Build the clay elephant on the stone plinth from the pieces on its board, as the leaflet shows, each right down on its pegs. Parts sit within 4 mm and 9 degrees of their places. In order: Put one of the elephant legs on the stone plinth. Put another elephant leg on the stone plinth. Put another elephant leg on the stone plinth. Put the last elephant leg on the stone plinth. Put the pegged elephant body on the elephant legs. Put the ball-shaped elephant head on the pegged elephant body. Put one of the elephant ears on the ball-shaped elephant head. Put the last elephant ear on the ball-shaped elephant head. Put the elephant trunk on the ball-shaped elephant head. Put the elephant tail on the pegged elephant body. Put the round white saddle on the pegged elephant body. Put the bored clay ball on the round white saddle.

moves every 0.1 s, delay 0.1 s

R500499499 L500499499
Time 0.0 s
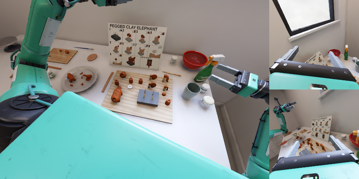C556 R585576326428507569569516571110e619633219 L488519378576507565557541429110e379577334 E526556

R500497499 L500497499
R500492499e500493501 L500492498e501494501
R500486499e499486500 L500485498e500486500
R500479498e499480500 L500478498e501480500
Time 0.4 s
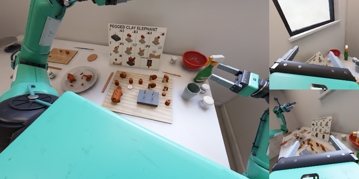C556 R585576326428507569569517571110e619633219 L488519378576508565557541429110e379577334 E526556

R500474498e501477502 L500474498e503478503
R500472499e503476503 L500473499e504477504
R500476499e502478502 L500476499e502479502
R500478499e500479501 L500478499e501480501
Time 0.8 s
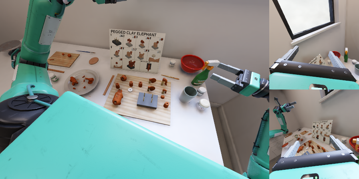C556 R585575326428507569569517571110e619633219 L488518378576508565557541429110e379578335 E526556

R500479499e499479501 L500478498e501480500
R500478499e499479500 L500478498e501480500
R500478498e500478500 L500477498e501479501
R500477498e500478501 L500476499e501479501
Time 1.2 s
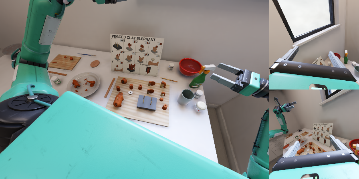C556 R585575326428507569569517571110e619634219 L488518378576508565557541429110e379578335 E526556

R500478499e500479501 L500478499e501480500
R500478499e500478501 L500478499e501479500
R500479499e499479500 L500479498e500479500
R500483498e497481499 L500482498e499481498
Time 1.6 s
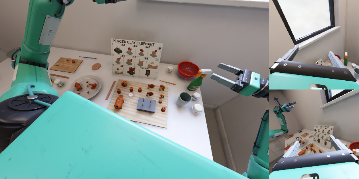C556 R585575326428508569569517571110e620633219 L488518378576508565557541429110e379578335 E526556

R500488499e497486499 L500488498e498487497
hold
R500499499
hold
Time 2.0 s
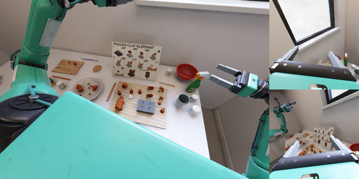C556 R585577326428508569569517571110e619633219 L488520378576508565557541429110e378577334 E526556

hold
hold
B499501501
B493507506
B484516514
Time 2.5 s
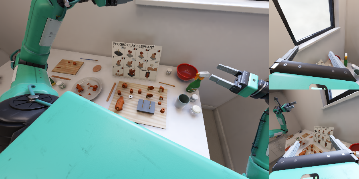C556 R585577326428507569569517571110e618633218 L488519378576508565557541429110e378577334 E526556

B474525521
B466531528
L494499498 B459537534
B455542538
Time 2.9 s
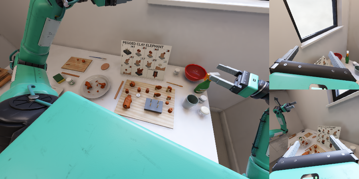C556 R584577325428507569569517571110e618633218 L488519378576508565557541429110e377577333 E526556

B454543538
B452543539
B456540537
B460537534
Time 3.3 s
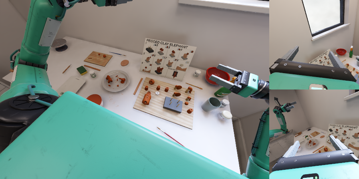C556 R585576326428508569569517571110e619633218 L488519378576508565557541429110e379577333 E526556

B467531528
B474525522
B484515514
hold
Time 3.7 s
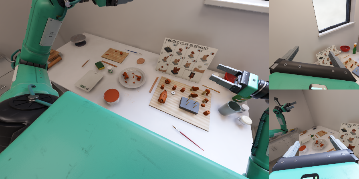C556 R586576326428508569569516571110e620633219 L489519378576507565557541429110e380578334 E526556

hold
hold
hold
hold
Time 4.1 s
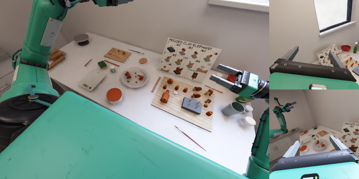C556 R585577326428507569569517571110e618633218 L489520379576508565556541429110e378577334 E526556

hold
hold
hold
E497500
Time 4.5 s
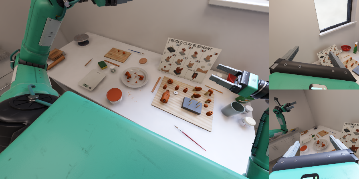C556 R585576326428508569569517571110e619633219 L488519378576507565557541429110e379577334 E526556

E480497
E451494
E416489
L500499498 E387485
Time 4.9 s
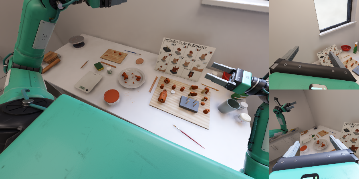C555 R578577331423507563564517575110e619633227 L478519377571508570561541433110e372577325 E522555

E371483
E370483
E386485
E416489
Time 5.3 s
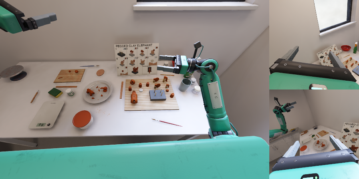C551 R520578356402507518519517597110e607634284 L411521348529508596586541471110e343579250 E493552

hold
hold
hold
hold
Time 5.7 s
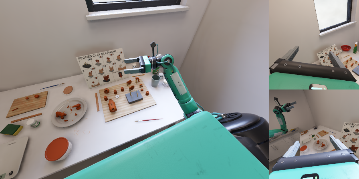C549 R484579357401507490491517598110e587635312 L381521317500508600591541497110e343579204 E476549

hold
hold
hold
R505503501500500500460
R511508503500500500460
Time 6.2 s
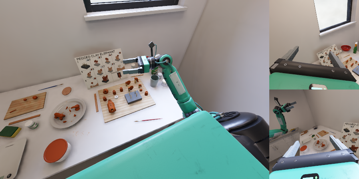C549 R483579357401507489490517598109e587635313 L381521316500508600591541497110e344579204 E476549

R520515508501502497460
R528522514502504495466
R535529518503505492500
R537533519503506490500
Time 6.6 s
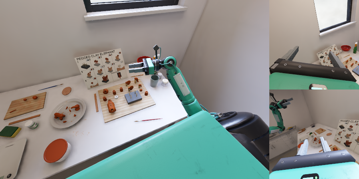C549 R494588362401515494496515599044e596634307 L381521316500508600591541497110e344579204 E476549

R538537520503507489500e526494484
R537539519502507488500e523495484
R536542519502508487500
R533543518502508487500
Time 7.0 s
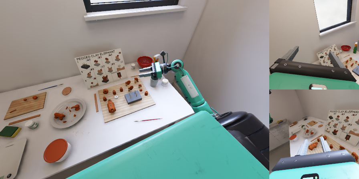C549 R510605371405531505509511599044e607632300 L381521316500508600591541497110e343579204 E476549

R530545517502508487500
R528547515501508487500
R525550514501508486500
R522552513500508486500e507499490
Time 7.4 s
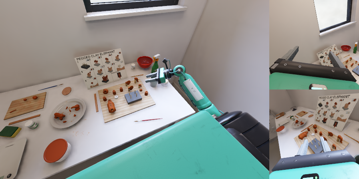C549 R520623377413546515520506598044e613630295 L381521316500508600591541497110e343579204 E476549

R517552511500508488500
R514552508500507489500
R510547506499506490500
R506542505499505491500
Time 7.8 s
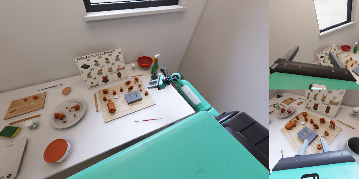C549 R527645382424560523531502595044e615630291 L381521317500508600591541497110e343579204 E476549

R503534503500504494500e493507497
R501527501500502496500e492508496
R500518499500501498500
R500510500
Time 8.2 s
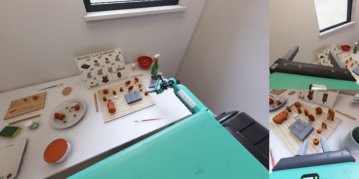C549 R528659383430567526535500594044e613633289 L381521317500508600591541497110e343579204 E476549

R500504499
hold
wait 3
R501498499
hold
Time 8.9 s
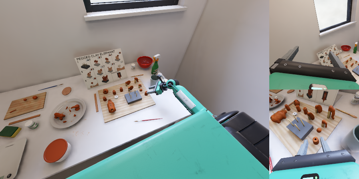C549 R528661383430567526535500594044e612633289 L381521317500508600591541497110e343579204 E476549

hold
R500499499
hold
R500500499
R499503500
R497507501
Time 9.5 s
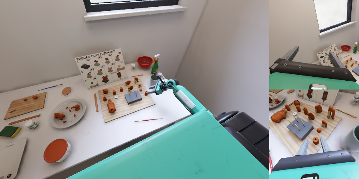C549 R528661383430567526535500594044e612633289 L381521317500508600591541497110e343579204 E476549

R494513504499500499500
R492518505
R492519504
R494516503
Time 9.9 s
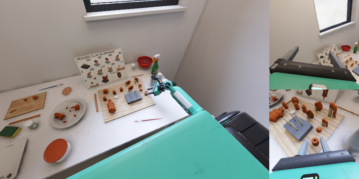C549 R525667385431568526535501594044e609635290 L381521317500508600591541497110e343579204 E476549

R496511501
R497506501
R499502501500500499500
hold
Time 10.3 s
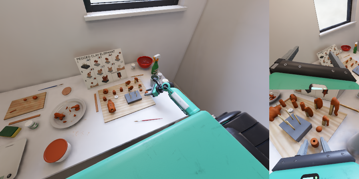C549 R523672386431568526535501594044e606637291 L381521316500508600591541497110e343579204 E476549

R501499499500500500500
R501499499500500500473
hold
hold
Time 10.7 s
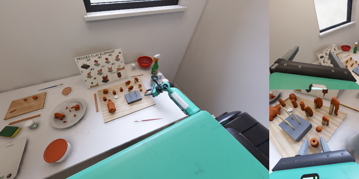C549 R523672386431568525535501594032e606636291 L381521316500508600591541497110e343579204 E476549

hold
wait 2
R500496499
R500491499
R499483499500501500500
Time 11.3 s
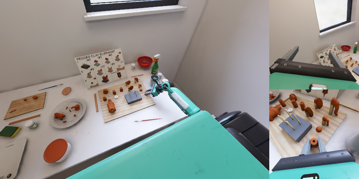C549 R523670386432568525535500594027e607636291 L381521316500508600591541497110e343579204 E476549

R497476497500503501500
R490468494500507501500e498502498
R483464490500509501500e493506497
R476464487500511500500e488509498
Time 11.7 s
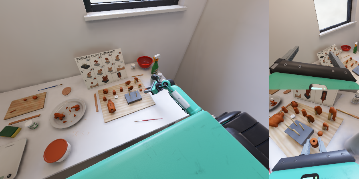C549 R519658384434568531543501590027e606636291 L381521316500508600591541497110e343579204 E476549

R472470485500511500500e483511498
R471477485500510501500e479513498
R474484485500508501500e478513497
R478491487500505500500
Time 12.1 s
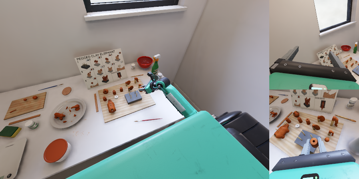C549 R507648378439568541556501583027e599641289 L381522317500508600591541497110e344579204 E476549

R482496489500504500500
R488500493
R494503496
hold
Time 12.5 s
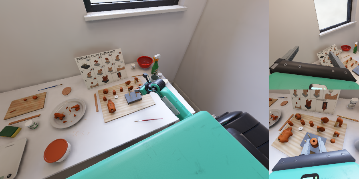C549 R502648375440568543559501581027e594644289 L381522316500508600591541497110e344579204 E476549

hold
R501499499
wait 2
R501501499
R501503500500500499500
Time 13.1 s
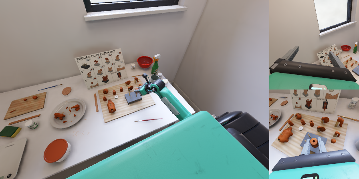C549 R502649375440568543559501581027e594644288 L381522316500508600591541497110e344579204 E476549

R501507500
R500510500500500499500
R500514499
R501516499
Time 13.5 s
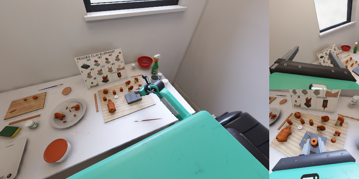C549 R502652375441569543559500581027e594645287 L381522316500508600591541497110e344579204 E476549

R501517499
R501516499
R501514500
R501512500
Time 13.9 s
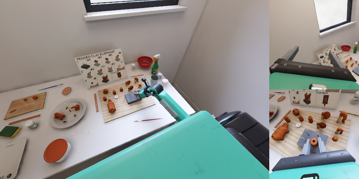C549 R501659375441569543559500581027e594645285 L381521316500508600591541497110e344579204 E476549

R501510499
R501508499
R501506499
R501504499
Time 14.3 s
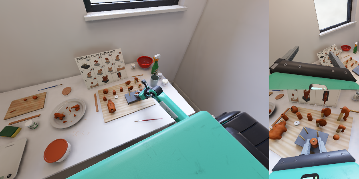C549 R502664375441569543559500581027e594646284 L381522316500508600591541497110e344579204 E476549

R501502499
hold
R501501499500500499500
hold
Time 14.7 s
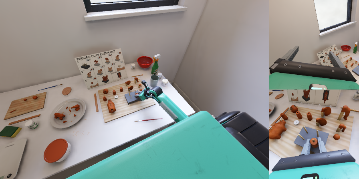C549 R502665375441568543559500581027e594646283 L381522317500508600591541497110e344580204 E476549

hold
R501500499500500500514
hold
R501497499
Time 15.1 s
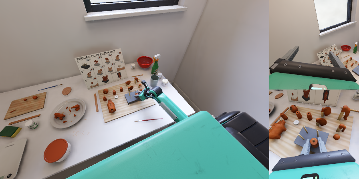C549 R502665375441569543559500581039e594646283 L381522317500508600591541497110e344580204 E476549

R502493498
R505489497
R506485496500501500500
R501478498500503500500
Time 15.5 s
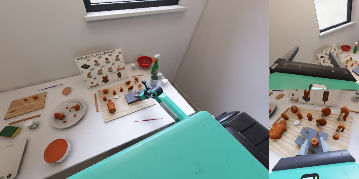C549 R502662374441569543559500581041e595645283 L381522317500508600591541497110e344579204 E476549

R494474500500505499500
R488478504498510498500
R485486506497515498500e459513507
R484490507497518498500e458512508
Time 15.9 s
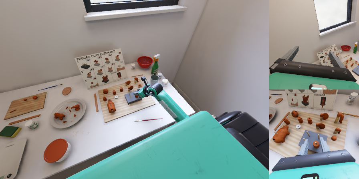C549 R500654374446570547566500576041e590647286 L381521317500508600591541497110e343579204 E476549

R483491507497518498500e484496529
R483492507498516498500e524467563
R487495507498515498500e542444583
R492499506497516499504e531436583
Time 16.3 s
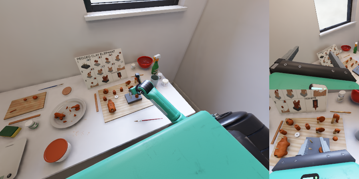C549 R493650378462574556582500557041e585644299 L381521317500508600591541497110e344579204 E476549

R492500506496517500500e508444569
R489499507497518500500e489457553
R487499506497518500500e477471539
R487499506498518500500e471480530
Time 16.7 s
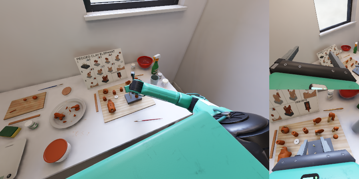C549 R488650380478576561594500534045e590621328 L381521316500508600591541497110e343579204 E476549

R488499506498518500500e468486524
R487500506499518500500e466490519
R487501506499518500500e465493516
R487501507500518500500e464494513
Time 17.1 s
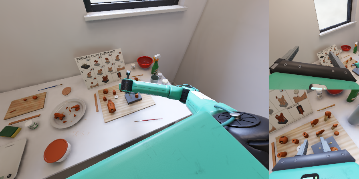C549 R482650383495577563600500508045e577615338 L381522316500508600591541497110e344579204 E476549

R487501507501518500500e464495510
R486501506501518500500e463495508
R487503506502518500500e462495506
R487504507502518500500e462496504
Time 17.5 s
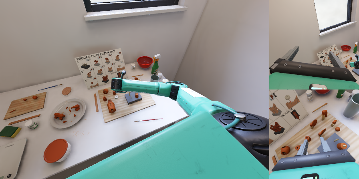C549 R476651387512577563598500481045e562612343 L381522316500508600591541497110e344579204 E476549

R486505507502518500500e461494504
R486508507502518500500e459493503
R487510508503518499500e460490502
R489512508503515499500e464489501
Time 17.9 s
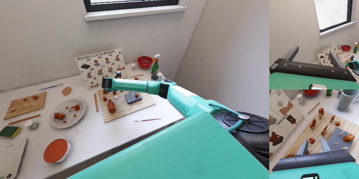C549 R470655390531574559588500453045e542609344 L381522316500508600591541497110e344579204 E476549

R492515507502510499500e472490501
R496514505e483492501
R499511503500501501500e491494502
R500506502
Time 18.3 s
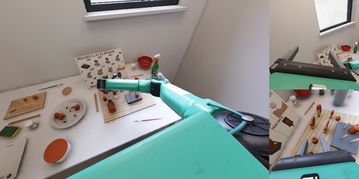C549 R467660393540572556581500442045e535606345 L381522316500508600591541497110e344579204 E476549

R501502500
R501499499500500500500
R501499499
hold
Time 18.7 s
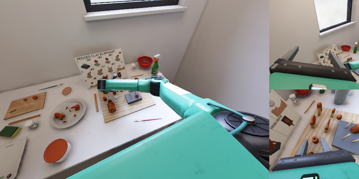C549 R466662393540573556581501442045e534605345 L381521316500508600591541497110e344579204 E476549

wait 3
R502499500
hold
R502500499
hold
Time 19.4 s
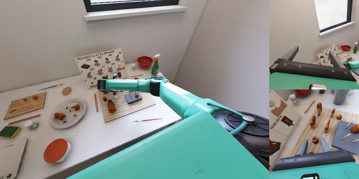C549 R466662394540573556581501442045e534605345 L381521316500508600591541497110e344579204 E476549

hold
hold
R502502501e498497501
R503506503e497495502
R505512505499500500500e497494502
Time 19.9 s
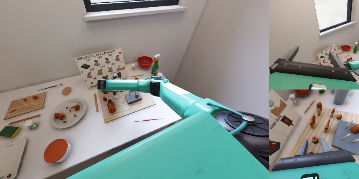C549 R466663394540573556581501442045e535605345 L381521316500508600591541497110e344579204 E476549

R506517506e496494502
R506517506e495494503
R505515505e495493503
R504509503e495492503
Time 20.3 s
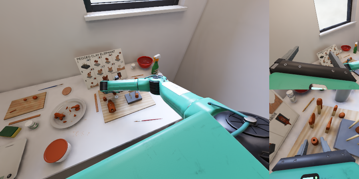C549 R468669396540573556581500442045e534602346 L381522316500508600591541497110e344579204 E476549

R503505501e496495501
R503502500
hold
R501499500
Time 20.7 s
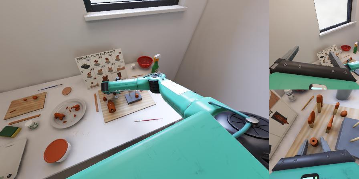C549 R469673397540573556581500442045e533600347 L381522316500508600591541497110e344579203 E476549

R501499500500500500473
hold
hold
hold
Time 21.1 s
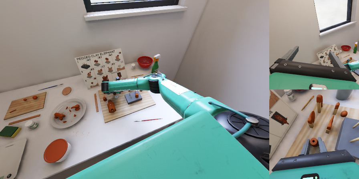C549 R469673397540573555581500442027e533600347 L381522316500508600591541497110e344579203 E476549

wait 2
R501495499
R501491499e498490504
R502482499500499500500e501482509
R504474496500497500500e508477512
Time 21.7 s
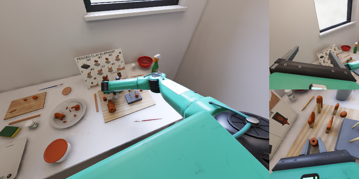C549 R469670397540573556581500442027e534596349 L381522316500508600591541497110e344579203 E476549

R509466490500495500500e517471515
R515461484500492500500e526469516
R521462476499490500500
R525468470499489499500
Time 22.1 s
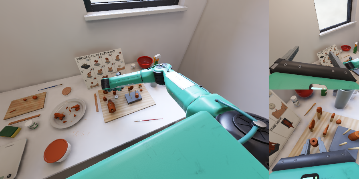C549 R473656392534573560587501450027e545584355 L381521316500508600591541497110e344579204 E476549

R528475468500489499500
R529481466500489500500e534482504
R528488467500491500500e527478504
R525495471500493500500e521484502
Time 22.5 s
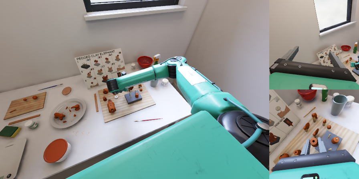C549 R483647381525573564593500463027e557579357 L381521316500508600591541497110e344579203 E476549

R520503477499495499500
R515508483499497499500
R509509489
R505507495
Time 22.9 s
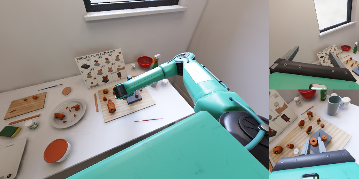C549 R491647371520573565596500471027e565575358 L381521316500508600591541497110e344579204 E476549

R502504498
hold
hold
hold
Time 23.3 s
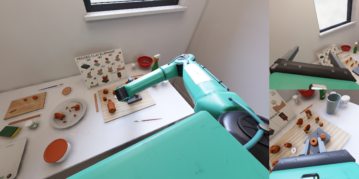C549 R492649370520573565596499471027e565577357 L381521316500508600591541497110e344579204 E476549

hold
R501501500
R501503500
R501507500
R501511499500499501500
R501514499
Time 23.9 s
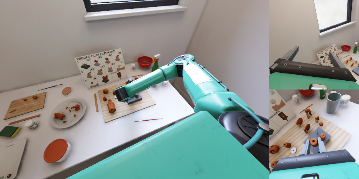C549 R492652370520573565596499471027e565578357 L381521316500508600591541497110e344579204 E476549

R501515500
R501516500
R501516499
R501514499
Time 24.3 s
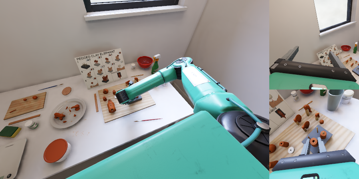C549 R492659370519573565596500472027e564582356 L381521316500508600591541497110e344579204 E476549

R501512499
R501509500e496504499
R501507500e496501500
R501506499
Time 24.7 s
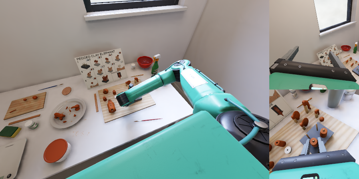C549 R492663370519573565596500472027e564584356 L381521316500508600591541497110e344579203 E476549

R501505499
hold
hold
hold
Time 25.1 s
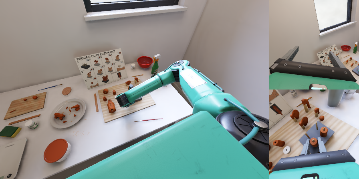C549 R492665370519573566596500472027e563585356 L381521316500508600591541497110e344579204 E476549

R501500500500500500514
R501499499
R501497499
R500494497500499501500
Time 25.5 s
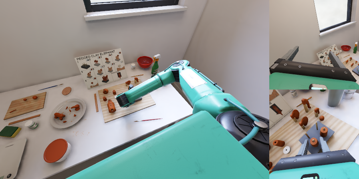C549 R492665370519573566596500472041e563585355 L381522316500508600591541497110e344579203 E476549

R500489495
R498485493
R491480492
R481477490499499500500
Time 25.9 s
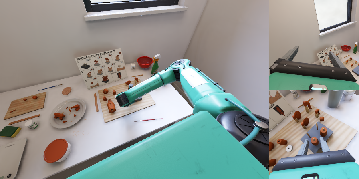C549 R491660368518573566596501473041e563583356 L381521316500508600591541497110e344579204 E476549

R468480491498498500500
R458484492497496500503e464495502
R451489494496495501500e458496500
R449493495496495501500e460498498
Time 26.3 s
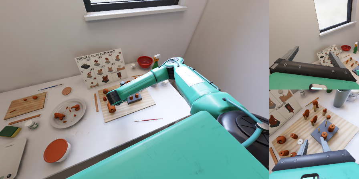C549 R476652364515575564597500477044e553581357 L381521316500508600591541497110e344579204 E476549

R451498496496495501500e461503495
R451501498496495501500e460504493
R452505499496495501500e462503492
R453507500496495501500e463504490
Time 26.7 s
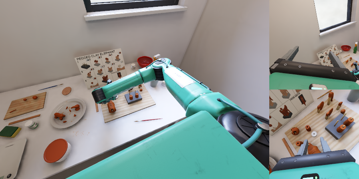C549 R455652363511579560599499483044e536581355 L381521316500508600591541497110e344579204 E476549

R458510501497495501500e467509488
R466513502498496501500e473510488
R477515503498497501500
R485515504
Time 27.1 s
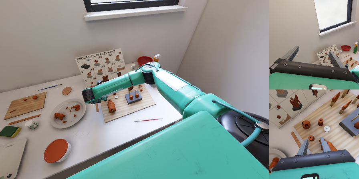C549 R437658364506582556599499490044e521585349 L381522316500508600591541497110e344579204 E476549

R494512504
R498508502
R501503502
hold
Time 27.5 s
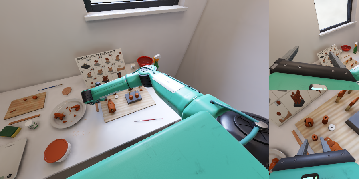C549 R434663365506583556600499490044e519587348 L381522316500508600591541497110e344579204 E476549

hold
hold
R501502501
R502507503
R502514507
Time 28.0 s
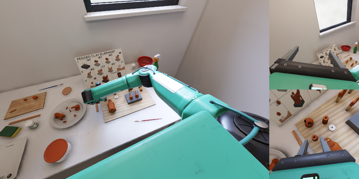C549 R434663366506583556600500490044e519588348 L381522316500508600591541497110e344579204 E476549

R502518509
R502518509500500501500
R502515508
R502510505
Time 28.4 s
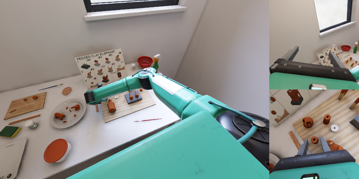C549 R435670369506583556599500490044e518591346 L381522316500508600591541497110e344579204 E476549

R502505502
hold
R501500500
R501499500500500500473
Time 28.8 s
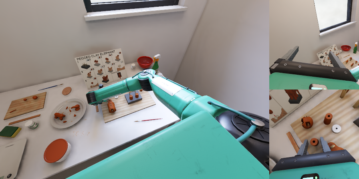C549 R435673371505583556600500490044e518592346 L381522316500508600591541497110e344579204 E476549

hold
hold
hold
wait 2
R501496499
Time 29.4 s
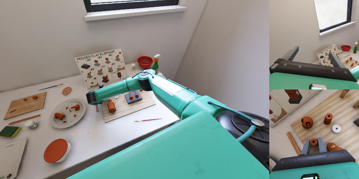C549 R435673371505583556600500490027e518592346 L381522316500508600591541497110e344579204 E476549

R502491500
R504482500500499500500
R509474500500497500500
R519467502500493500500
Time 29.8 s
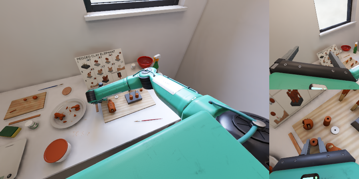C549 R436669371505583556600500491027e520590347 L381522316500508600591541497110e344579204 E476549

R530464504500490500500
R540468505500488500500e548474520
R545474505500487500500e554474517
R548479505500487500500
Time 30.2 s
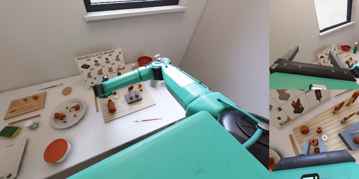C549 R449655373496582557600501507027e535580355 L381521316500508600591541497110e344579204 E476549

R549483505499486499500
R551487506500486499500
R551490505500487500500e561483498
R546495504500489500500
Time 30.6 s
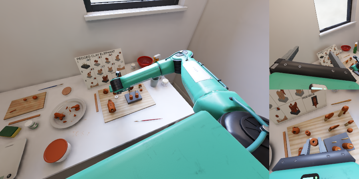C549 R469648375485582555596500526027e561572358 L381521316500508600591541497110e344579204 E476549

R541498504500491500500
R533502504500493499500
R525504503500495500500
R515506501
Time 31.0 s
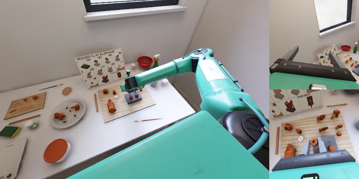C549 R484648377478582552592500538027e581568356 L381521316500508600591541497110e343579203 E476549

R509506500
hold
hold
hold
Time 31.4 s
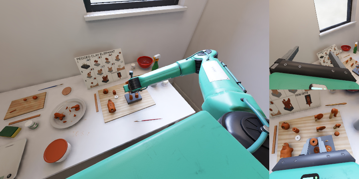C549 R488650378478582552592500539027e586569354 L381522316500508600591541497110e344579203 E476549

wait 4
R500500499
hold
hold
hold
R501501500
R501503500
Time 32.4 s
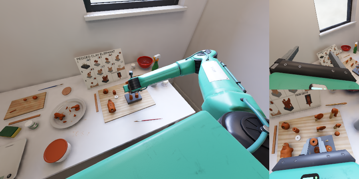C549 R487650377478582552592500539027e586569354 L381522316500508600591541497110e344579203 E476549

R501506499e496501501
R501510499
R501513499
R501516499
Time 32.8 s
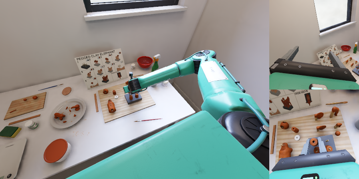C549 R488654378478583552592500539027e584571354 L381522316500508600591541497110e344579203 E476549

R501516500500500500500
R501516499
R500513499
R501511499e495504501
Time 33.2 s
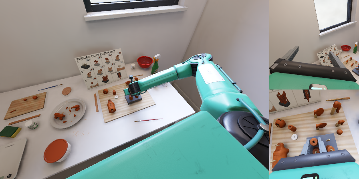C549 R488660378478583552592500539027e584575354 L381522316500508600591541497110e344579203 E476549

R501509499
R500507500
R500505499
R500504499
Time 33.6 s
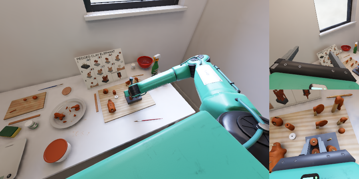C549 R488665378478583552592500539027e582576354 L381521316500508600591541497110e344579204 E476549

hold
hold
R501500499500500500514
R501499499
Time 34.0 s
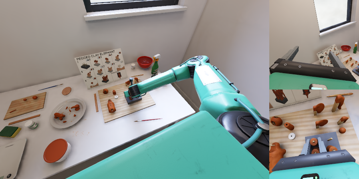C549 R487666378478582552592500539027e582577354 L381521316500508600591541497110e343579204 E476549

R502496499
R502493498
R503489495
R503484493
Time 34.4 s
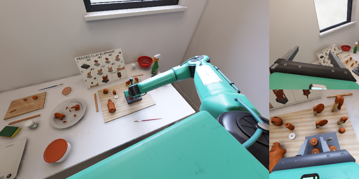C549 R488664377478583552592500539041e583576354 L381521316500508600591541497110e344579203 E476549

R499476495500498500500
R492469498501496500500e501483503
R481469502501491501500e493481505
R469473506502485501503e486481507
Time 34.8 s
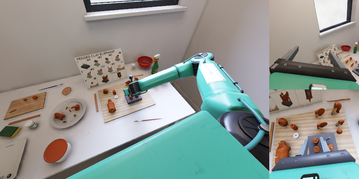C549 R486654376475582552590500543041e583570355 L381521316500508600591541497110e344579204 E476549

R463483510502482501500
R461493512502482501500
R463503512502482502500
R465510511502482503500e475502505
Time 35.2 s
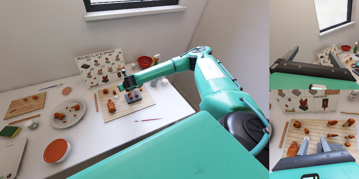C549 R470648380462580546577500564044e575566357 L381521316500508600591541497110e344579204 E476549

R470518510502484502500
R475521508502487502500
R483523505501491501500
R490522504501495501500
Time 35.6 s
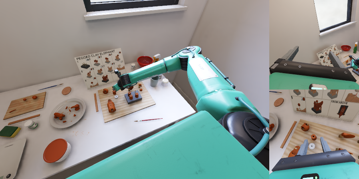C549 R458654384451578539562500578044e568568358 L381521316500508600591541497110e344579204 E476549

R496516502
R499510500
R500504499
R501501499
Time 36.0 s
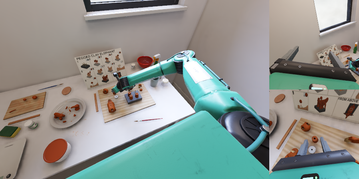C549 R455662385449578537559500581044e564573358 L381521316500508600591541497110e344579204 E476549

hold
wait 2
R500502501
R498506502e492501500
R496513503500499500500
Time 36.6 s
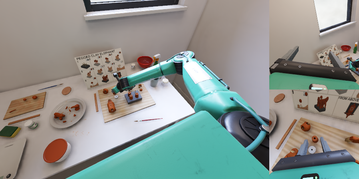C549 R455662385449578537559500581044e564574358 L381521316500508600591541497110e344579204 E476549

R495517505
R495518505
R495513505500500501500
R497509502
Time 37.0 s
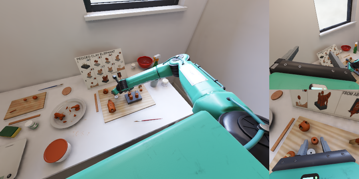C549 R452671388449578537558500581044e559579357 L381522316500508600591541497110e344579203 E476549

R499505501
R500502500
hold
hold
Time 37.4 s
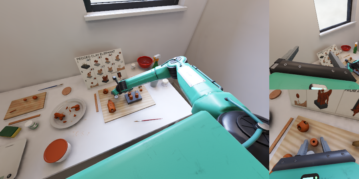C549 R451673388448577536558500581044e558580357 L381521316500508600591541497110e344579203 E476549

R502499500500500500473
hold
hold
R501499499
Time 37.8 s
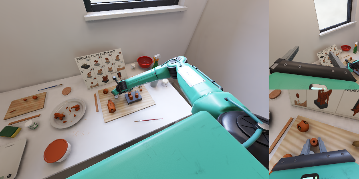C549 R452673388448578536558500581027e558580357 L381522316500508600591541497110e344579203 E476549

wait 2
R501495499
R502491499e499492502
R505481499500502500500e503487503
R509472499500504500500e509484503
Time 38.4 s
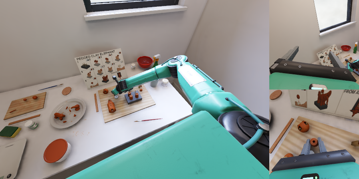C549 R452669388449578537559500581027e559577357 L381521316500508600591541497110e344579203 E476549

R521465497500506500500e522481502
R534464496500508500500e535483499
R544467494500511500500e541485496
R550472493500512500500e544486493
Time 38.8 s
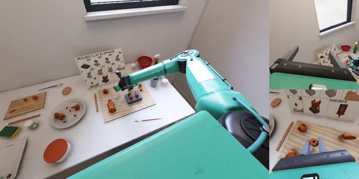C549 R465655387454578543568500573027e573570357 L381521316500508600591541497110e344579203 E476549

R552479493500512500500e544491490
R554484493500512500500e544494487
R551490493500510500500e542497485
R546494494500509500500e537499485 L501499499
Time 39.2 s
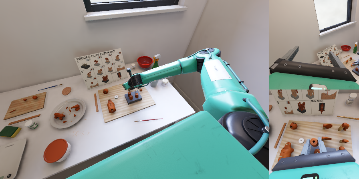C549 R486648384461577550579500561027e592567352 L381522316500508600591541497110e344579203 E476549

R538500495500507500500e529500487
R528503496500505500500e521500490
R518505497e511501494
R509506498
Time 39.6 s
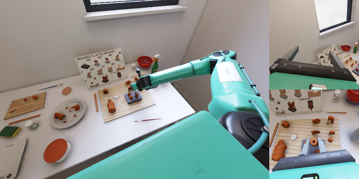C549 R498648383465577553584500555027e601567348 L381521316500508600591541497110e343579204 E476549

R504504498
hold
hold
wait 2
R500500500
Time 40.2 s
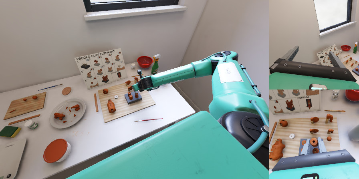C549 R499649382465577553584500555027e603567347 L381521316500508600591541497110e343579204 E476549

R500503500
R500507500
R500510499
R501513499
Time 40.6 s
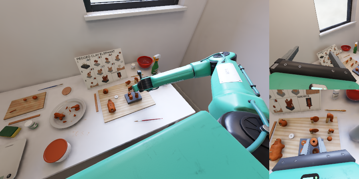C549 R499652383465578553584500555027e602569347 L381521316500508600591541497110e343579204 E476549

R501516500
R501517499
R500515499500500500500e492505503
R500513499e492504503
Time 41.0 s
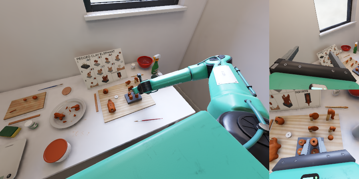C549 R499660383465578553584500555027e600573348 L381521316500508600591541497110e343579204 E476549

R500511499
R501509499
R501506500
R501505499
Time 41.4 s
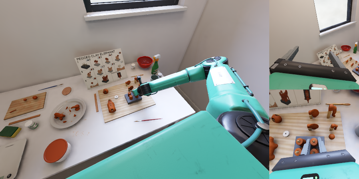C549 R499664383466578553584500555027e599575348 L381521316500508600591541497110e344579203 E476549

R500504499
R500502499
hold
hold
R501500500500500500514
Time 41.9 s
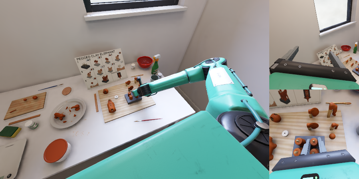C549 R499665383465577553584500555027e598576348 L381521316500508600591541497110e344579203 E476549

R500499500
R501497499
R501493497
R503489495
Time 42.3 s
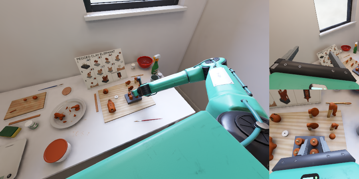C549 R499665383465578553584500555041e598576348 L381522316500508600591541497110e344579203 E476549

R504484493
R501477490
R496471487e502488501
R486469480499502500500e491487507
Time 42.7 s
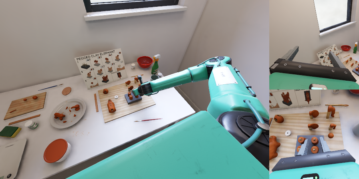C549 R500659380465577553584500555041e601573347 L381521316500508600591541497110e343579203 E476549

R476471474499504500500e479492512
R468478469498504499500e468500515
R464485468498504499529e459503517
R463492468498505499500
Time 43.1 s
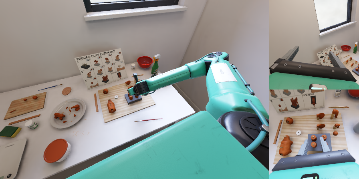C549 R491647370468579553586501551041e594570351 L381521316500508600591541497110e343579204 E476549

R462496469498506499500
R461500470498506499500e444514511
R461505470498505499500e443513508
R461511472498505499500e445517504
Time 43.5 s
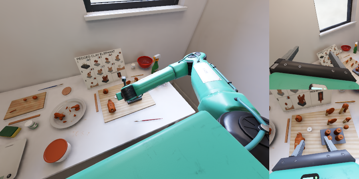C549 R472645355474581553590500543070e567575357 L381521316500508600591541497110e344579203 E476549

R464516476498505499500e449520499
R469521480498504500500e457520496
R476522486499502500500e468519494
R485522492e480517494
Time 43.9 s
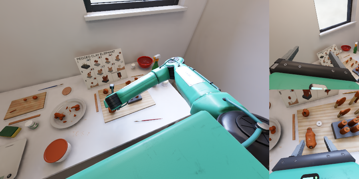C549 R458653346479583552593500537070e549584356 L381522316500508600591541497110e344579204 E476549

R492520497e488513495
R497514500
R499509500
hold
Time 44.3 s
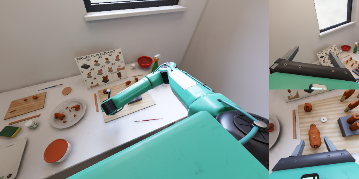C549 R454661345479583552593500537070e546588354 L381522316500508600591541497110e344579204 E476549

R501501500
hold
hold
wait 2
R501502502
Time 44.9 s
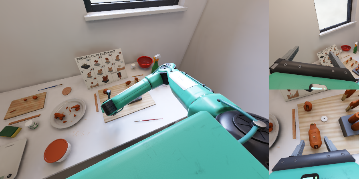C549 R454662345479583552593500537070e546588354 L381522316500508600591541497110e344579203 E476549

R500507504
R499514507
R498519509500501500500
R499519509
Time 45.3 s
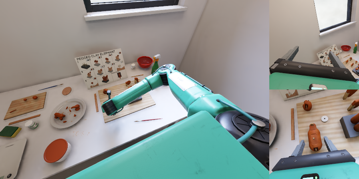C549 R453667348479583552593500537070e545591353 L381522316500508600591541497110e344579204 E476549

R499516507
R499511505
R499507502
hold
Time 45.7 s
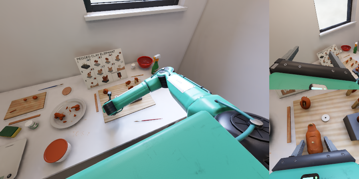C549 R452673350480583552593500537070e545593352 L381522316500508600591541497110e344579203 E476549

R501500500
R502499500500500500473
hold
hold
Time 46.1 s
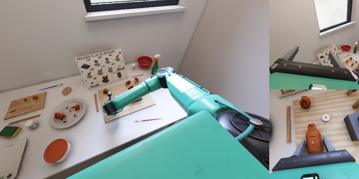C549 R452673350480583552593500537054e545594352 L381522316500508600591541497110e344579203 E476549

hold
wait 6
R501495500
R502491500500499500500e500492503
R503483501500496501500
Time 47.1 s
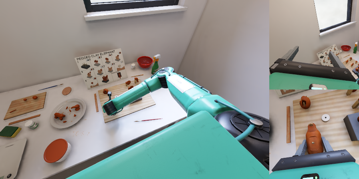C549 R452673350480583552593500537054e545594352 L381522316500508600591541497110e344579203 E476549

R504477501500492501500
R507474504500488500500
R511475505501484500500
R513478507501482500500
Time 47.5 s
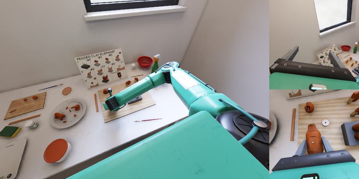C549 R454664352472583548587500549054e550587355 L381522316500508600591541497110e344579203 E476549

R514482508500482500500e528474506
R515484508500482500500e527475504
R516485508500482500500e529477502
R516487508500482500500e528479500
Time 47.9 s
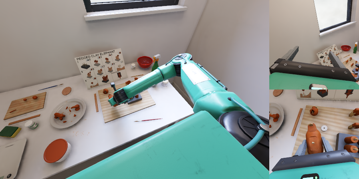C549 R460657355461583540571500571054e562576358 L381521316500508600591541497110e344579203 E476549

R516488508501482501500e526478499
R516489508501482500500e523476499
R516491508500482500500e520476498
R516491508500482500500e517473498 Le500502503
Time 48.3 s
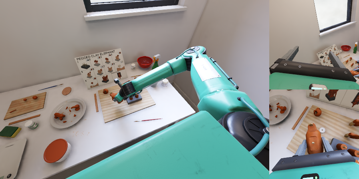C549 R467653359450583526546500589054e576564357 L381522316500508600591541497110e344579203 E476549

R517492508500482500500
R518493508500482500500e512474497
R517492509500483500500e511478497 Le500498501
R518493508500483500500e507479497
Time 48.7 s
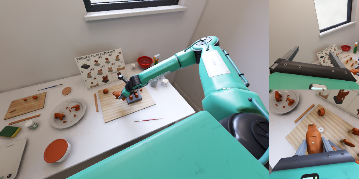C549 R473650362445583514525500597054e581556356 L381522316500508600591541497110e344580203 E476549

R519494508501482500500e508482497 Le500503504
R518494509501482500500e511494496
R518495509501482500500e519511494
R519495509501483500500e525522492
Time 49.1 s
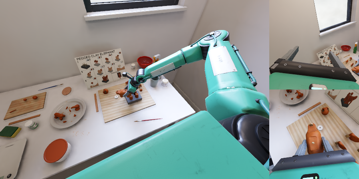C549 R480648367444583499499500600054e586549355 L381522316500508600591541497110e344580203 E476549

R522497508500482500500e523525492
R523497510500482500500
R522499510500482500500
R520501509500485501500
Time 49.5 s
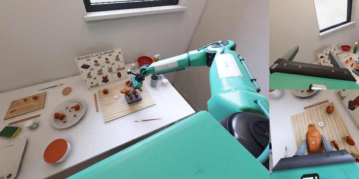C549 R488647371446583485474500596054e595557351 L381521316500508600591541497110e343579203 E476549

R517503507500488501500
R511505505
R506505503501498500500
R503503501
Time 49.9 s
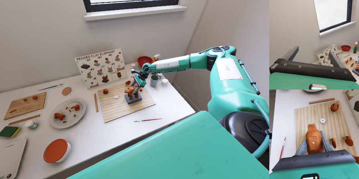C549 R494650374448582478460500592054e598563350 L381522316500508600591541497110e343579203 E476549

hold
R501498499500500500500
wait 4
R500498499
R499498499
hold
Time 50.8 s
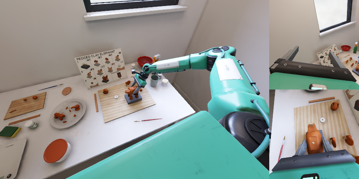C549 R495650374448583478460500592054e598563350 L381522316500508600591541497110e344579203 E476549

hold
hold
R501498498
R500500498499500500500
R500501498
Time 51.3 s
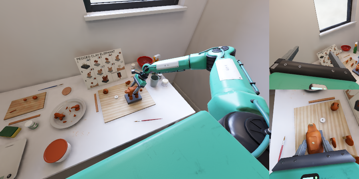C549 R494651374448582477460500592054e598563350 L381522316500508600591541497110e344579203 E476549

R500501498
R500501498
R500502499
R500503499
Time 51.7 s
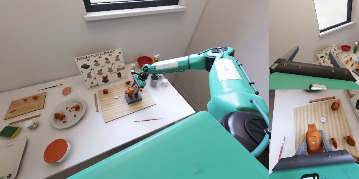C549 R494652374448582477460501592054e597564350 L381522316500508600591541497110e344579203 E476549

R501504499
R501504499
R501504499
R500504499
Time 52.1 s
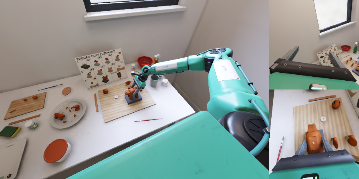C549 R494654374448582477460501592054e597565350 L381522316500508600591541497110e344579203 E476549

R501504499
R501502499
hold
hold
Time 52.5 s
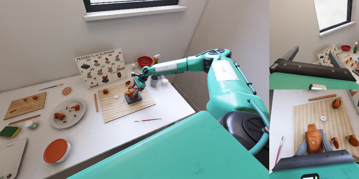C549 R494656374448582477460501592054e596566350 L381522316500508600591541497110e344579203 E476549

R501500499500500500500
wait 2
R500500499500500500514
R501499499
R502497499
R503493500
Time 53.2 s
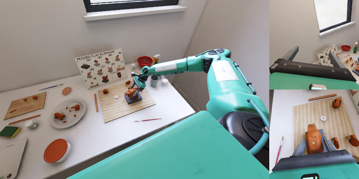C549 R494656374448582476460501592068e597566350 L381522316500508600591541497110e344579203 E476549

R504489501
R505484502
R500477504e500488501
R491473506500501501500
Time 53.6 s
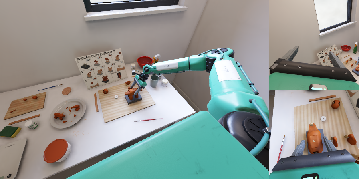C549 R496652374448582477460501592068e598564349 L381522316500508600591541497110e344579203 E476549

R474476509499504502500
R459482512499507504500
R451490513499509505500
R450497512499510505500
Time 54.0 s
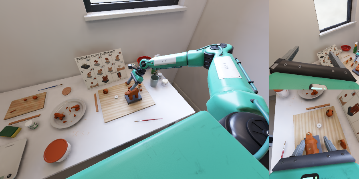C549 R485642379444580479465501594068e593561352 L381521316500508600591541497110e343579203 E476549

R450502512499511506500e462508512
R449506511499511506500
R451510511499511506500
R452514511500511507500
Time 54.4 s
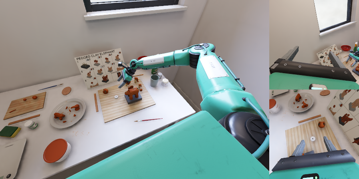C549 R464642384436575486480501598068e577563357 L381521316500508600591541497110e343579204 E476549

R455519510500511506500
R459523508500510505500
R466524507501509505500
R474525505501507504500
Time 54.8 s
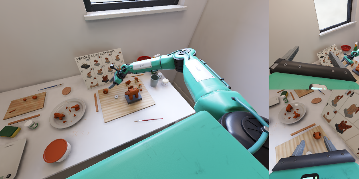C549 R444650388429570495494501600068e562571358 L381521316500508600591541497110e344579204 E476549

R483524503
R490521502500502501500
R495515501
R498508500
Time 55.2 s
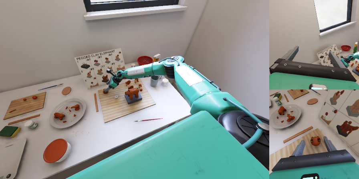C549 R435661390426568500501501600068e552582356 L381521316500508600591541497110e344579204 E476549

R501503499
hold
hold
hold
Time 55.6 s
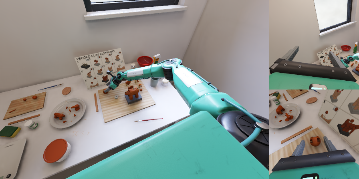C549 R435663390426567500501501600068e552583356 L381521316500508600591541497110e344579204 E476549

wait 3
R502499500
hold
hold
R501499499
hold
R500501499
R499504499
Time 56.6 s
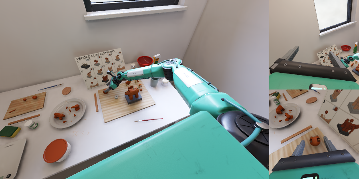C549 R435663390426567500501501600068e552583356 L381521316500508600591541497110e344579204 E476549

R496510499
R494516500
R492518500
R493517500501501500500
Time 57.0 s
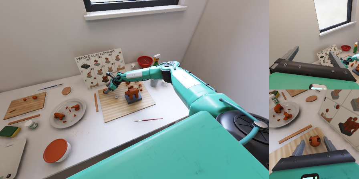C549 R433667390426567500501501600068e549587355 L381521316500508600591541497110e344579204 E476549

R495512500
R497508499
R499503500
R500501499
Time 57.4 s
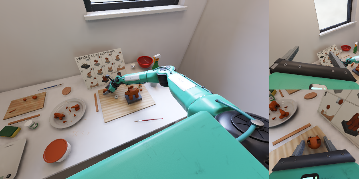C549 R431673390426567501502500600068e545592353 L381521316500508600591541497110e344579204 E476549

hold
R501499499500500500471
hold
hold
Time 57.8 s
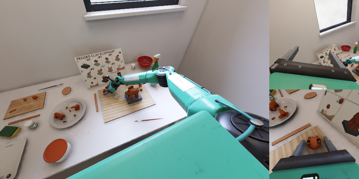C549 R430674390426568501502500600060e545592353 L381521316500508600591541497110e344579204 E476549

hold
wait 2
R501495499
R501490499
R502482499500499500500
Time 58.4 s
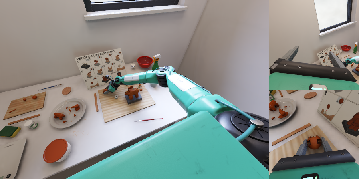C549 R430674390426568501502500600049e545592353 L381521316500508600591541497110e344579204 E476549

R504473499500497500500
R508463497500495500500e511476508
R513456496500493500500e518472508
R519453495500491500500e523474507
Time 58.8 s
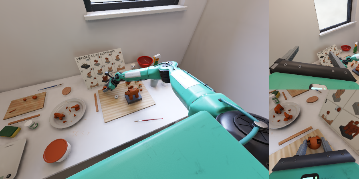C549 R432664390426568499498500600049e548584355 L381521316500508600591541497110e344579203 E476549

R524454494500490500500e528477505
R528457493500490500500
R533459492499489500500
R537463491499489500500
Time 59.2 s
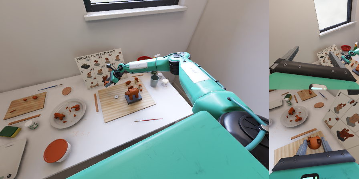C549 R441645388427568490485499599049e560573358 L381521316500508600591541497110e344579203 E476549

R539466491500489500500
R541470490500489500500
R542473490499490500500
R540479490499492500500
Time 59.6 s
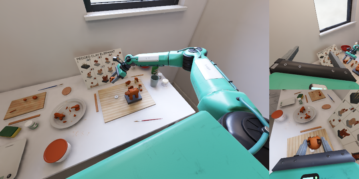C549 R458630384430568477469500595049e579566356 L381521316500508600591541497110e344579203 E476549

R536484491500493500500
R529490492500495500500
R523494493500497500500e517496494
R515498494e509497497
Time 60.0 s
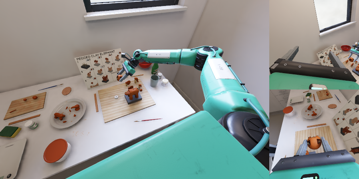C549 R471624381432568472461500592049e588565354 L381521316500508600591541497110e343579203 E476549

R509500496500499500500
R504501497
hold
hold
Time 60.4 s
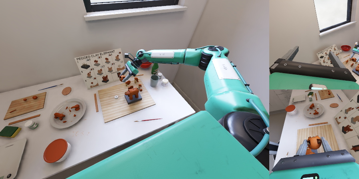C549 R475624379433568470460500591049e592564352 L381521316500508600591541497110e344579203 E476549

hold
hold
R502499496
R504500491
R507504485499500501500
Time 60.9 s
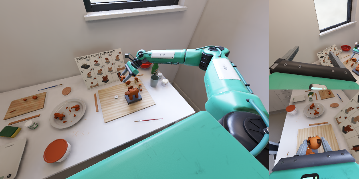C549 R476624378433568470460500591049e593564352 L381521316500508600591541497110e344579203 E476549

R509508480
R508515480
R507520482
R505524486
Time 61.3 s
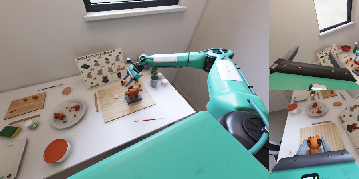C549 R479631370432567470460501591049e597566350 L381521316500508600591541497110e343579203 E476549

R504523491500501500500
R503521495
R502517497e496507501
R501511498e495503502
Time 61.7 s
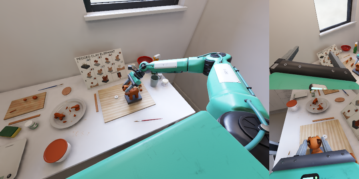C549 R480639368432567470460501592049e598570349 L381521316500508600591541497110e344579203 E476549

R500506499
hold
hold
hold
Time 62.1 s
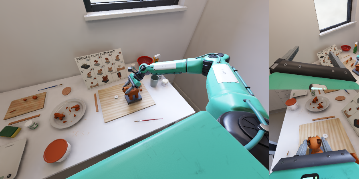C549 R480642368432567470460501592049e597571349 L381521316500508600591541497110e344579203 E476549

R502500500500500501500
R503501501
R503502501
R502503500
R501504499
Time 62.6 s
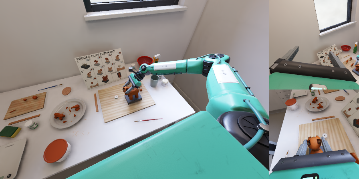C549 R481643368432567470460500592049e597572349 L381521316500508600591541497110e343579203 E476549

R501503499
R501503499
R501504499
R501504499
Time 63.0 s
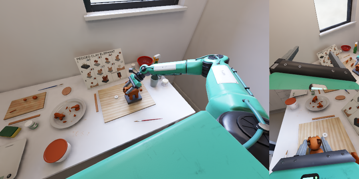C549 R481645368432567470460501592049e597573349 L381521316500508600591541497110e344579203 E476549

R501504500
R501504500
R501504499500499500500
R501504499
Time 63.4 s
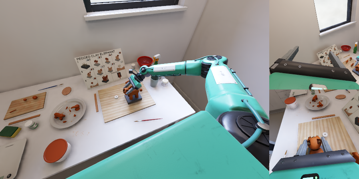C549 R481646368432567470460501592049e597574349 L381521316500508600591541497110e344579203 E476549

R501504499
hold
R501502499
hold
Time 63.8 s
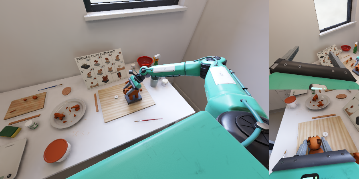C549 R481648368432566469460500591049e596575349 L381521316500508600591541497110e344579204 E476549

hold
R501500500500500500514
R501499500
R502496500500500501500
R503493500
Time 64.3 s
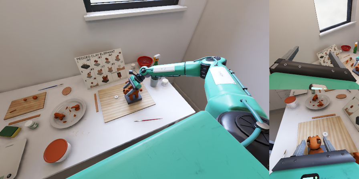C549 R481648368432566469460501591063e597575349 L381521316500508600591541497110e344579203 E476549

R505489500
R507484502
R510478509500500499500
R514476519500501498500
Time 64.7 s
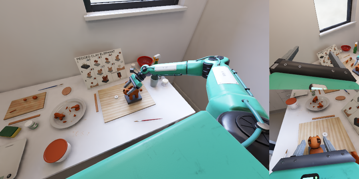C549 R483643369431566469460500591063e599572348 L381521316500508600591541497110e344579203 E476549

R518484532501501496500
R521497542502501495461e492493505
R520512546503501494500
R517523543503501494500
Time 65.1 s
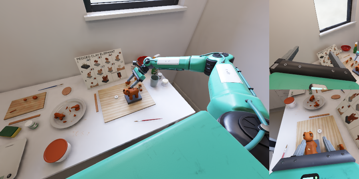C549 R489638382434569471461501592051e599569349 L381521316500508600591541497110e343579203 E476549

R512532533503500494500
R508534524502500495500
R504532514502501496500
R501527506
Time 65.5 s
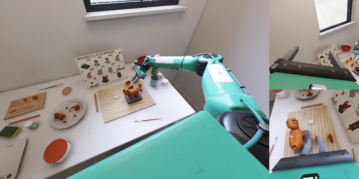C549 R495650397440575474461501592024e591573351 L381521316500508600591541497110e344579203 E476549

R500518501
R500511500
R500505499
hold
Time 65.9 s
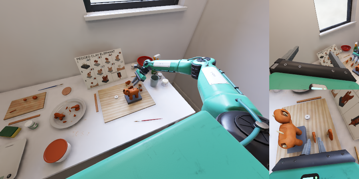C549 R495659399441577475462500592024e587578352 L381521316500508600591541497110e344579203 E476549

hold
hold
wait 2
R499502499
R497505498
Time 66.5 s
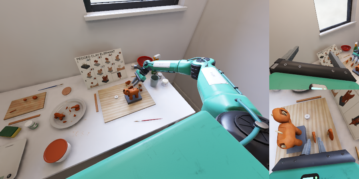C549 R495659399441577475462500593024e587578352 L381521316500508600591541497110e344579203 E476549

R494510497
R492514496500500499500
R492515496
R494513497
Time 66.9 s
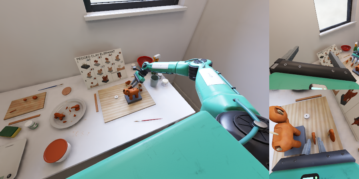C549 R492664398441577475462501592024e584581352 L381521316500508600591541497110e343579203 E476549

R496508497
R498504498
R500502499
Re495499502
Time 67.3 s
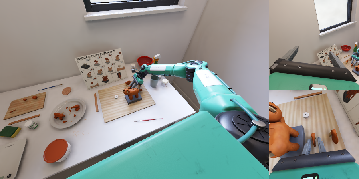C549 R490668397442577475462501593024e582583352 L381521316500508600591541497110e344579203 E476549

hold
R500498499500500500476
hold
hold
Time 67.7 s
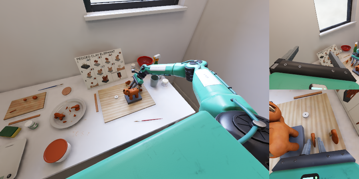C549 R490668397442577475462501593024e581582353 L381521316500508600591541497110e344579203 E476549

hold
hold
hold
R501497499
R501494499
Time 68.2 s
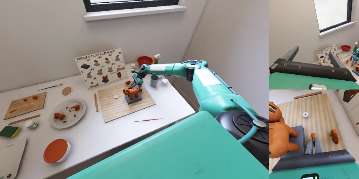C549 R490668397442577475462501592008e581582353 L381521316500508600591541497110e344579203 E476549

R501491500
R501489499
R501486499
R500483499
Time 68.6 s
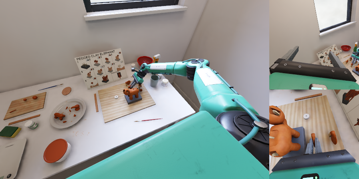C549 R490664397442577475462501592008e582581353 L381521316500508600591541497110e344579203 E476549

R500477498
R500471496500501500500
R500469495500508500500
R499470494500514500500
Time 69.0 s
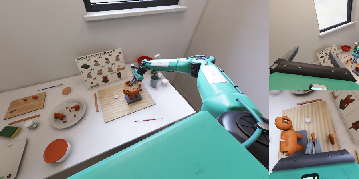C549 R490654396441578477464501593008e586576353 L381521316500508600591541497110e344579203 E476549

R499473492500518500500
R499475491500519501500e519475495
R499478490500519501500e515474496
R499480490500519500500e512474496
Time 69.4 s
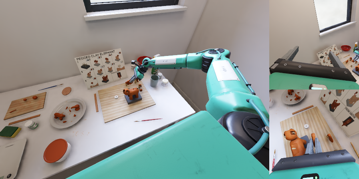C549 R489644393437577493490501599008e595566351 L381521316500508600591541497110e343579203 E476549

R499482489500518499500
R499483488500518499500
R499485487500519499500
R499486485499519500500e499480499
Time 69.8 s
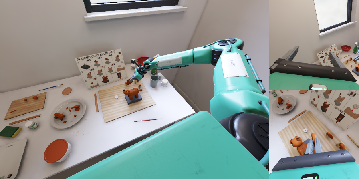C549 R489638389439578510517500599008e599554349 L381522316500508600591541497110e344579203 E476549

R499488484499519500500e505499497
R500490484499520500500e509511496
R500489485500520500500e506509498
R500491484500520500500
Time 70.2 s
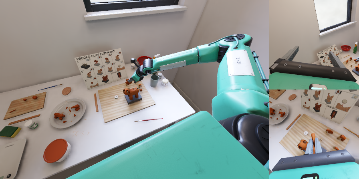C549 R488631382446579528547501588008e602551348 L381521316500508600591541497110e343579203 E476549

R500491484500519500500
R500493482500519500500
R500494481499520500500
R500497480499520500500e485507508
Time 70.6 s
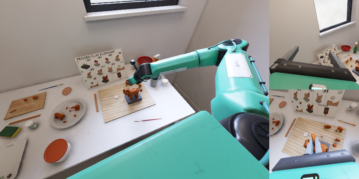C549 R488629375456579542570501572008e601556349 L381522316500508600591541497110e344579203 E476549

R500499479500519500500e481505510
R499501477500519500500
R500506476499519499500
R500511477499517499500
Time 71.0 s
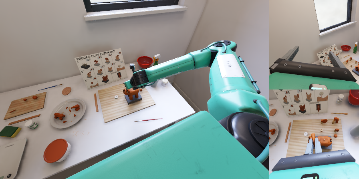C549 R488629366470580552587501549008e592559353 L381521316500508600591541497110e344579203 E476549

R500517481499511500500
R500519486500506500500e486513505
R501516492e491507503
R501511496e495506501
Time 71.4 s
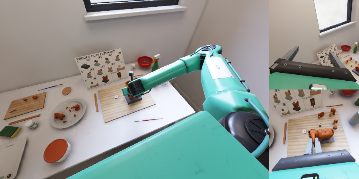C549 R488636360476580555592500539008e587563354 L381521316500508600591541497110e344579203 E476549

hold
hold
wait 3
R500500500
R500502502
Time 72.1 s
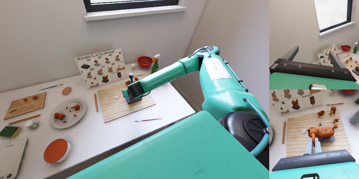C549 R488638360476580555592500539008e585565355 L381522316500508600591541497110e344579203 E476549

R499503503
R500503502500499500500
R500503501
R501504500
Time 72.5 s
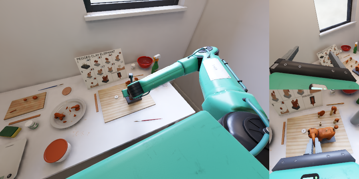C549 R487640361476580555592500540008e585566355 L381522316500508600591541497110e344579203 E476549

R501504499
R501505500
R502506500
R502507501
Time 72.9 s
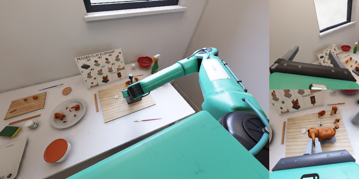C549 R487641361475580555592500540008e585567355 L381522316500507600591541497110e344579204 E476549

R502508501
R501509501
R500505500500501500500
R501504500
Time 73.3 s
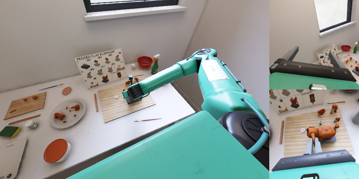C549 R487644361476580555592500540008e584568355 L381522316500508600591541497110e344579203 E476549

R501505500
hold
hold
hold
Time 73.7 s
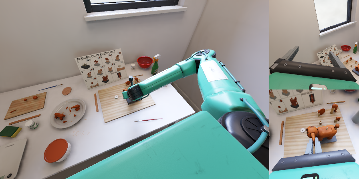C549 R487645361476580556592500539008e584569355 L381522316500508600591541497110e344579204 E476549

hold
R501501500500500500515
R500500499
R500497498
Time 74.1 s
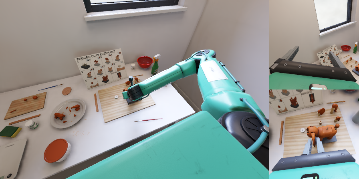C549 R487645361476580556592500539023e584569355 L381522316500508600591541497110e344579203 E476549

R502493496
R504488494e501493500
R504484493e503489501
R504480491e503490500
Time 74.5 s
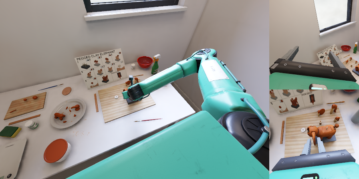C549 R488640359476580556592500539023e585567355 L381521316500508600591541497110e344579203 E476549

R505478491e504491499
R502478501500504501500e500488501
R499483514500509501500
R496489524500513500500
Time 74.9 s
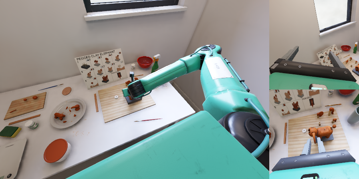C549 R488633359478579556593501536023e586563355 L381522316500508600591541497110e343579203 E476549

R495496528500516500500
R496501528501518500500
R496502526501518500500
R497502524501518500500e476504505
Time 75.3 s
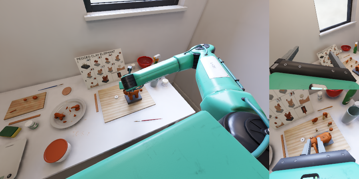C549 R487632370492579560599500513023e580563357 L381522316500508600591541497110e344579203 E476549

R497502524501518500500e477501505
R497503523500518500500
R497504523500518500500
R498505521501518500500
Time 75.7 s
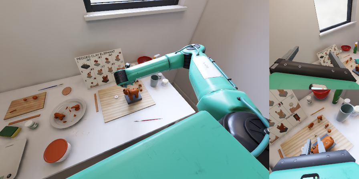C549 R485633381509579560599500486023e570564358 L381521316500508600591541497110e344579203 E476549

R498506521501518500500
R498506520501518500500
R498506520501517501500
R498507520500517501500
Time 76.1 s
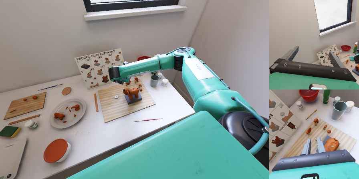C549 R483637391526579556591500458023e559569359 L381521316500508600591541497110e344579203 E476549

R498508520500518500500
R498508519501518500500
R498509519501518500500
R499510519500517500500
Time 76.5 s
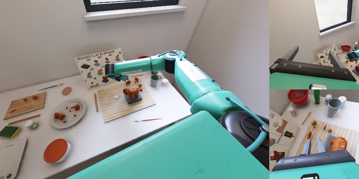C549 R482640398539578549578500438023e551572358 L381521316500508600591541497110e344579203 E476549

R499511519500517500500
R499514519501518500500
R499516519501518500500
R500518518501517500500
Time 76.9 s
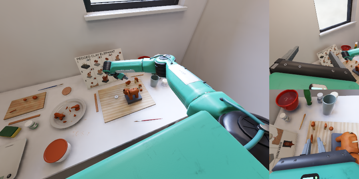C549 R481646407551578537559500419023e540577356 L381521316500508600591541497110e344579203 E476549

R501520515500515500500
R502519510500512500500
R503517506501509500500
R503513503
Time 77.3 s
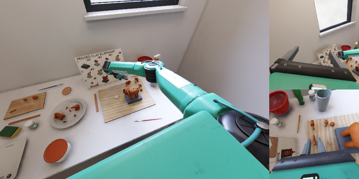C549 R481654412558578525541499409023e526583352 L381521316500508600591541497110e344579203 E476549

R503509502501501500500
hold
hold
hold
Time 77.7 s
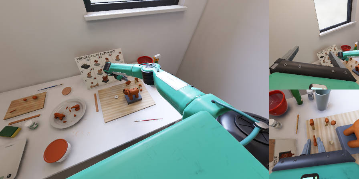C549 R481658414559577524538500408023e522585350 L381521316500508600591541497110e344579203 E476549

R502502499
R504507500
R507513502500500501500
R509517503
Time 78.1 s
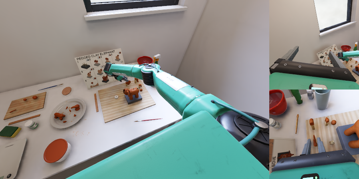C549 R483661414558578524538500408023e522587349 L381521316500508600591541497110e344579203 E476549

R510517503
R508515502
R506509501
R504505500
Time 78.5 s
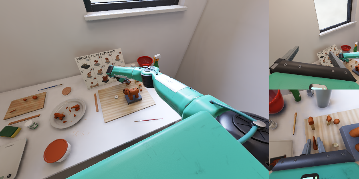C549 R485667415558578524538500408023e522590348 L381521316500508600591541497110e344579203 E476549

hold
R502500499
R502499499500500500477
hold
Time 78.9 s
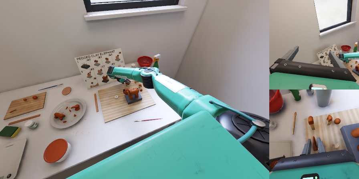C549 R486668416558578524538500408023e522590348 L381521316500508600591541497110e344579203 E476549

hold
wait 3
R501497499
R501494499
R502491499
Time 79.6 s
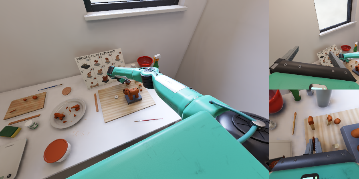C549 R486668416558578524538500408009e522590348 L381521316500508600591541497110e344579203 E476549

R502488499
R501486499
R501484499500499500500
R501480498500496500500
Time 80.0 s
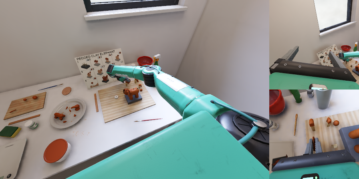C549 R486663416558578525539500408009e525587350 L381521316500508600591541497110e344579203 E476549

R500476496500491500500
R498474493500486500500
R497476490500483500500
R496479488500482499500
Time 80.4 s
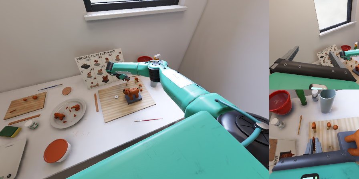C549 R485654414555578532550501413009e533582354 L381521316500508600591541497110e344579203 E476549

R496483486500481499500
R495484486500481499500
R494486485500482500500
R494488484501481500500e516487504
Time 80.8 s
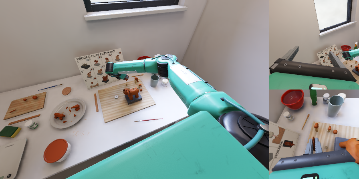C549 R482646408543577548574500433009e546575358 L381521316500508600591541497110e344579203 E476549

R494489484501481500500
R494489484500481499500
R494490484500481500500
R494492483500481500500
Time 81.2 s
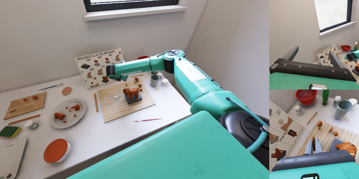C549 R479642402530576557588501453009e551571359 L381521316500508600591541497110e344579203 E476549

R494492482501481500500
R493492482501481500500
R493493481500481500500
R493493481500481500500
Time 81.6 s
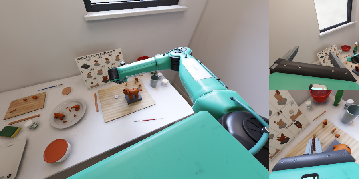C549 R476638394510576565599501483009e560567359 L381521316500508600591541497110e344579203 E476549

R493493480501481500500e511492500
R492493478501481500500e511491500
R493494477500481500500e510495499
R493495476500481500500e511495499
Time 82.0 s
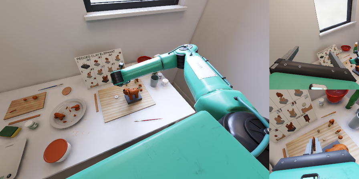C549 R473636386495575566600501508009e563565359 L381521316500508600591541497110e344579203 E476549

R493495475501482500500
R494496477501484501500
R495498479500487500500
R499500485500492500500
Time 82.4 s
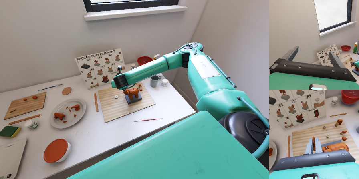C549 R469634377477574563594501533009e568563359 L381521316500508600591541497110e344579203 E476549

R501501491
hold
hold
hold
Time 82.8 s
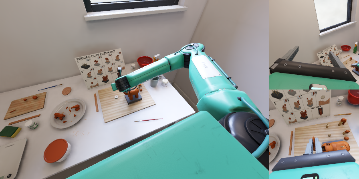C549 R469635372473575561592501540009e569563359 L381522316500508600591541497110e344579203 E476549

hold
R502499499
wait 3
R504499503
R509500507
R515500513e514495498
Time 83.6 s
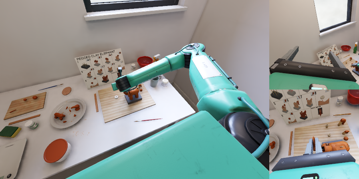C549 R470635374473575561592500540009e572563358 L381522316500508600591541497110e344579203 E476549

R520501517
R520502517501501499500
R516503514
R510504509
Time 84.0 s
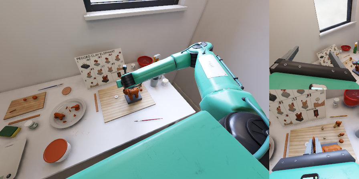C549 R477636381474574562592499539009e578562357 L381521316500508600591541497110e343579204 E476549

R506504505
hold
hold
hold
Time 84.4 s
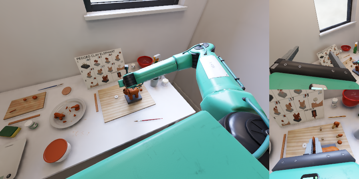C549 R479637382474574562592499539009e579562357 L381521316500508600591541497110e344579204 E476549

R502500498
R502501496
R502502496
R502503497
R502503498
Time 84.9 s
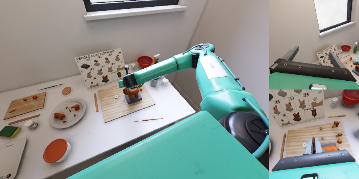C549 R479638381474574562592499539009e580563357 L381521316500508600591541497110e344579204 E476549

R501503499
R501504499
R501504499
R501504499
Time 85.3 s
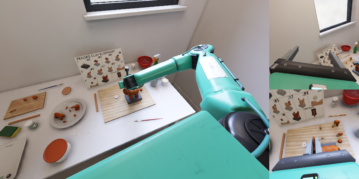C549 R479639381474574562592499539009e580564356 L381521316500508600591541497110e344579204 E476549

R501505499e496499501
R502507499e496499501
R502508499499500500500e498504500
R503509498
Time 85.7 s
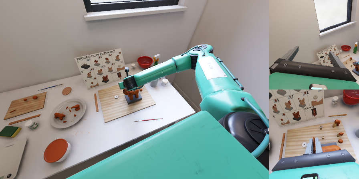C549 R479641381474574562592500539009e579564357 L381521316500507600591541497110e344579204 E476549

R504510498
R502499499500500500500
hold
R502500499
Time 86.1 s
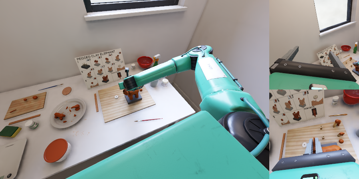C549 R479641381474574562592500539009e579565357 L381521316500508600591541497110e344579204 E476549

hold
hold
hold
hold
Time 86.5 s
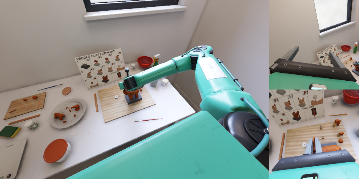C549 R479641381474574562592500539009e579565356 L381521316500508600591541497110e344579203 E476549

R502494498499500499500
R502490499
R501488501499500499500
R500491502
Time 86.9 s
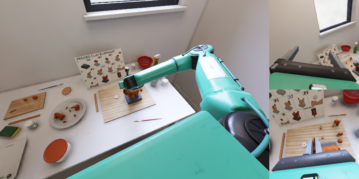C549 R479639381474575561592499539009e580563356 L381521316500508600591541497110e344579203 E476549

R500494501
hold
hold
hold
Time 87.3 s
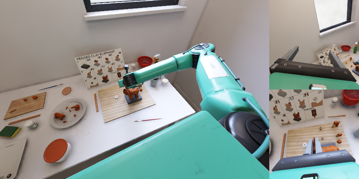C549 R479637381475575561592499539009e580563356 L381521316500508600591541497110e344579203 E476549

hold
R501500499503500502500
R500501499509498505500
R500501498511497507500e506513497
R501502499509498506500
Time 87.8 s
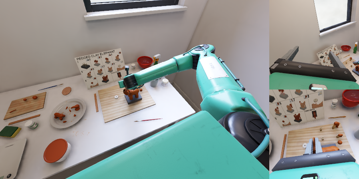C549 R479637381472571565592500540009e581565356 L381521316500508600591541497110e344579203 E476549

R501503499506499504500e502506499
R501504499e497499501
R500504499e491489504
R500504499e487483505
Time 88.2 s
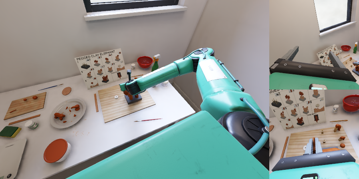C549 R479639381466562570591502542009e582567356 L381522316500508600591541497110e344579203 E476549

R500503499e484476506
R500503499e480473506
R501505499499500500500e476470505
R500504498e466459505
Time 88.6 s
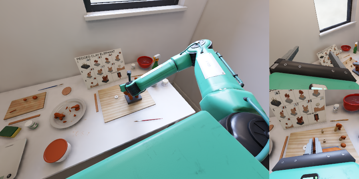C549 R479641381466562570591502542009e573555358 L381521316500508600591541497110e344579203 E476549

R502504499e460459502
R502502500e468469500
R502502500500501499500e482485500
Re490493500
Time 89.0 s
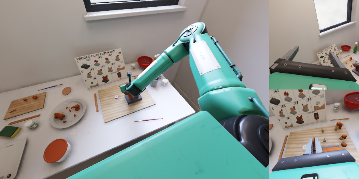C549 R479643381466563570591502542009e563543359 L381521316500508600591541497110e344579204 E476549

R502500500
hold
hold
hold
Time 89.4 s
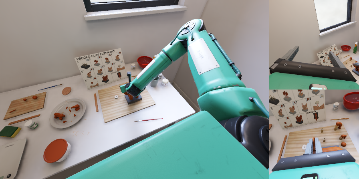C549 R479643381467563570591502541009e560541359 L381521316500508600591541497110e344579203 E476549

hold
hold
R501500500
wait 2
R501499500500500500510
R501499500500501499508e503505501
R502497499e508506501
R503494498e510507500
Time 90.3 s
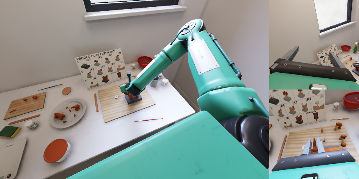C549 R479643381467563570591501541018e561542359 L381521316500508600591541497110e344579203 E476549

R503489495e514507499
R504485492e520505499
R506480490e523503498
R507477491e522503497
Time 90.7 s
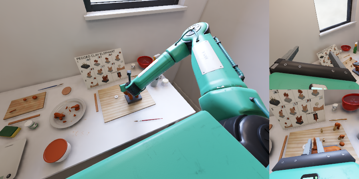C549 R480639379468563570591501541017e567544358 L381521316500508600591541497110e344579203 E476549

R509480501499504500500e520504497
R511484513498510500500e515505498
R512491521497514499500e503505499
R512498523497516499500e493504501
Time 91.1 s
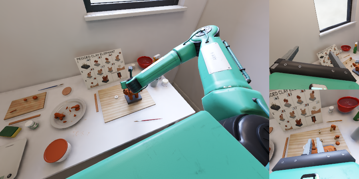C549 R484631381475565572595501532017e575546357 L381521316500508600591541497110e343579204 E476549

R511501523497518499500e490501503
R511502521496518499500e487501503
R510503519496518500500e487504503
R510504519496518500515e487505502
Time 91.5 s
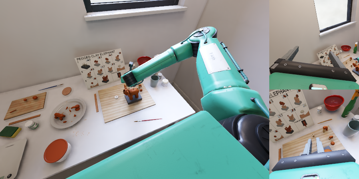C549 R488632391495569572600501507017e571547358 L381522316500508600591541497110e344579203 E476549

R510504519496518500500e487505502 Le500502503
R510505518496518500500e488505502
R509504518496518501500 Le500499499
R509506516496518501500
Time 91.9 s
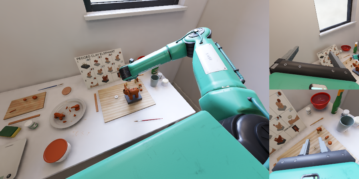C549 R492633398511573568599500484032e568548359 L381521316500508600591541497110e344579204 E476549

R509505516496517501500
R509508515496517501500
R508507516496518502500
R508507515497518502500
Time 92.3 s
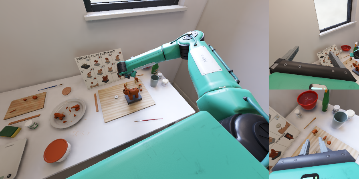C549 R495637405526577558591500459032e562552359 L381521316500508600591541497110e344579203 E476549

R508508514497518503500
R509509514497517503500
R509509515497518503500
R508511515497518503500
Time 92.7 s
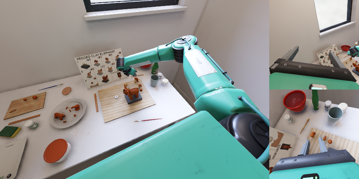C549 R498640412538581545577500436032e558557360 L381521316500508600591541497110e344579203 E476549

R507513514497517503500
R508514513498517503500
R508516513498517503500
R508517512498517504500
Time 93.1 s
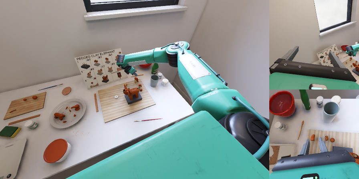C549 R501646418544584531558499418032e552563359 L381521316500508600591541497110e344579203 E476549

R507518509499514503500
R506516506500510502500
R504513503500506502500
R503508501
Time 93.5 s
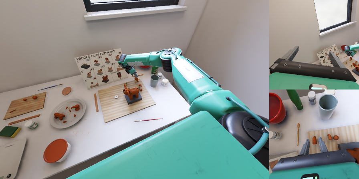C549 R503654422546587519539499408032e546570358 L381521316500508600591541497110e344579203 E476549

R502503500
hold
R501499499
hold
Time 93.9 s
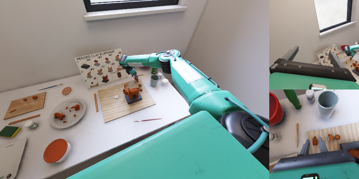C549 R504656423546587518538500407032e546572358 L381521316500508600591541497110e344579203 E476549

hold
R502502500
R504506500
R506512501
R507516502499499500500
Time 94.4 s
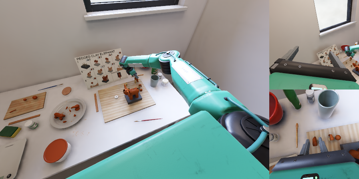C549 R505659423546587518537500407032e546573358 L381521316500508600591541497110e344579203 E476549

R507517501
R507513501
R506509501
R504505501
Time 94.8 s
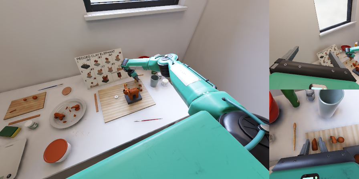C549 R507665424546587518538499408032e545577357 L381521316500508600591541497110e344579203 E476549

hold
hold
R501499499500500500476
hold
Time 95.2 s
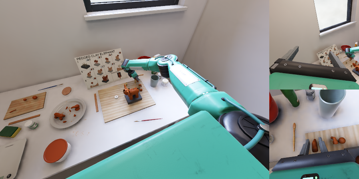C549 R507666424546587518538499408022e545578357 L381521316500508600591541497110e344579203 E476549

hold
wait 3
R501496499
R501494499
R501491499
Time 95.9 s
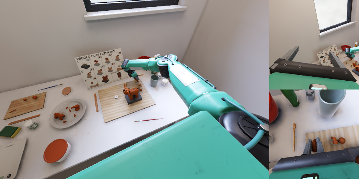C549 R507665424546587518538499408017e545577357 L381521316500508600591541497110e344579203 E476549

R501489499
R501486499
R501483499
R501476498500499501500
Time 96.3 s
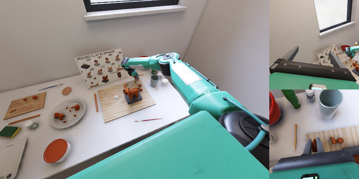C549 R507661424546587518538499408017e547574358 L381521316500508600591541497110e344579203 E476549

R501469497500497500500
R500470497500488500500
R498475498500478500500e519479503
R498478498501473500500e523478502
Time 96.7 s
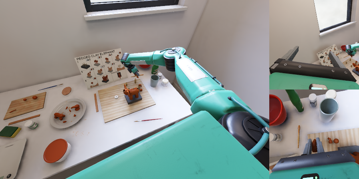C549 R507650424544587522546499411017e552568359 L381521316500508600591541497110e344579203 E476549

R497480497501473499500
R497482496500472499500
R496483496500472500500
R496483495500472500500
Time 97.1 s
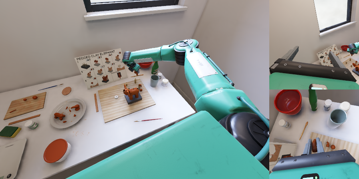C549 R505642423533587538577499436017e563559359 L381521316500508600591541497110e344579203 E476549

R495484494501472500500
R494484494501472500500
R494486493500472500500
R494486492500473500500e520490495
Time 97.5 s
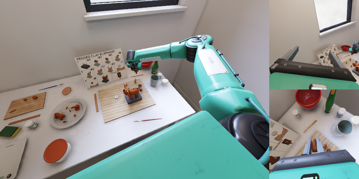C549 R503636421514586548596499473017e574554358 L381521316500508600591541497110e344579203 E476549

R494487491500473500500e521491494
R494487491501472500500e520494494
R494488490501472500500e521496493
R494488489500472500500e519494493
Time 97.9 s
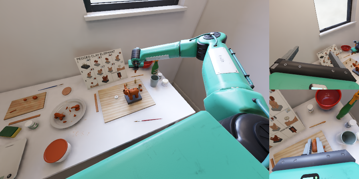C549 R500630417494586550599499514017e584550355 L381522316500508600591541497110e344579203 E476549

R493488488500472500500e516496494
R493489487500472500500e515497494
R493489487501473500500e514497494
R493490486501472501500e511497495
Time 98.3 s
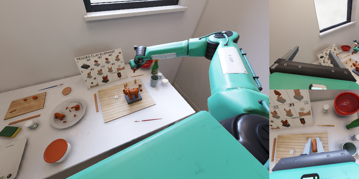C549 R496625412472586543582499557017e593548352 L381521316500508600591541497110e344579203 E476549

R493491485500472501500e509500496
R493491484500472500500
R493491484500472500500
R494493483500472500500
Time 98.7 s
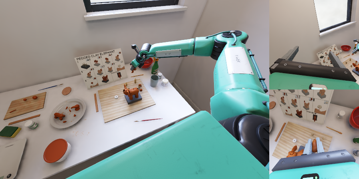C549 R493622407458585530557499582017e596547350 L381521316500508600591541497110e343579203 E476549

R493494482500472500500
R493495481501471500500
R493495480501471500500
R493497479500472500500
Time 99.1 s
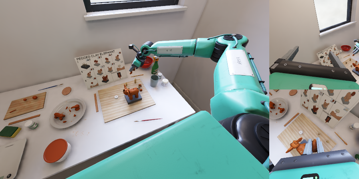C549 R490619399449585509515499599017e598552350 L381521316500508600591541497110e343579203 E476549

R493498478500472500500
R493501477500472500500e489506505
R493504476500473500500
R492509478500481500500
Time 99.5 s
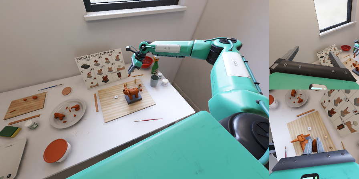C549 R487619389449585487474499597017e594555352 L381521316500508600591541497110e343579203 E476549

R492514481500489500500
R495514487
R498510493
R500506497
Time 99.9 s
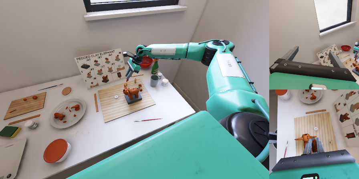C549 R484624383451585480460499592017e592557353 L381521316500508600591541497110e344579203 E476549

hold
hold
hold
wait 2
R498499495
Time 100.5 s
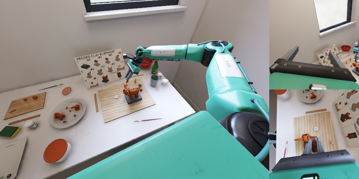C549 R484626383451585480460499592017e592558353 L381521316500508600591541497110e344579203 E476549

R495499490
R489499483
R484500477
R482502474
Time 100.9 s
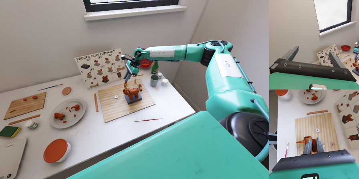C549 R480626378451585480460499592017e591558353 L381521316500508600591541497110e343579203 E476549

R482504473
R484509475e486500505
R485515477
R489522484499500501500
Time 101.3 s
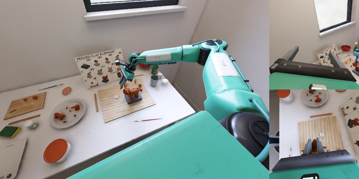C549 R472630366452585480460499592017e586558355 L381521316500508600591541497110e344579203 E476549

R494527490
R498525496500501500500
R500521498500501500500
R501514499
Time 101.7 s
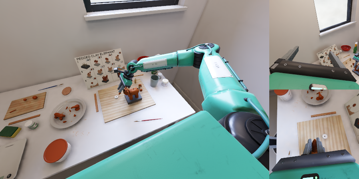C549 R470640364451585480461500592017e583562355 L381521316500508600591541497110e344579203 E476549

R501508499
R501503499
hold
hold
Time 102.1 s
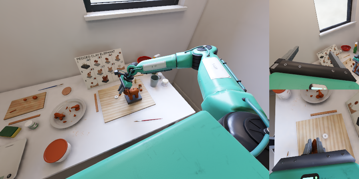C549 R470643363451585479461500592017e583564356 L381521316500508600591541497110e344579203 E476549

hold
R502500500
R504501501
R505502501
R504502500
R502503499
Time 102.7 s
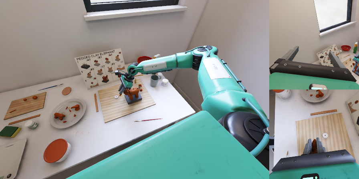C549 R471644364451585479461500592017e583565355 L381521316500508600591541497110e344579203 E476549

R501504499
R501504500
R501504500
R501504499
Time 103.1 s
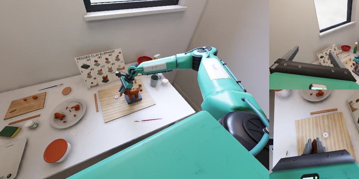C549 R472646364451585479461500592017e583566355 L381521316500508600591541497110e344579203 E476549

R501504499
R501504499
R501504499500499500500
R502504499
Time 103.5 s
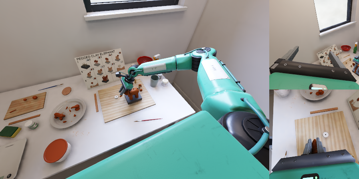C549 R472648364451585479461500592017e583567355 L381521316500508600591541497110e344579203 E476549

R501504499
R501503499
hold
hold
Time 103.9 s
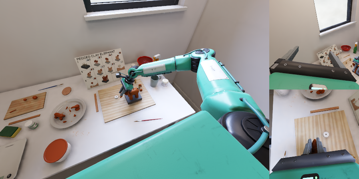C549 R472650364451585479460500592017e583568355 L381521316500508600591541497110e344579203 E476549

R501500499500500500510
R501499499500500500508e498497501
R502496500
R502493500
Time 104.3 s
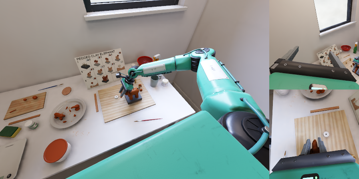C549 R472649364451585479460500592025e583567355 L381521316500508600591541497110e344579203 E476549

R505490501
R507487502
R508482503
R510479503
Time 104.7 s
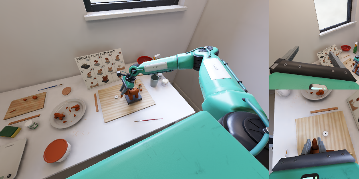C549 R474645365451585479460500592025e585565355 L381521316500508600591541497110e344579203 E476549

R513473506
R517470511
R525471521
R534478528500500499500e520491492
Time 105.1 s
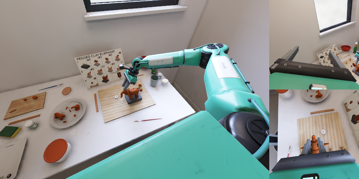C549 R480634369451585479460500592025e591561353 L381521316500508600591541497110e344579203 E476549

R539486534e518495492
R539494536500501499500e515498493
R539503537501501499500
R539509537
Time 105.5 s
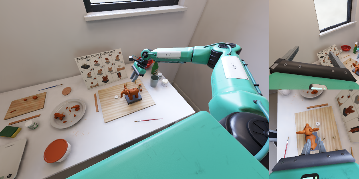C549 R497630386452586480461500592025e600559349 L381521316500508600591541497110e343579203 E476549

R536515535501500498500
R535522535
R531528532
R528534528501501499500
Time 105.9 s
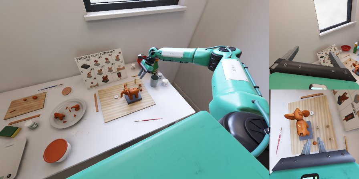C549 R510637400453586480461500592025e601562348 L381521316500508600591541497110e343579203 E476549

R520537520
R512537514501501499500e485516505
R506533508
R502526503
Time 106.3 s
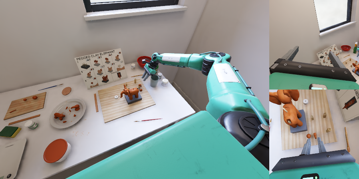C549 R518653408454587481462500593025e597570349 L381522316500508600591541497110e343579203 E476549

R500518500
R499510499
R500504499
hold
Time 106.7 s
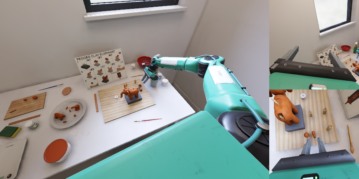C549 R518660408454587482462500593025e594574350 L381522316500508600591541497110e343579203 E476549

hold
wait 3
R499498499
hold
hold
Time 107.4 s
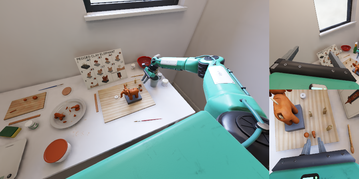C549 R518660408454587482462500593025e594574350 L381522316500508600591541497110e343579203 E476549

hold
R499502498
R497506498
R494511497499499500500
R492514496
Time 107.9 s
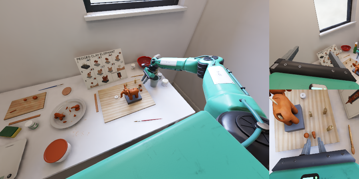C549 R517662408454587482462500593025e593575350 L381522316500508600591541497110e343579203 E476549

R492515496
R493513497
R496508498
R497505498
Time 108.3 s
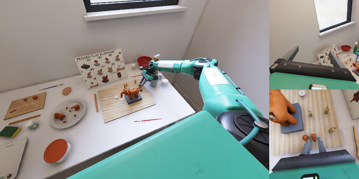C549 R513668407455587480462501592025e589579351 L381522316500508600591541497110e344579203 E476549

hold
hold
R501499499500500500475
hold
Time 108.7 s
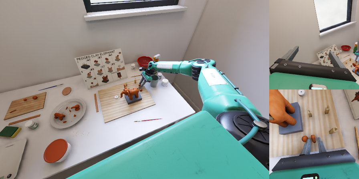C549 R513670407455587481461501592025e589580351 L381522316500508600591541497110e344579203 E476549

hold
hold
hold
hold
R500496499
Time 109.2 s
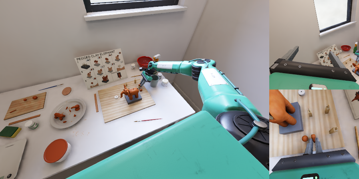C549 R513670407455587480461501592010e589580351 L381522316500508600591541497110e343579203 E476549

R500494499
R500490499
R500488499
R500486499
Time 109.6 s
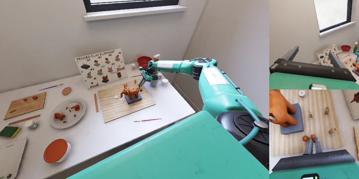C549 R513667407455587481461501592010e590578351 L381522316500508600591541497110e343579203 E476549

R500483498
R500477495
R500471490e510482500
R497466478500500499500
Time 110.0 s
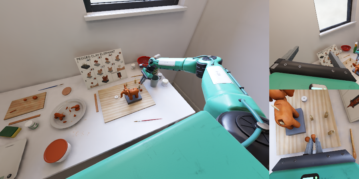C549 R513659405455587481462501592010e592575350 L381522316500508600591541497110e344579203 E476549

R496465466500500498500
R495471459
R495480459500499499500
R495489464
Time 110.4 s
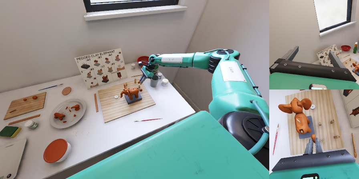C549 R511646392456588481462501592010e602565348 L381521316500508600591541497110e343579203 E476549

R496495472
R497501481
R499503489
R500503495
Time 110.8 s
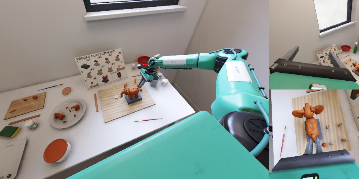C549 R509645381457588481461501592010e607563345 L381521316500508600591541497110e343579203 E476549

hold
hold
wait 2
R500500499501499500500
R500502499
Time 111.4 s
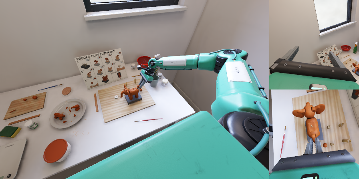C549 R509645381457588481461501592010e607563345 L381521316500508600591541497110e343579203 E476549

R500504498500499501500
R500504498500499501500
R500504499
R500504499
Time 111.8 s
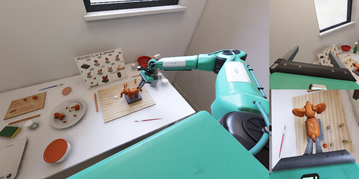C549 R509647380457588480459500591010e606564345 L381521316500508600591541497110e343579203 E476549

R501505499
R501505499
R500504499
R500504499
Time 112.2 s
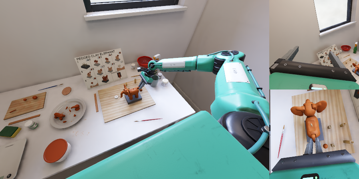C549 R509650380457588480459500591010e606566345 L381521316500508600591541497110e343579203 E476549

R500504499
R501504499501500500500
R501504499
R500504499
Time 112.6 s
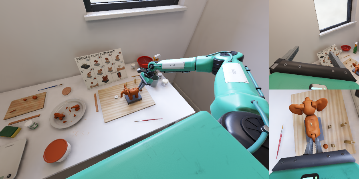C549 R509652380457588481459500591010e606566345 L381521316500508600591541497110e343579203 E476549

R500504499
hold
hold
hold
R501501499501500500514
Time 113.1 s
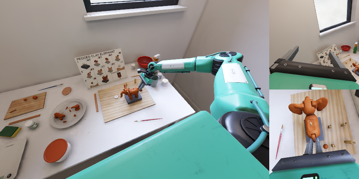C549 R509652381456588481459500591010e605567346 L381521316500508600591541497110e343579204 E476549

R501499500
R502496500e499496501
R503494501e498494502
R505490501e501494500
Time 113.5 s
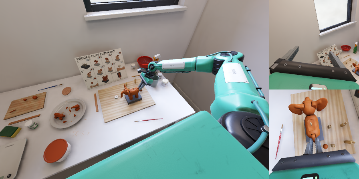C549 R509652380456588481459499591010e606566345 L381521316500508600591541497110e343579203 E476549

R507486501e504495498
R508482502
R508480502
R504472501
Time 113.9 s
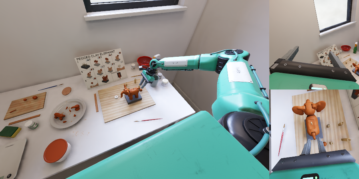C549 R512646382456588482459499591024e608563344 L381521316500508600591541497110e343579203 E476549

R499464499
R487458496500502500500
R477457493500505500500
R471466494500513501500
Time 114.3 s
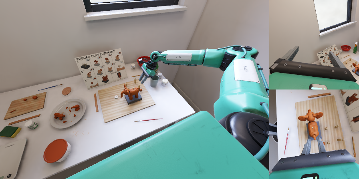C549 R509631381456588483461499592024e610559343 L381521316500508600591541497110e343579203 E476549

R472478495499522502500e495488503
R474489496499526503500e493488504
R475492496500527503500e492491505
R475494496500528503500e490491506
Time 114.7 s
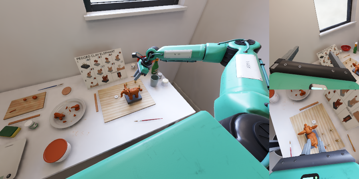C549 R496622379450587500497499600024e607552345 L381521316500508600591541497110e343579203 E476549

R477497496500528503500
R479500497500527503500
R479500498500527503527
R480502497500527502500
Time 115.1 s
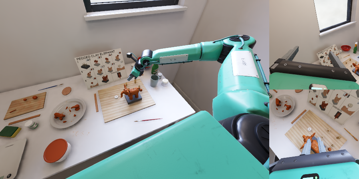C549 R486622379451585520536499593038e601550348 L381521316500508600591541497110e343579203 E476549

R481503497501528502500
R482504497502528502500
R482505498502528503500e466507514
R483506498501528503500
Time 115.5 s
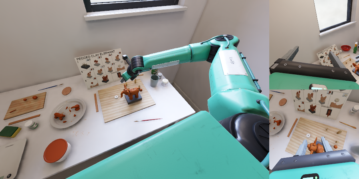C549 R479624378460584537566498575051e593552352 L381521316500508600591541497110e344579203 E476549

R484507498501528502500
R486509497502528502500
R486509497502528502500e457512510
R487511497502528501500
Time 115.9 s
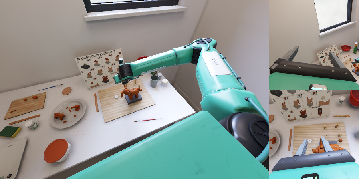C549 R472627377476582553590500543051e577557357 L381522316500508600591541497110e344579203 E476549

R487511497502528501500
R488512496502527501500
R488514496502527500500
R489516496502527500500e455516498
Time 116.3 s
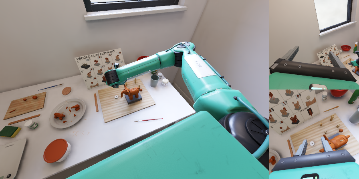C549 R466633376501580560600500498051e553565360 L381521316500508600591541497110e344579203 E476549

R490517496502527500500
R490519496502527500500
R491522496502527500500
R491527496502525500500
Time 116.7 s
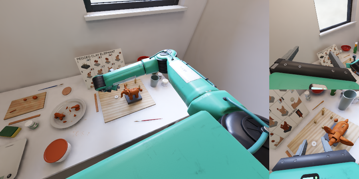C549 R461642374525578557591500459051e536574357 L381522316500508600591541497110e344579203 E476549

R491532496502521500500
R491536498501513500500
R493538500
R497534501
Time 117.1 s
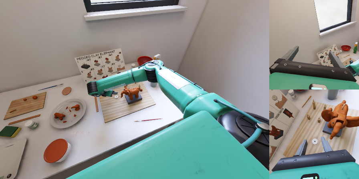C549 R457657374538577552581500441051e525585351 L381522316500508600591541497110e344579203 E476549

R499526501
R501518501
R501511500
hold
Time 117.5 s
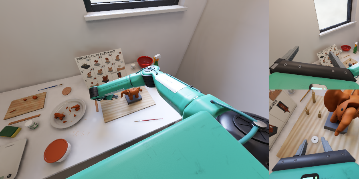C549 R457666374537577552581500441051e523589349 L381522316500508600591541497110e344579203 E476549

hold
hold
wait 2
R502499500
hold
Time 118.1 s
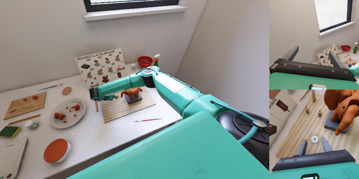C549 R457666374537577552581500442051e523589349 L381522316500508600591541497110e344579203 E476549

hold
hold
R502502501
R503506502
R505512504
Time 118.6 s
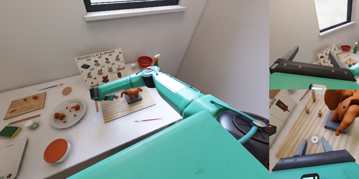C549 R457667375537577552581500442051e524590349 L381522316500508600591541497110e344579203 E476549

R506515505
R507515505
R506513505
R504509504
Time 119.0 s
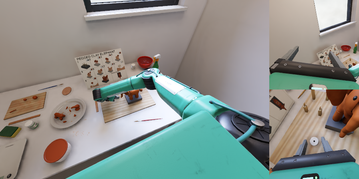C549 R459673377537577552581500442051e524592348 L381522316500508600591541497110e344579203 E476549

R502504502
R502501500
hold
R501499499500500500473
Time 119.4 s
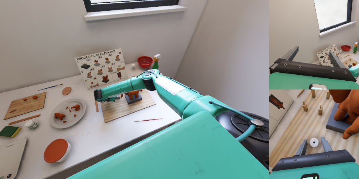C549 R460676378537577552581500442051e524594347 L381522316500508600591541497110e344579203 E476549

R501499500
hold
hold
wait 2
R501496499
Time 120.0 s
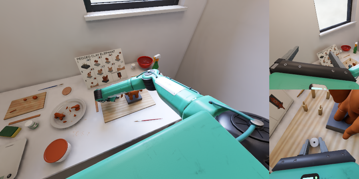C549 R460675378537577552581500442033e524594347 L381522316500508600591541497110e344579203 E476549

R501491499
R502481500
R503472500500499500500
R504466500500496500500
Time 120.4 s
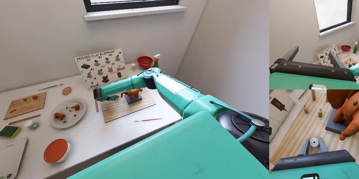C549 R460668378537577552582500442033e526590350 L381522316500508600591541497110e344579203 E476549

R504466500500492499500e512477511
R504470501500487500500e515475512
R504476500500483500500e517480510
R505480500500482500500
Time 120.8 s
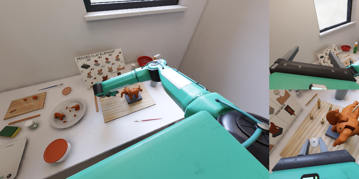C549 R461657378529577557589500455033e531582354 L381521316500508600591541497110e344579203 E476549

R505480501500482500500
R505482501500482500500
R505482501500481500500
R505483500500481500500
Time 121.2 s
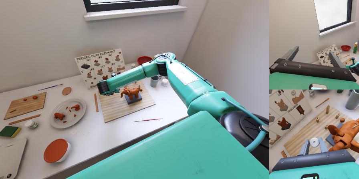C549 R463650378512577563598500480033e541575357 L381522316500508600591541497110e344579203 E476549

R505483500500481500500
R506485499500482500500
R507485500500482500500e526482503
R507486499500481500500
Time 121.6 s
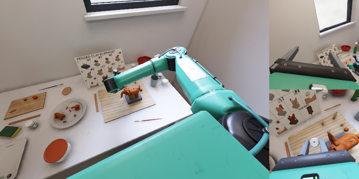C549 R464643378495577564600500508033e552568359 L381521316500508600591541497110e344579203 E476549

R507486499500481500500
R508487499500482500500
R509487499500482500500
R509487499500481500500e529485497
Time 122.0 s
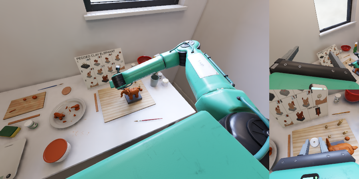C549 R467636378478577560594500535033e564561359 L381521316500508600591541497110e344579204 E476549

R510488499500481500500
R510488498500481500500
R511488498500482500500
R512489498499482500500e526485493
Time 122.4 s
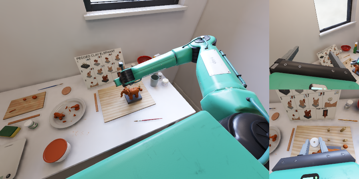C549 R471631378460577550578500562033e579554357 L381520316500508600591541497110e343578204 E476549

R513490498499481500500 Le501499500
R513491497500481500500
R514493497500481500500
R515491498500481500500
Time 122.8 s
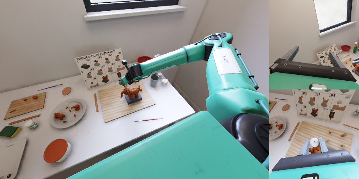C549 R476629377450577539561500579033e588550354 L381521316500508600591541497110e344579203 E476549

R516493497500481500500
R517495497500481500500e517489491
R519496497500482500500e519496490
R521500497500482499500e520503490
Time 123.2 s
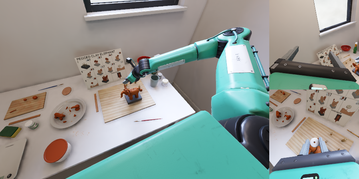C549 R483626376440577521534500594033e600544349 L381522316500507600591541497110e344579203 E476549

R521503497500482500500
R521509497500484500500
R521516497500488500500
R517521498
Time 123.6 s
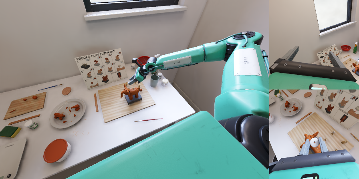C549 R491629376437577508514501599033e606547345 L381521316500508600591541497110e343579203 E476549

R511523499500498500500
R505518499
R502510499
R501504499
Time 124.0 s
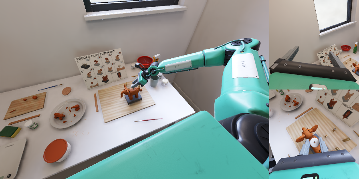C549 R495638375437577506511501599033e608553344 L381521316500508600591541497110e343579203 E476549

hold
R500499499
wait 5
R500499498
hold
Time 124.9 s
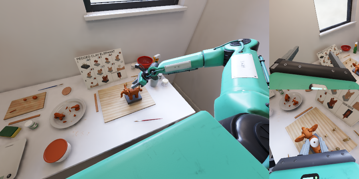C549 R495638376437577506511501599033e608553344 L381521316500508600591541497110e343579203 E476549

hold
hold
R500501499
R501503499
R501507499
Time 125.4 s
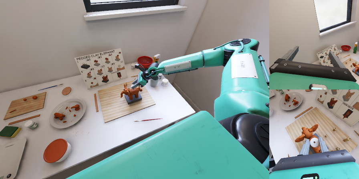C549 R495638375437577506510501599033e608553345 L381521316500508600591541497110e343579203 E476549

R501510499
R500511498
R501511499e493503504
R501509499
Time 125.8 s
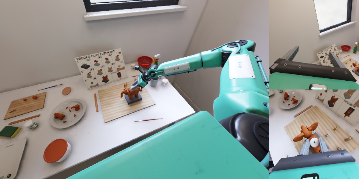C549 R495642375437577506511501599033e607555345 L381521316500508600591541497110e343579203 E476549

R500506499
R500505499
R501505499
hold
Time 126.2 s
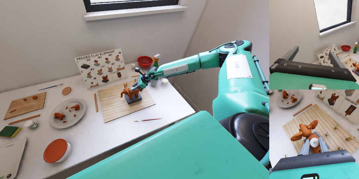C549 R495646375437577506511501599033e605555346 L381521316500508600591541497110e343579203 E476549

R501502498499500500500
hold
hold
R500501499500500500514
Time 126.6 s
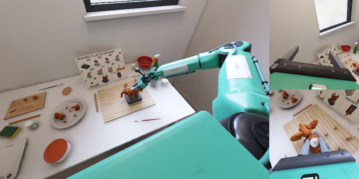C549 R495646375436577506511502599033e606556346 L381521316500508600591541497110e343579203 E476549

R500499499
R501497499
R503493499
R506489498
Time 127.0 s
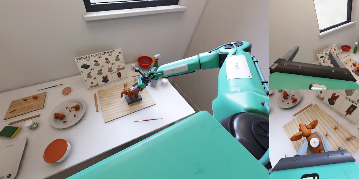C549 R495646375436577506511502599047e606556345 L381521316500508600591541497110e343579203 E476549

R507484498
R508476500
R510469503
R518469511500505501500
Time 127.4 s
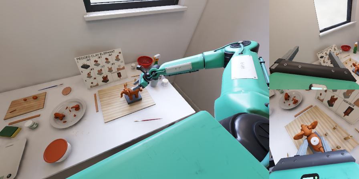C549 R497639375436577506511501599047e610554343 L381521316500508600591541497110e343579203 E476549

R527476520501511503495e522492483
R530497524501515504500
R527516525501516504500
R521531522501517504500e504516498
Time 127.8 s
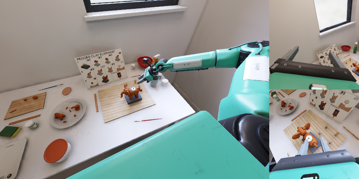C549 R507631383435574515524501597042e619552337 L381522316500508600591541497110e343579203 E476549

R517536519502517504500e502524498 Le500501503
R512537514503516504500e501530498
R509537511503514504500e501535497
R506536508502512503500e500538496
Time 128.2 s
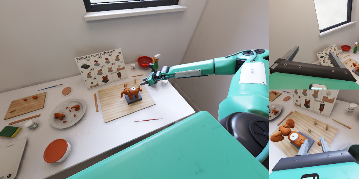C549 R514646391437571532546501589042e620560335 L381522316500508600591541497110e343579203 E476549

R504535506502509502500e498537496
R502531503501505501500
R500524502501502501500
R499516501
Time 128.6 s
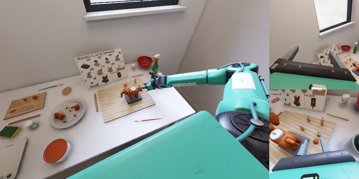C549 R516661394440568542557501582042e619574334 L381521316500508600591541497110e343579203 E476549

R500510499
R500504499
hold
R500499499500500500500
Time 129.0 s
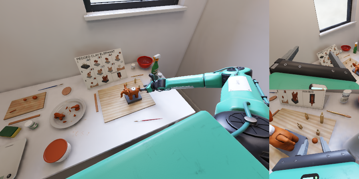C549 R516666395439567542558501582042e618579334 L381521316500508600591541497110e343579203 E476549

hold
hold
R499502500
R497505502
R494511503
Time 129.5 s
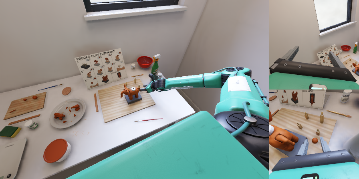C549 R516667395440567542558501582042e618579334 L381521316500508600591541497110e343579203 E476549

R493515504
R494516504
R495513503
R497509502
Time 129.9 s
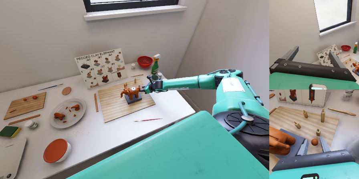C549 R513673397439567542558501582042e614584335 L381521316500508600591541497110e343579203 E476549

R497504501
hold
R500500499
R501500499500501500473
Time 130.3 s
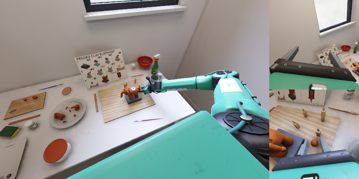C549 R512675398439567542558501582042e612586336 L381521316500508600591541497110e343579203 E476549

hold
R501499499500500500500
hold
hold
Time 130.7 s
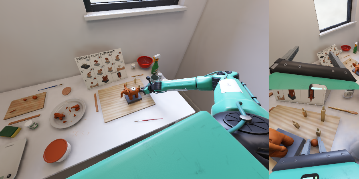C549 R512675398440567543558501581025e612586336 L381521316500508600591541497110e343579203 E476549

R500499499
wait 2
R500496499
R500491499
R501481499
R500471498
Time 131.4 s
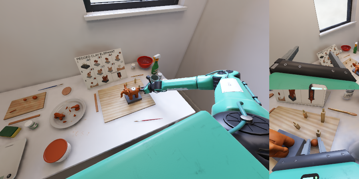C549 R512672398440568543558501581025e614584336 L381521316500508600591541497110e343579203 E476549

R498459497
R497451495
R496447493
R494447491
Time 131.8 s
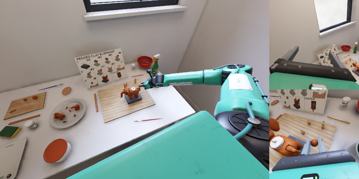C549 R511655397440568543558500581025e617576335 L381521316500508600591541497110e343579203 E476549

R492448489
R489449486e505484498
R486451482500501500500e502486500
R481455477e498489503
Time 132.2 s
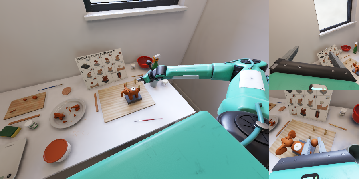C549 R507633392440568543558501581025e621568333 L381521316500508600591541497110e343579203 E476549

R476470471e493495507
R473488467
R478511473
R486528483
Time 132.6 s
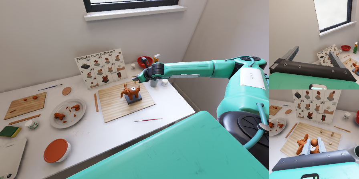C549 R497626379441568543559500581025e618568337 L381521316500508600591541497110e344579203 E476549

R493532491
R498527495
R500517497
R500510499
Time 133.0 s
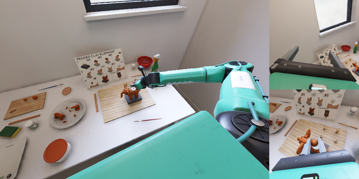C549 R494637376440568543559501581025e615574337 L381521316500508600591541497110e343579203 E476549

R501504500
R501501499
hold
hold
hold
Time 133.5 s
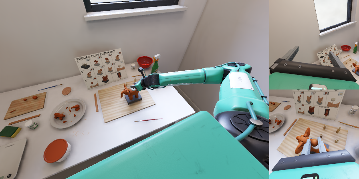C549 R494638376440568543559501581025e615575337 L381521316500508600591541497110e343579203 E476549

R501500500
R502502500499500500500
R502504500
R501504500
R501504499
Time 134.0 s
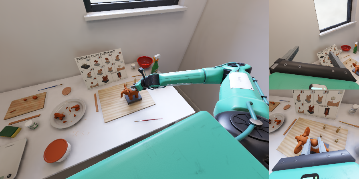C549 R495640377440568542559501581025e615575337 L381521316500508600591541497110e343579203 E476549

R501504499
R500504499e498500502
R500504499e498500502
R500504499e497501502
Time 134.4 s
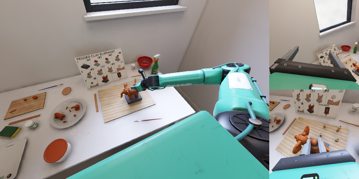C549 R495642377440568542559501581025e615576337 L381521316500508600591541497110e343579203 E476549

R501504499
R501504499
R501504499
R500503499
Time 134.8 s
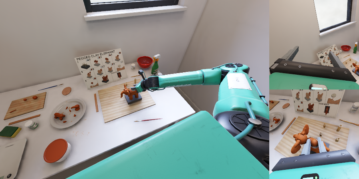C549 R495644377440568543559501581025e615576337 L381521316500508600591541497110e343579203 E476549

hold
hold
hold
R500501499500500500514
R500499499
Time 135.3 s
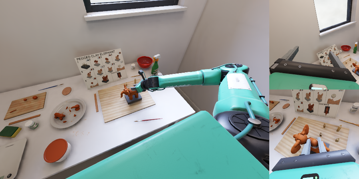C549 R495644377440568543559501581029e615577337 L381522316500508600591541497110e343579203 E476549

R501497499
R502493498
R505489496
R507484494
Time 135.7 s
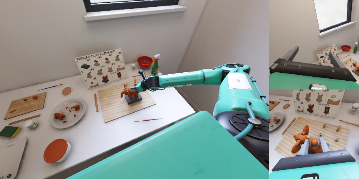C549 R495642376440568543559501581039e615576337 L381521316500508600591541497110e343579203 E476549

R510478492
R512472491500500501521
R514466490
R515463488500500500500e517479488
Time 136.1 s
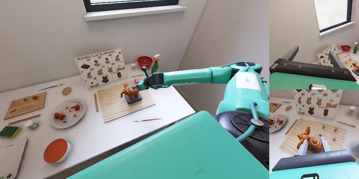C549 R500630373440567543559502581060e622570332 L381521316500508600591541497110e343579203 E476549

R514464489
R512468490
R510475492
R508481494
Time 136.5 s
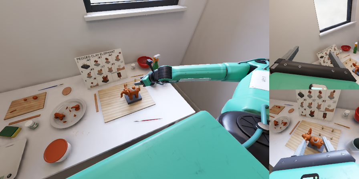C549 R506617369440567543559501581060e628564327 L381521316500508600591541497110e343579203 E476549

R506487496
R504492497
hold
hold
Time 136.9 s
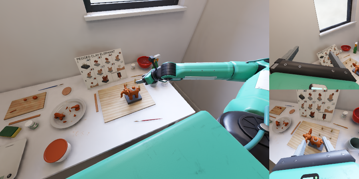C549 R507613368440567543559501581060e630562325 L381521316500508600591541497110e343579203 E476549

R500499499
hold
hold
hold
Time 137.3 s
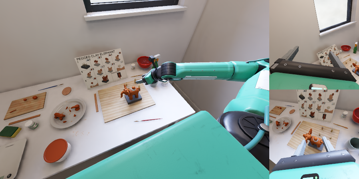C549 R507613368440567543559501581060e630562325 L381521316500508600591541497110e343579203 E476549

hold
hold
hold
hold
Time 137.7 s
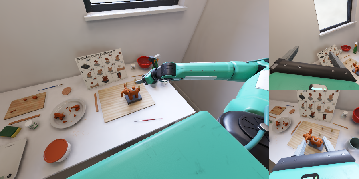C549 R507613368440567543559501581060e630562325 L381521316500508600591541497110e343579203 E476549

done
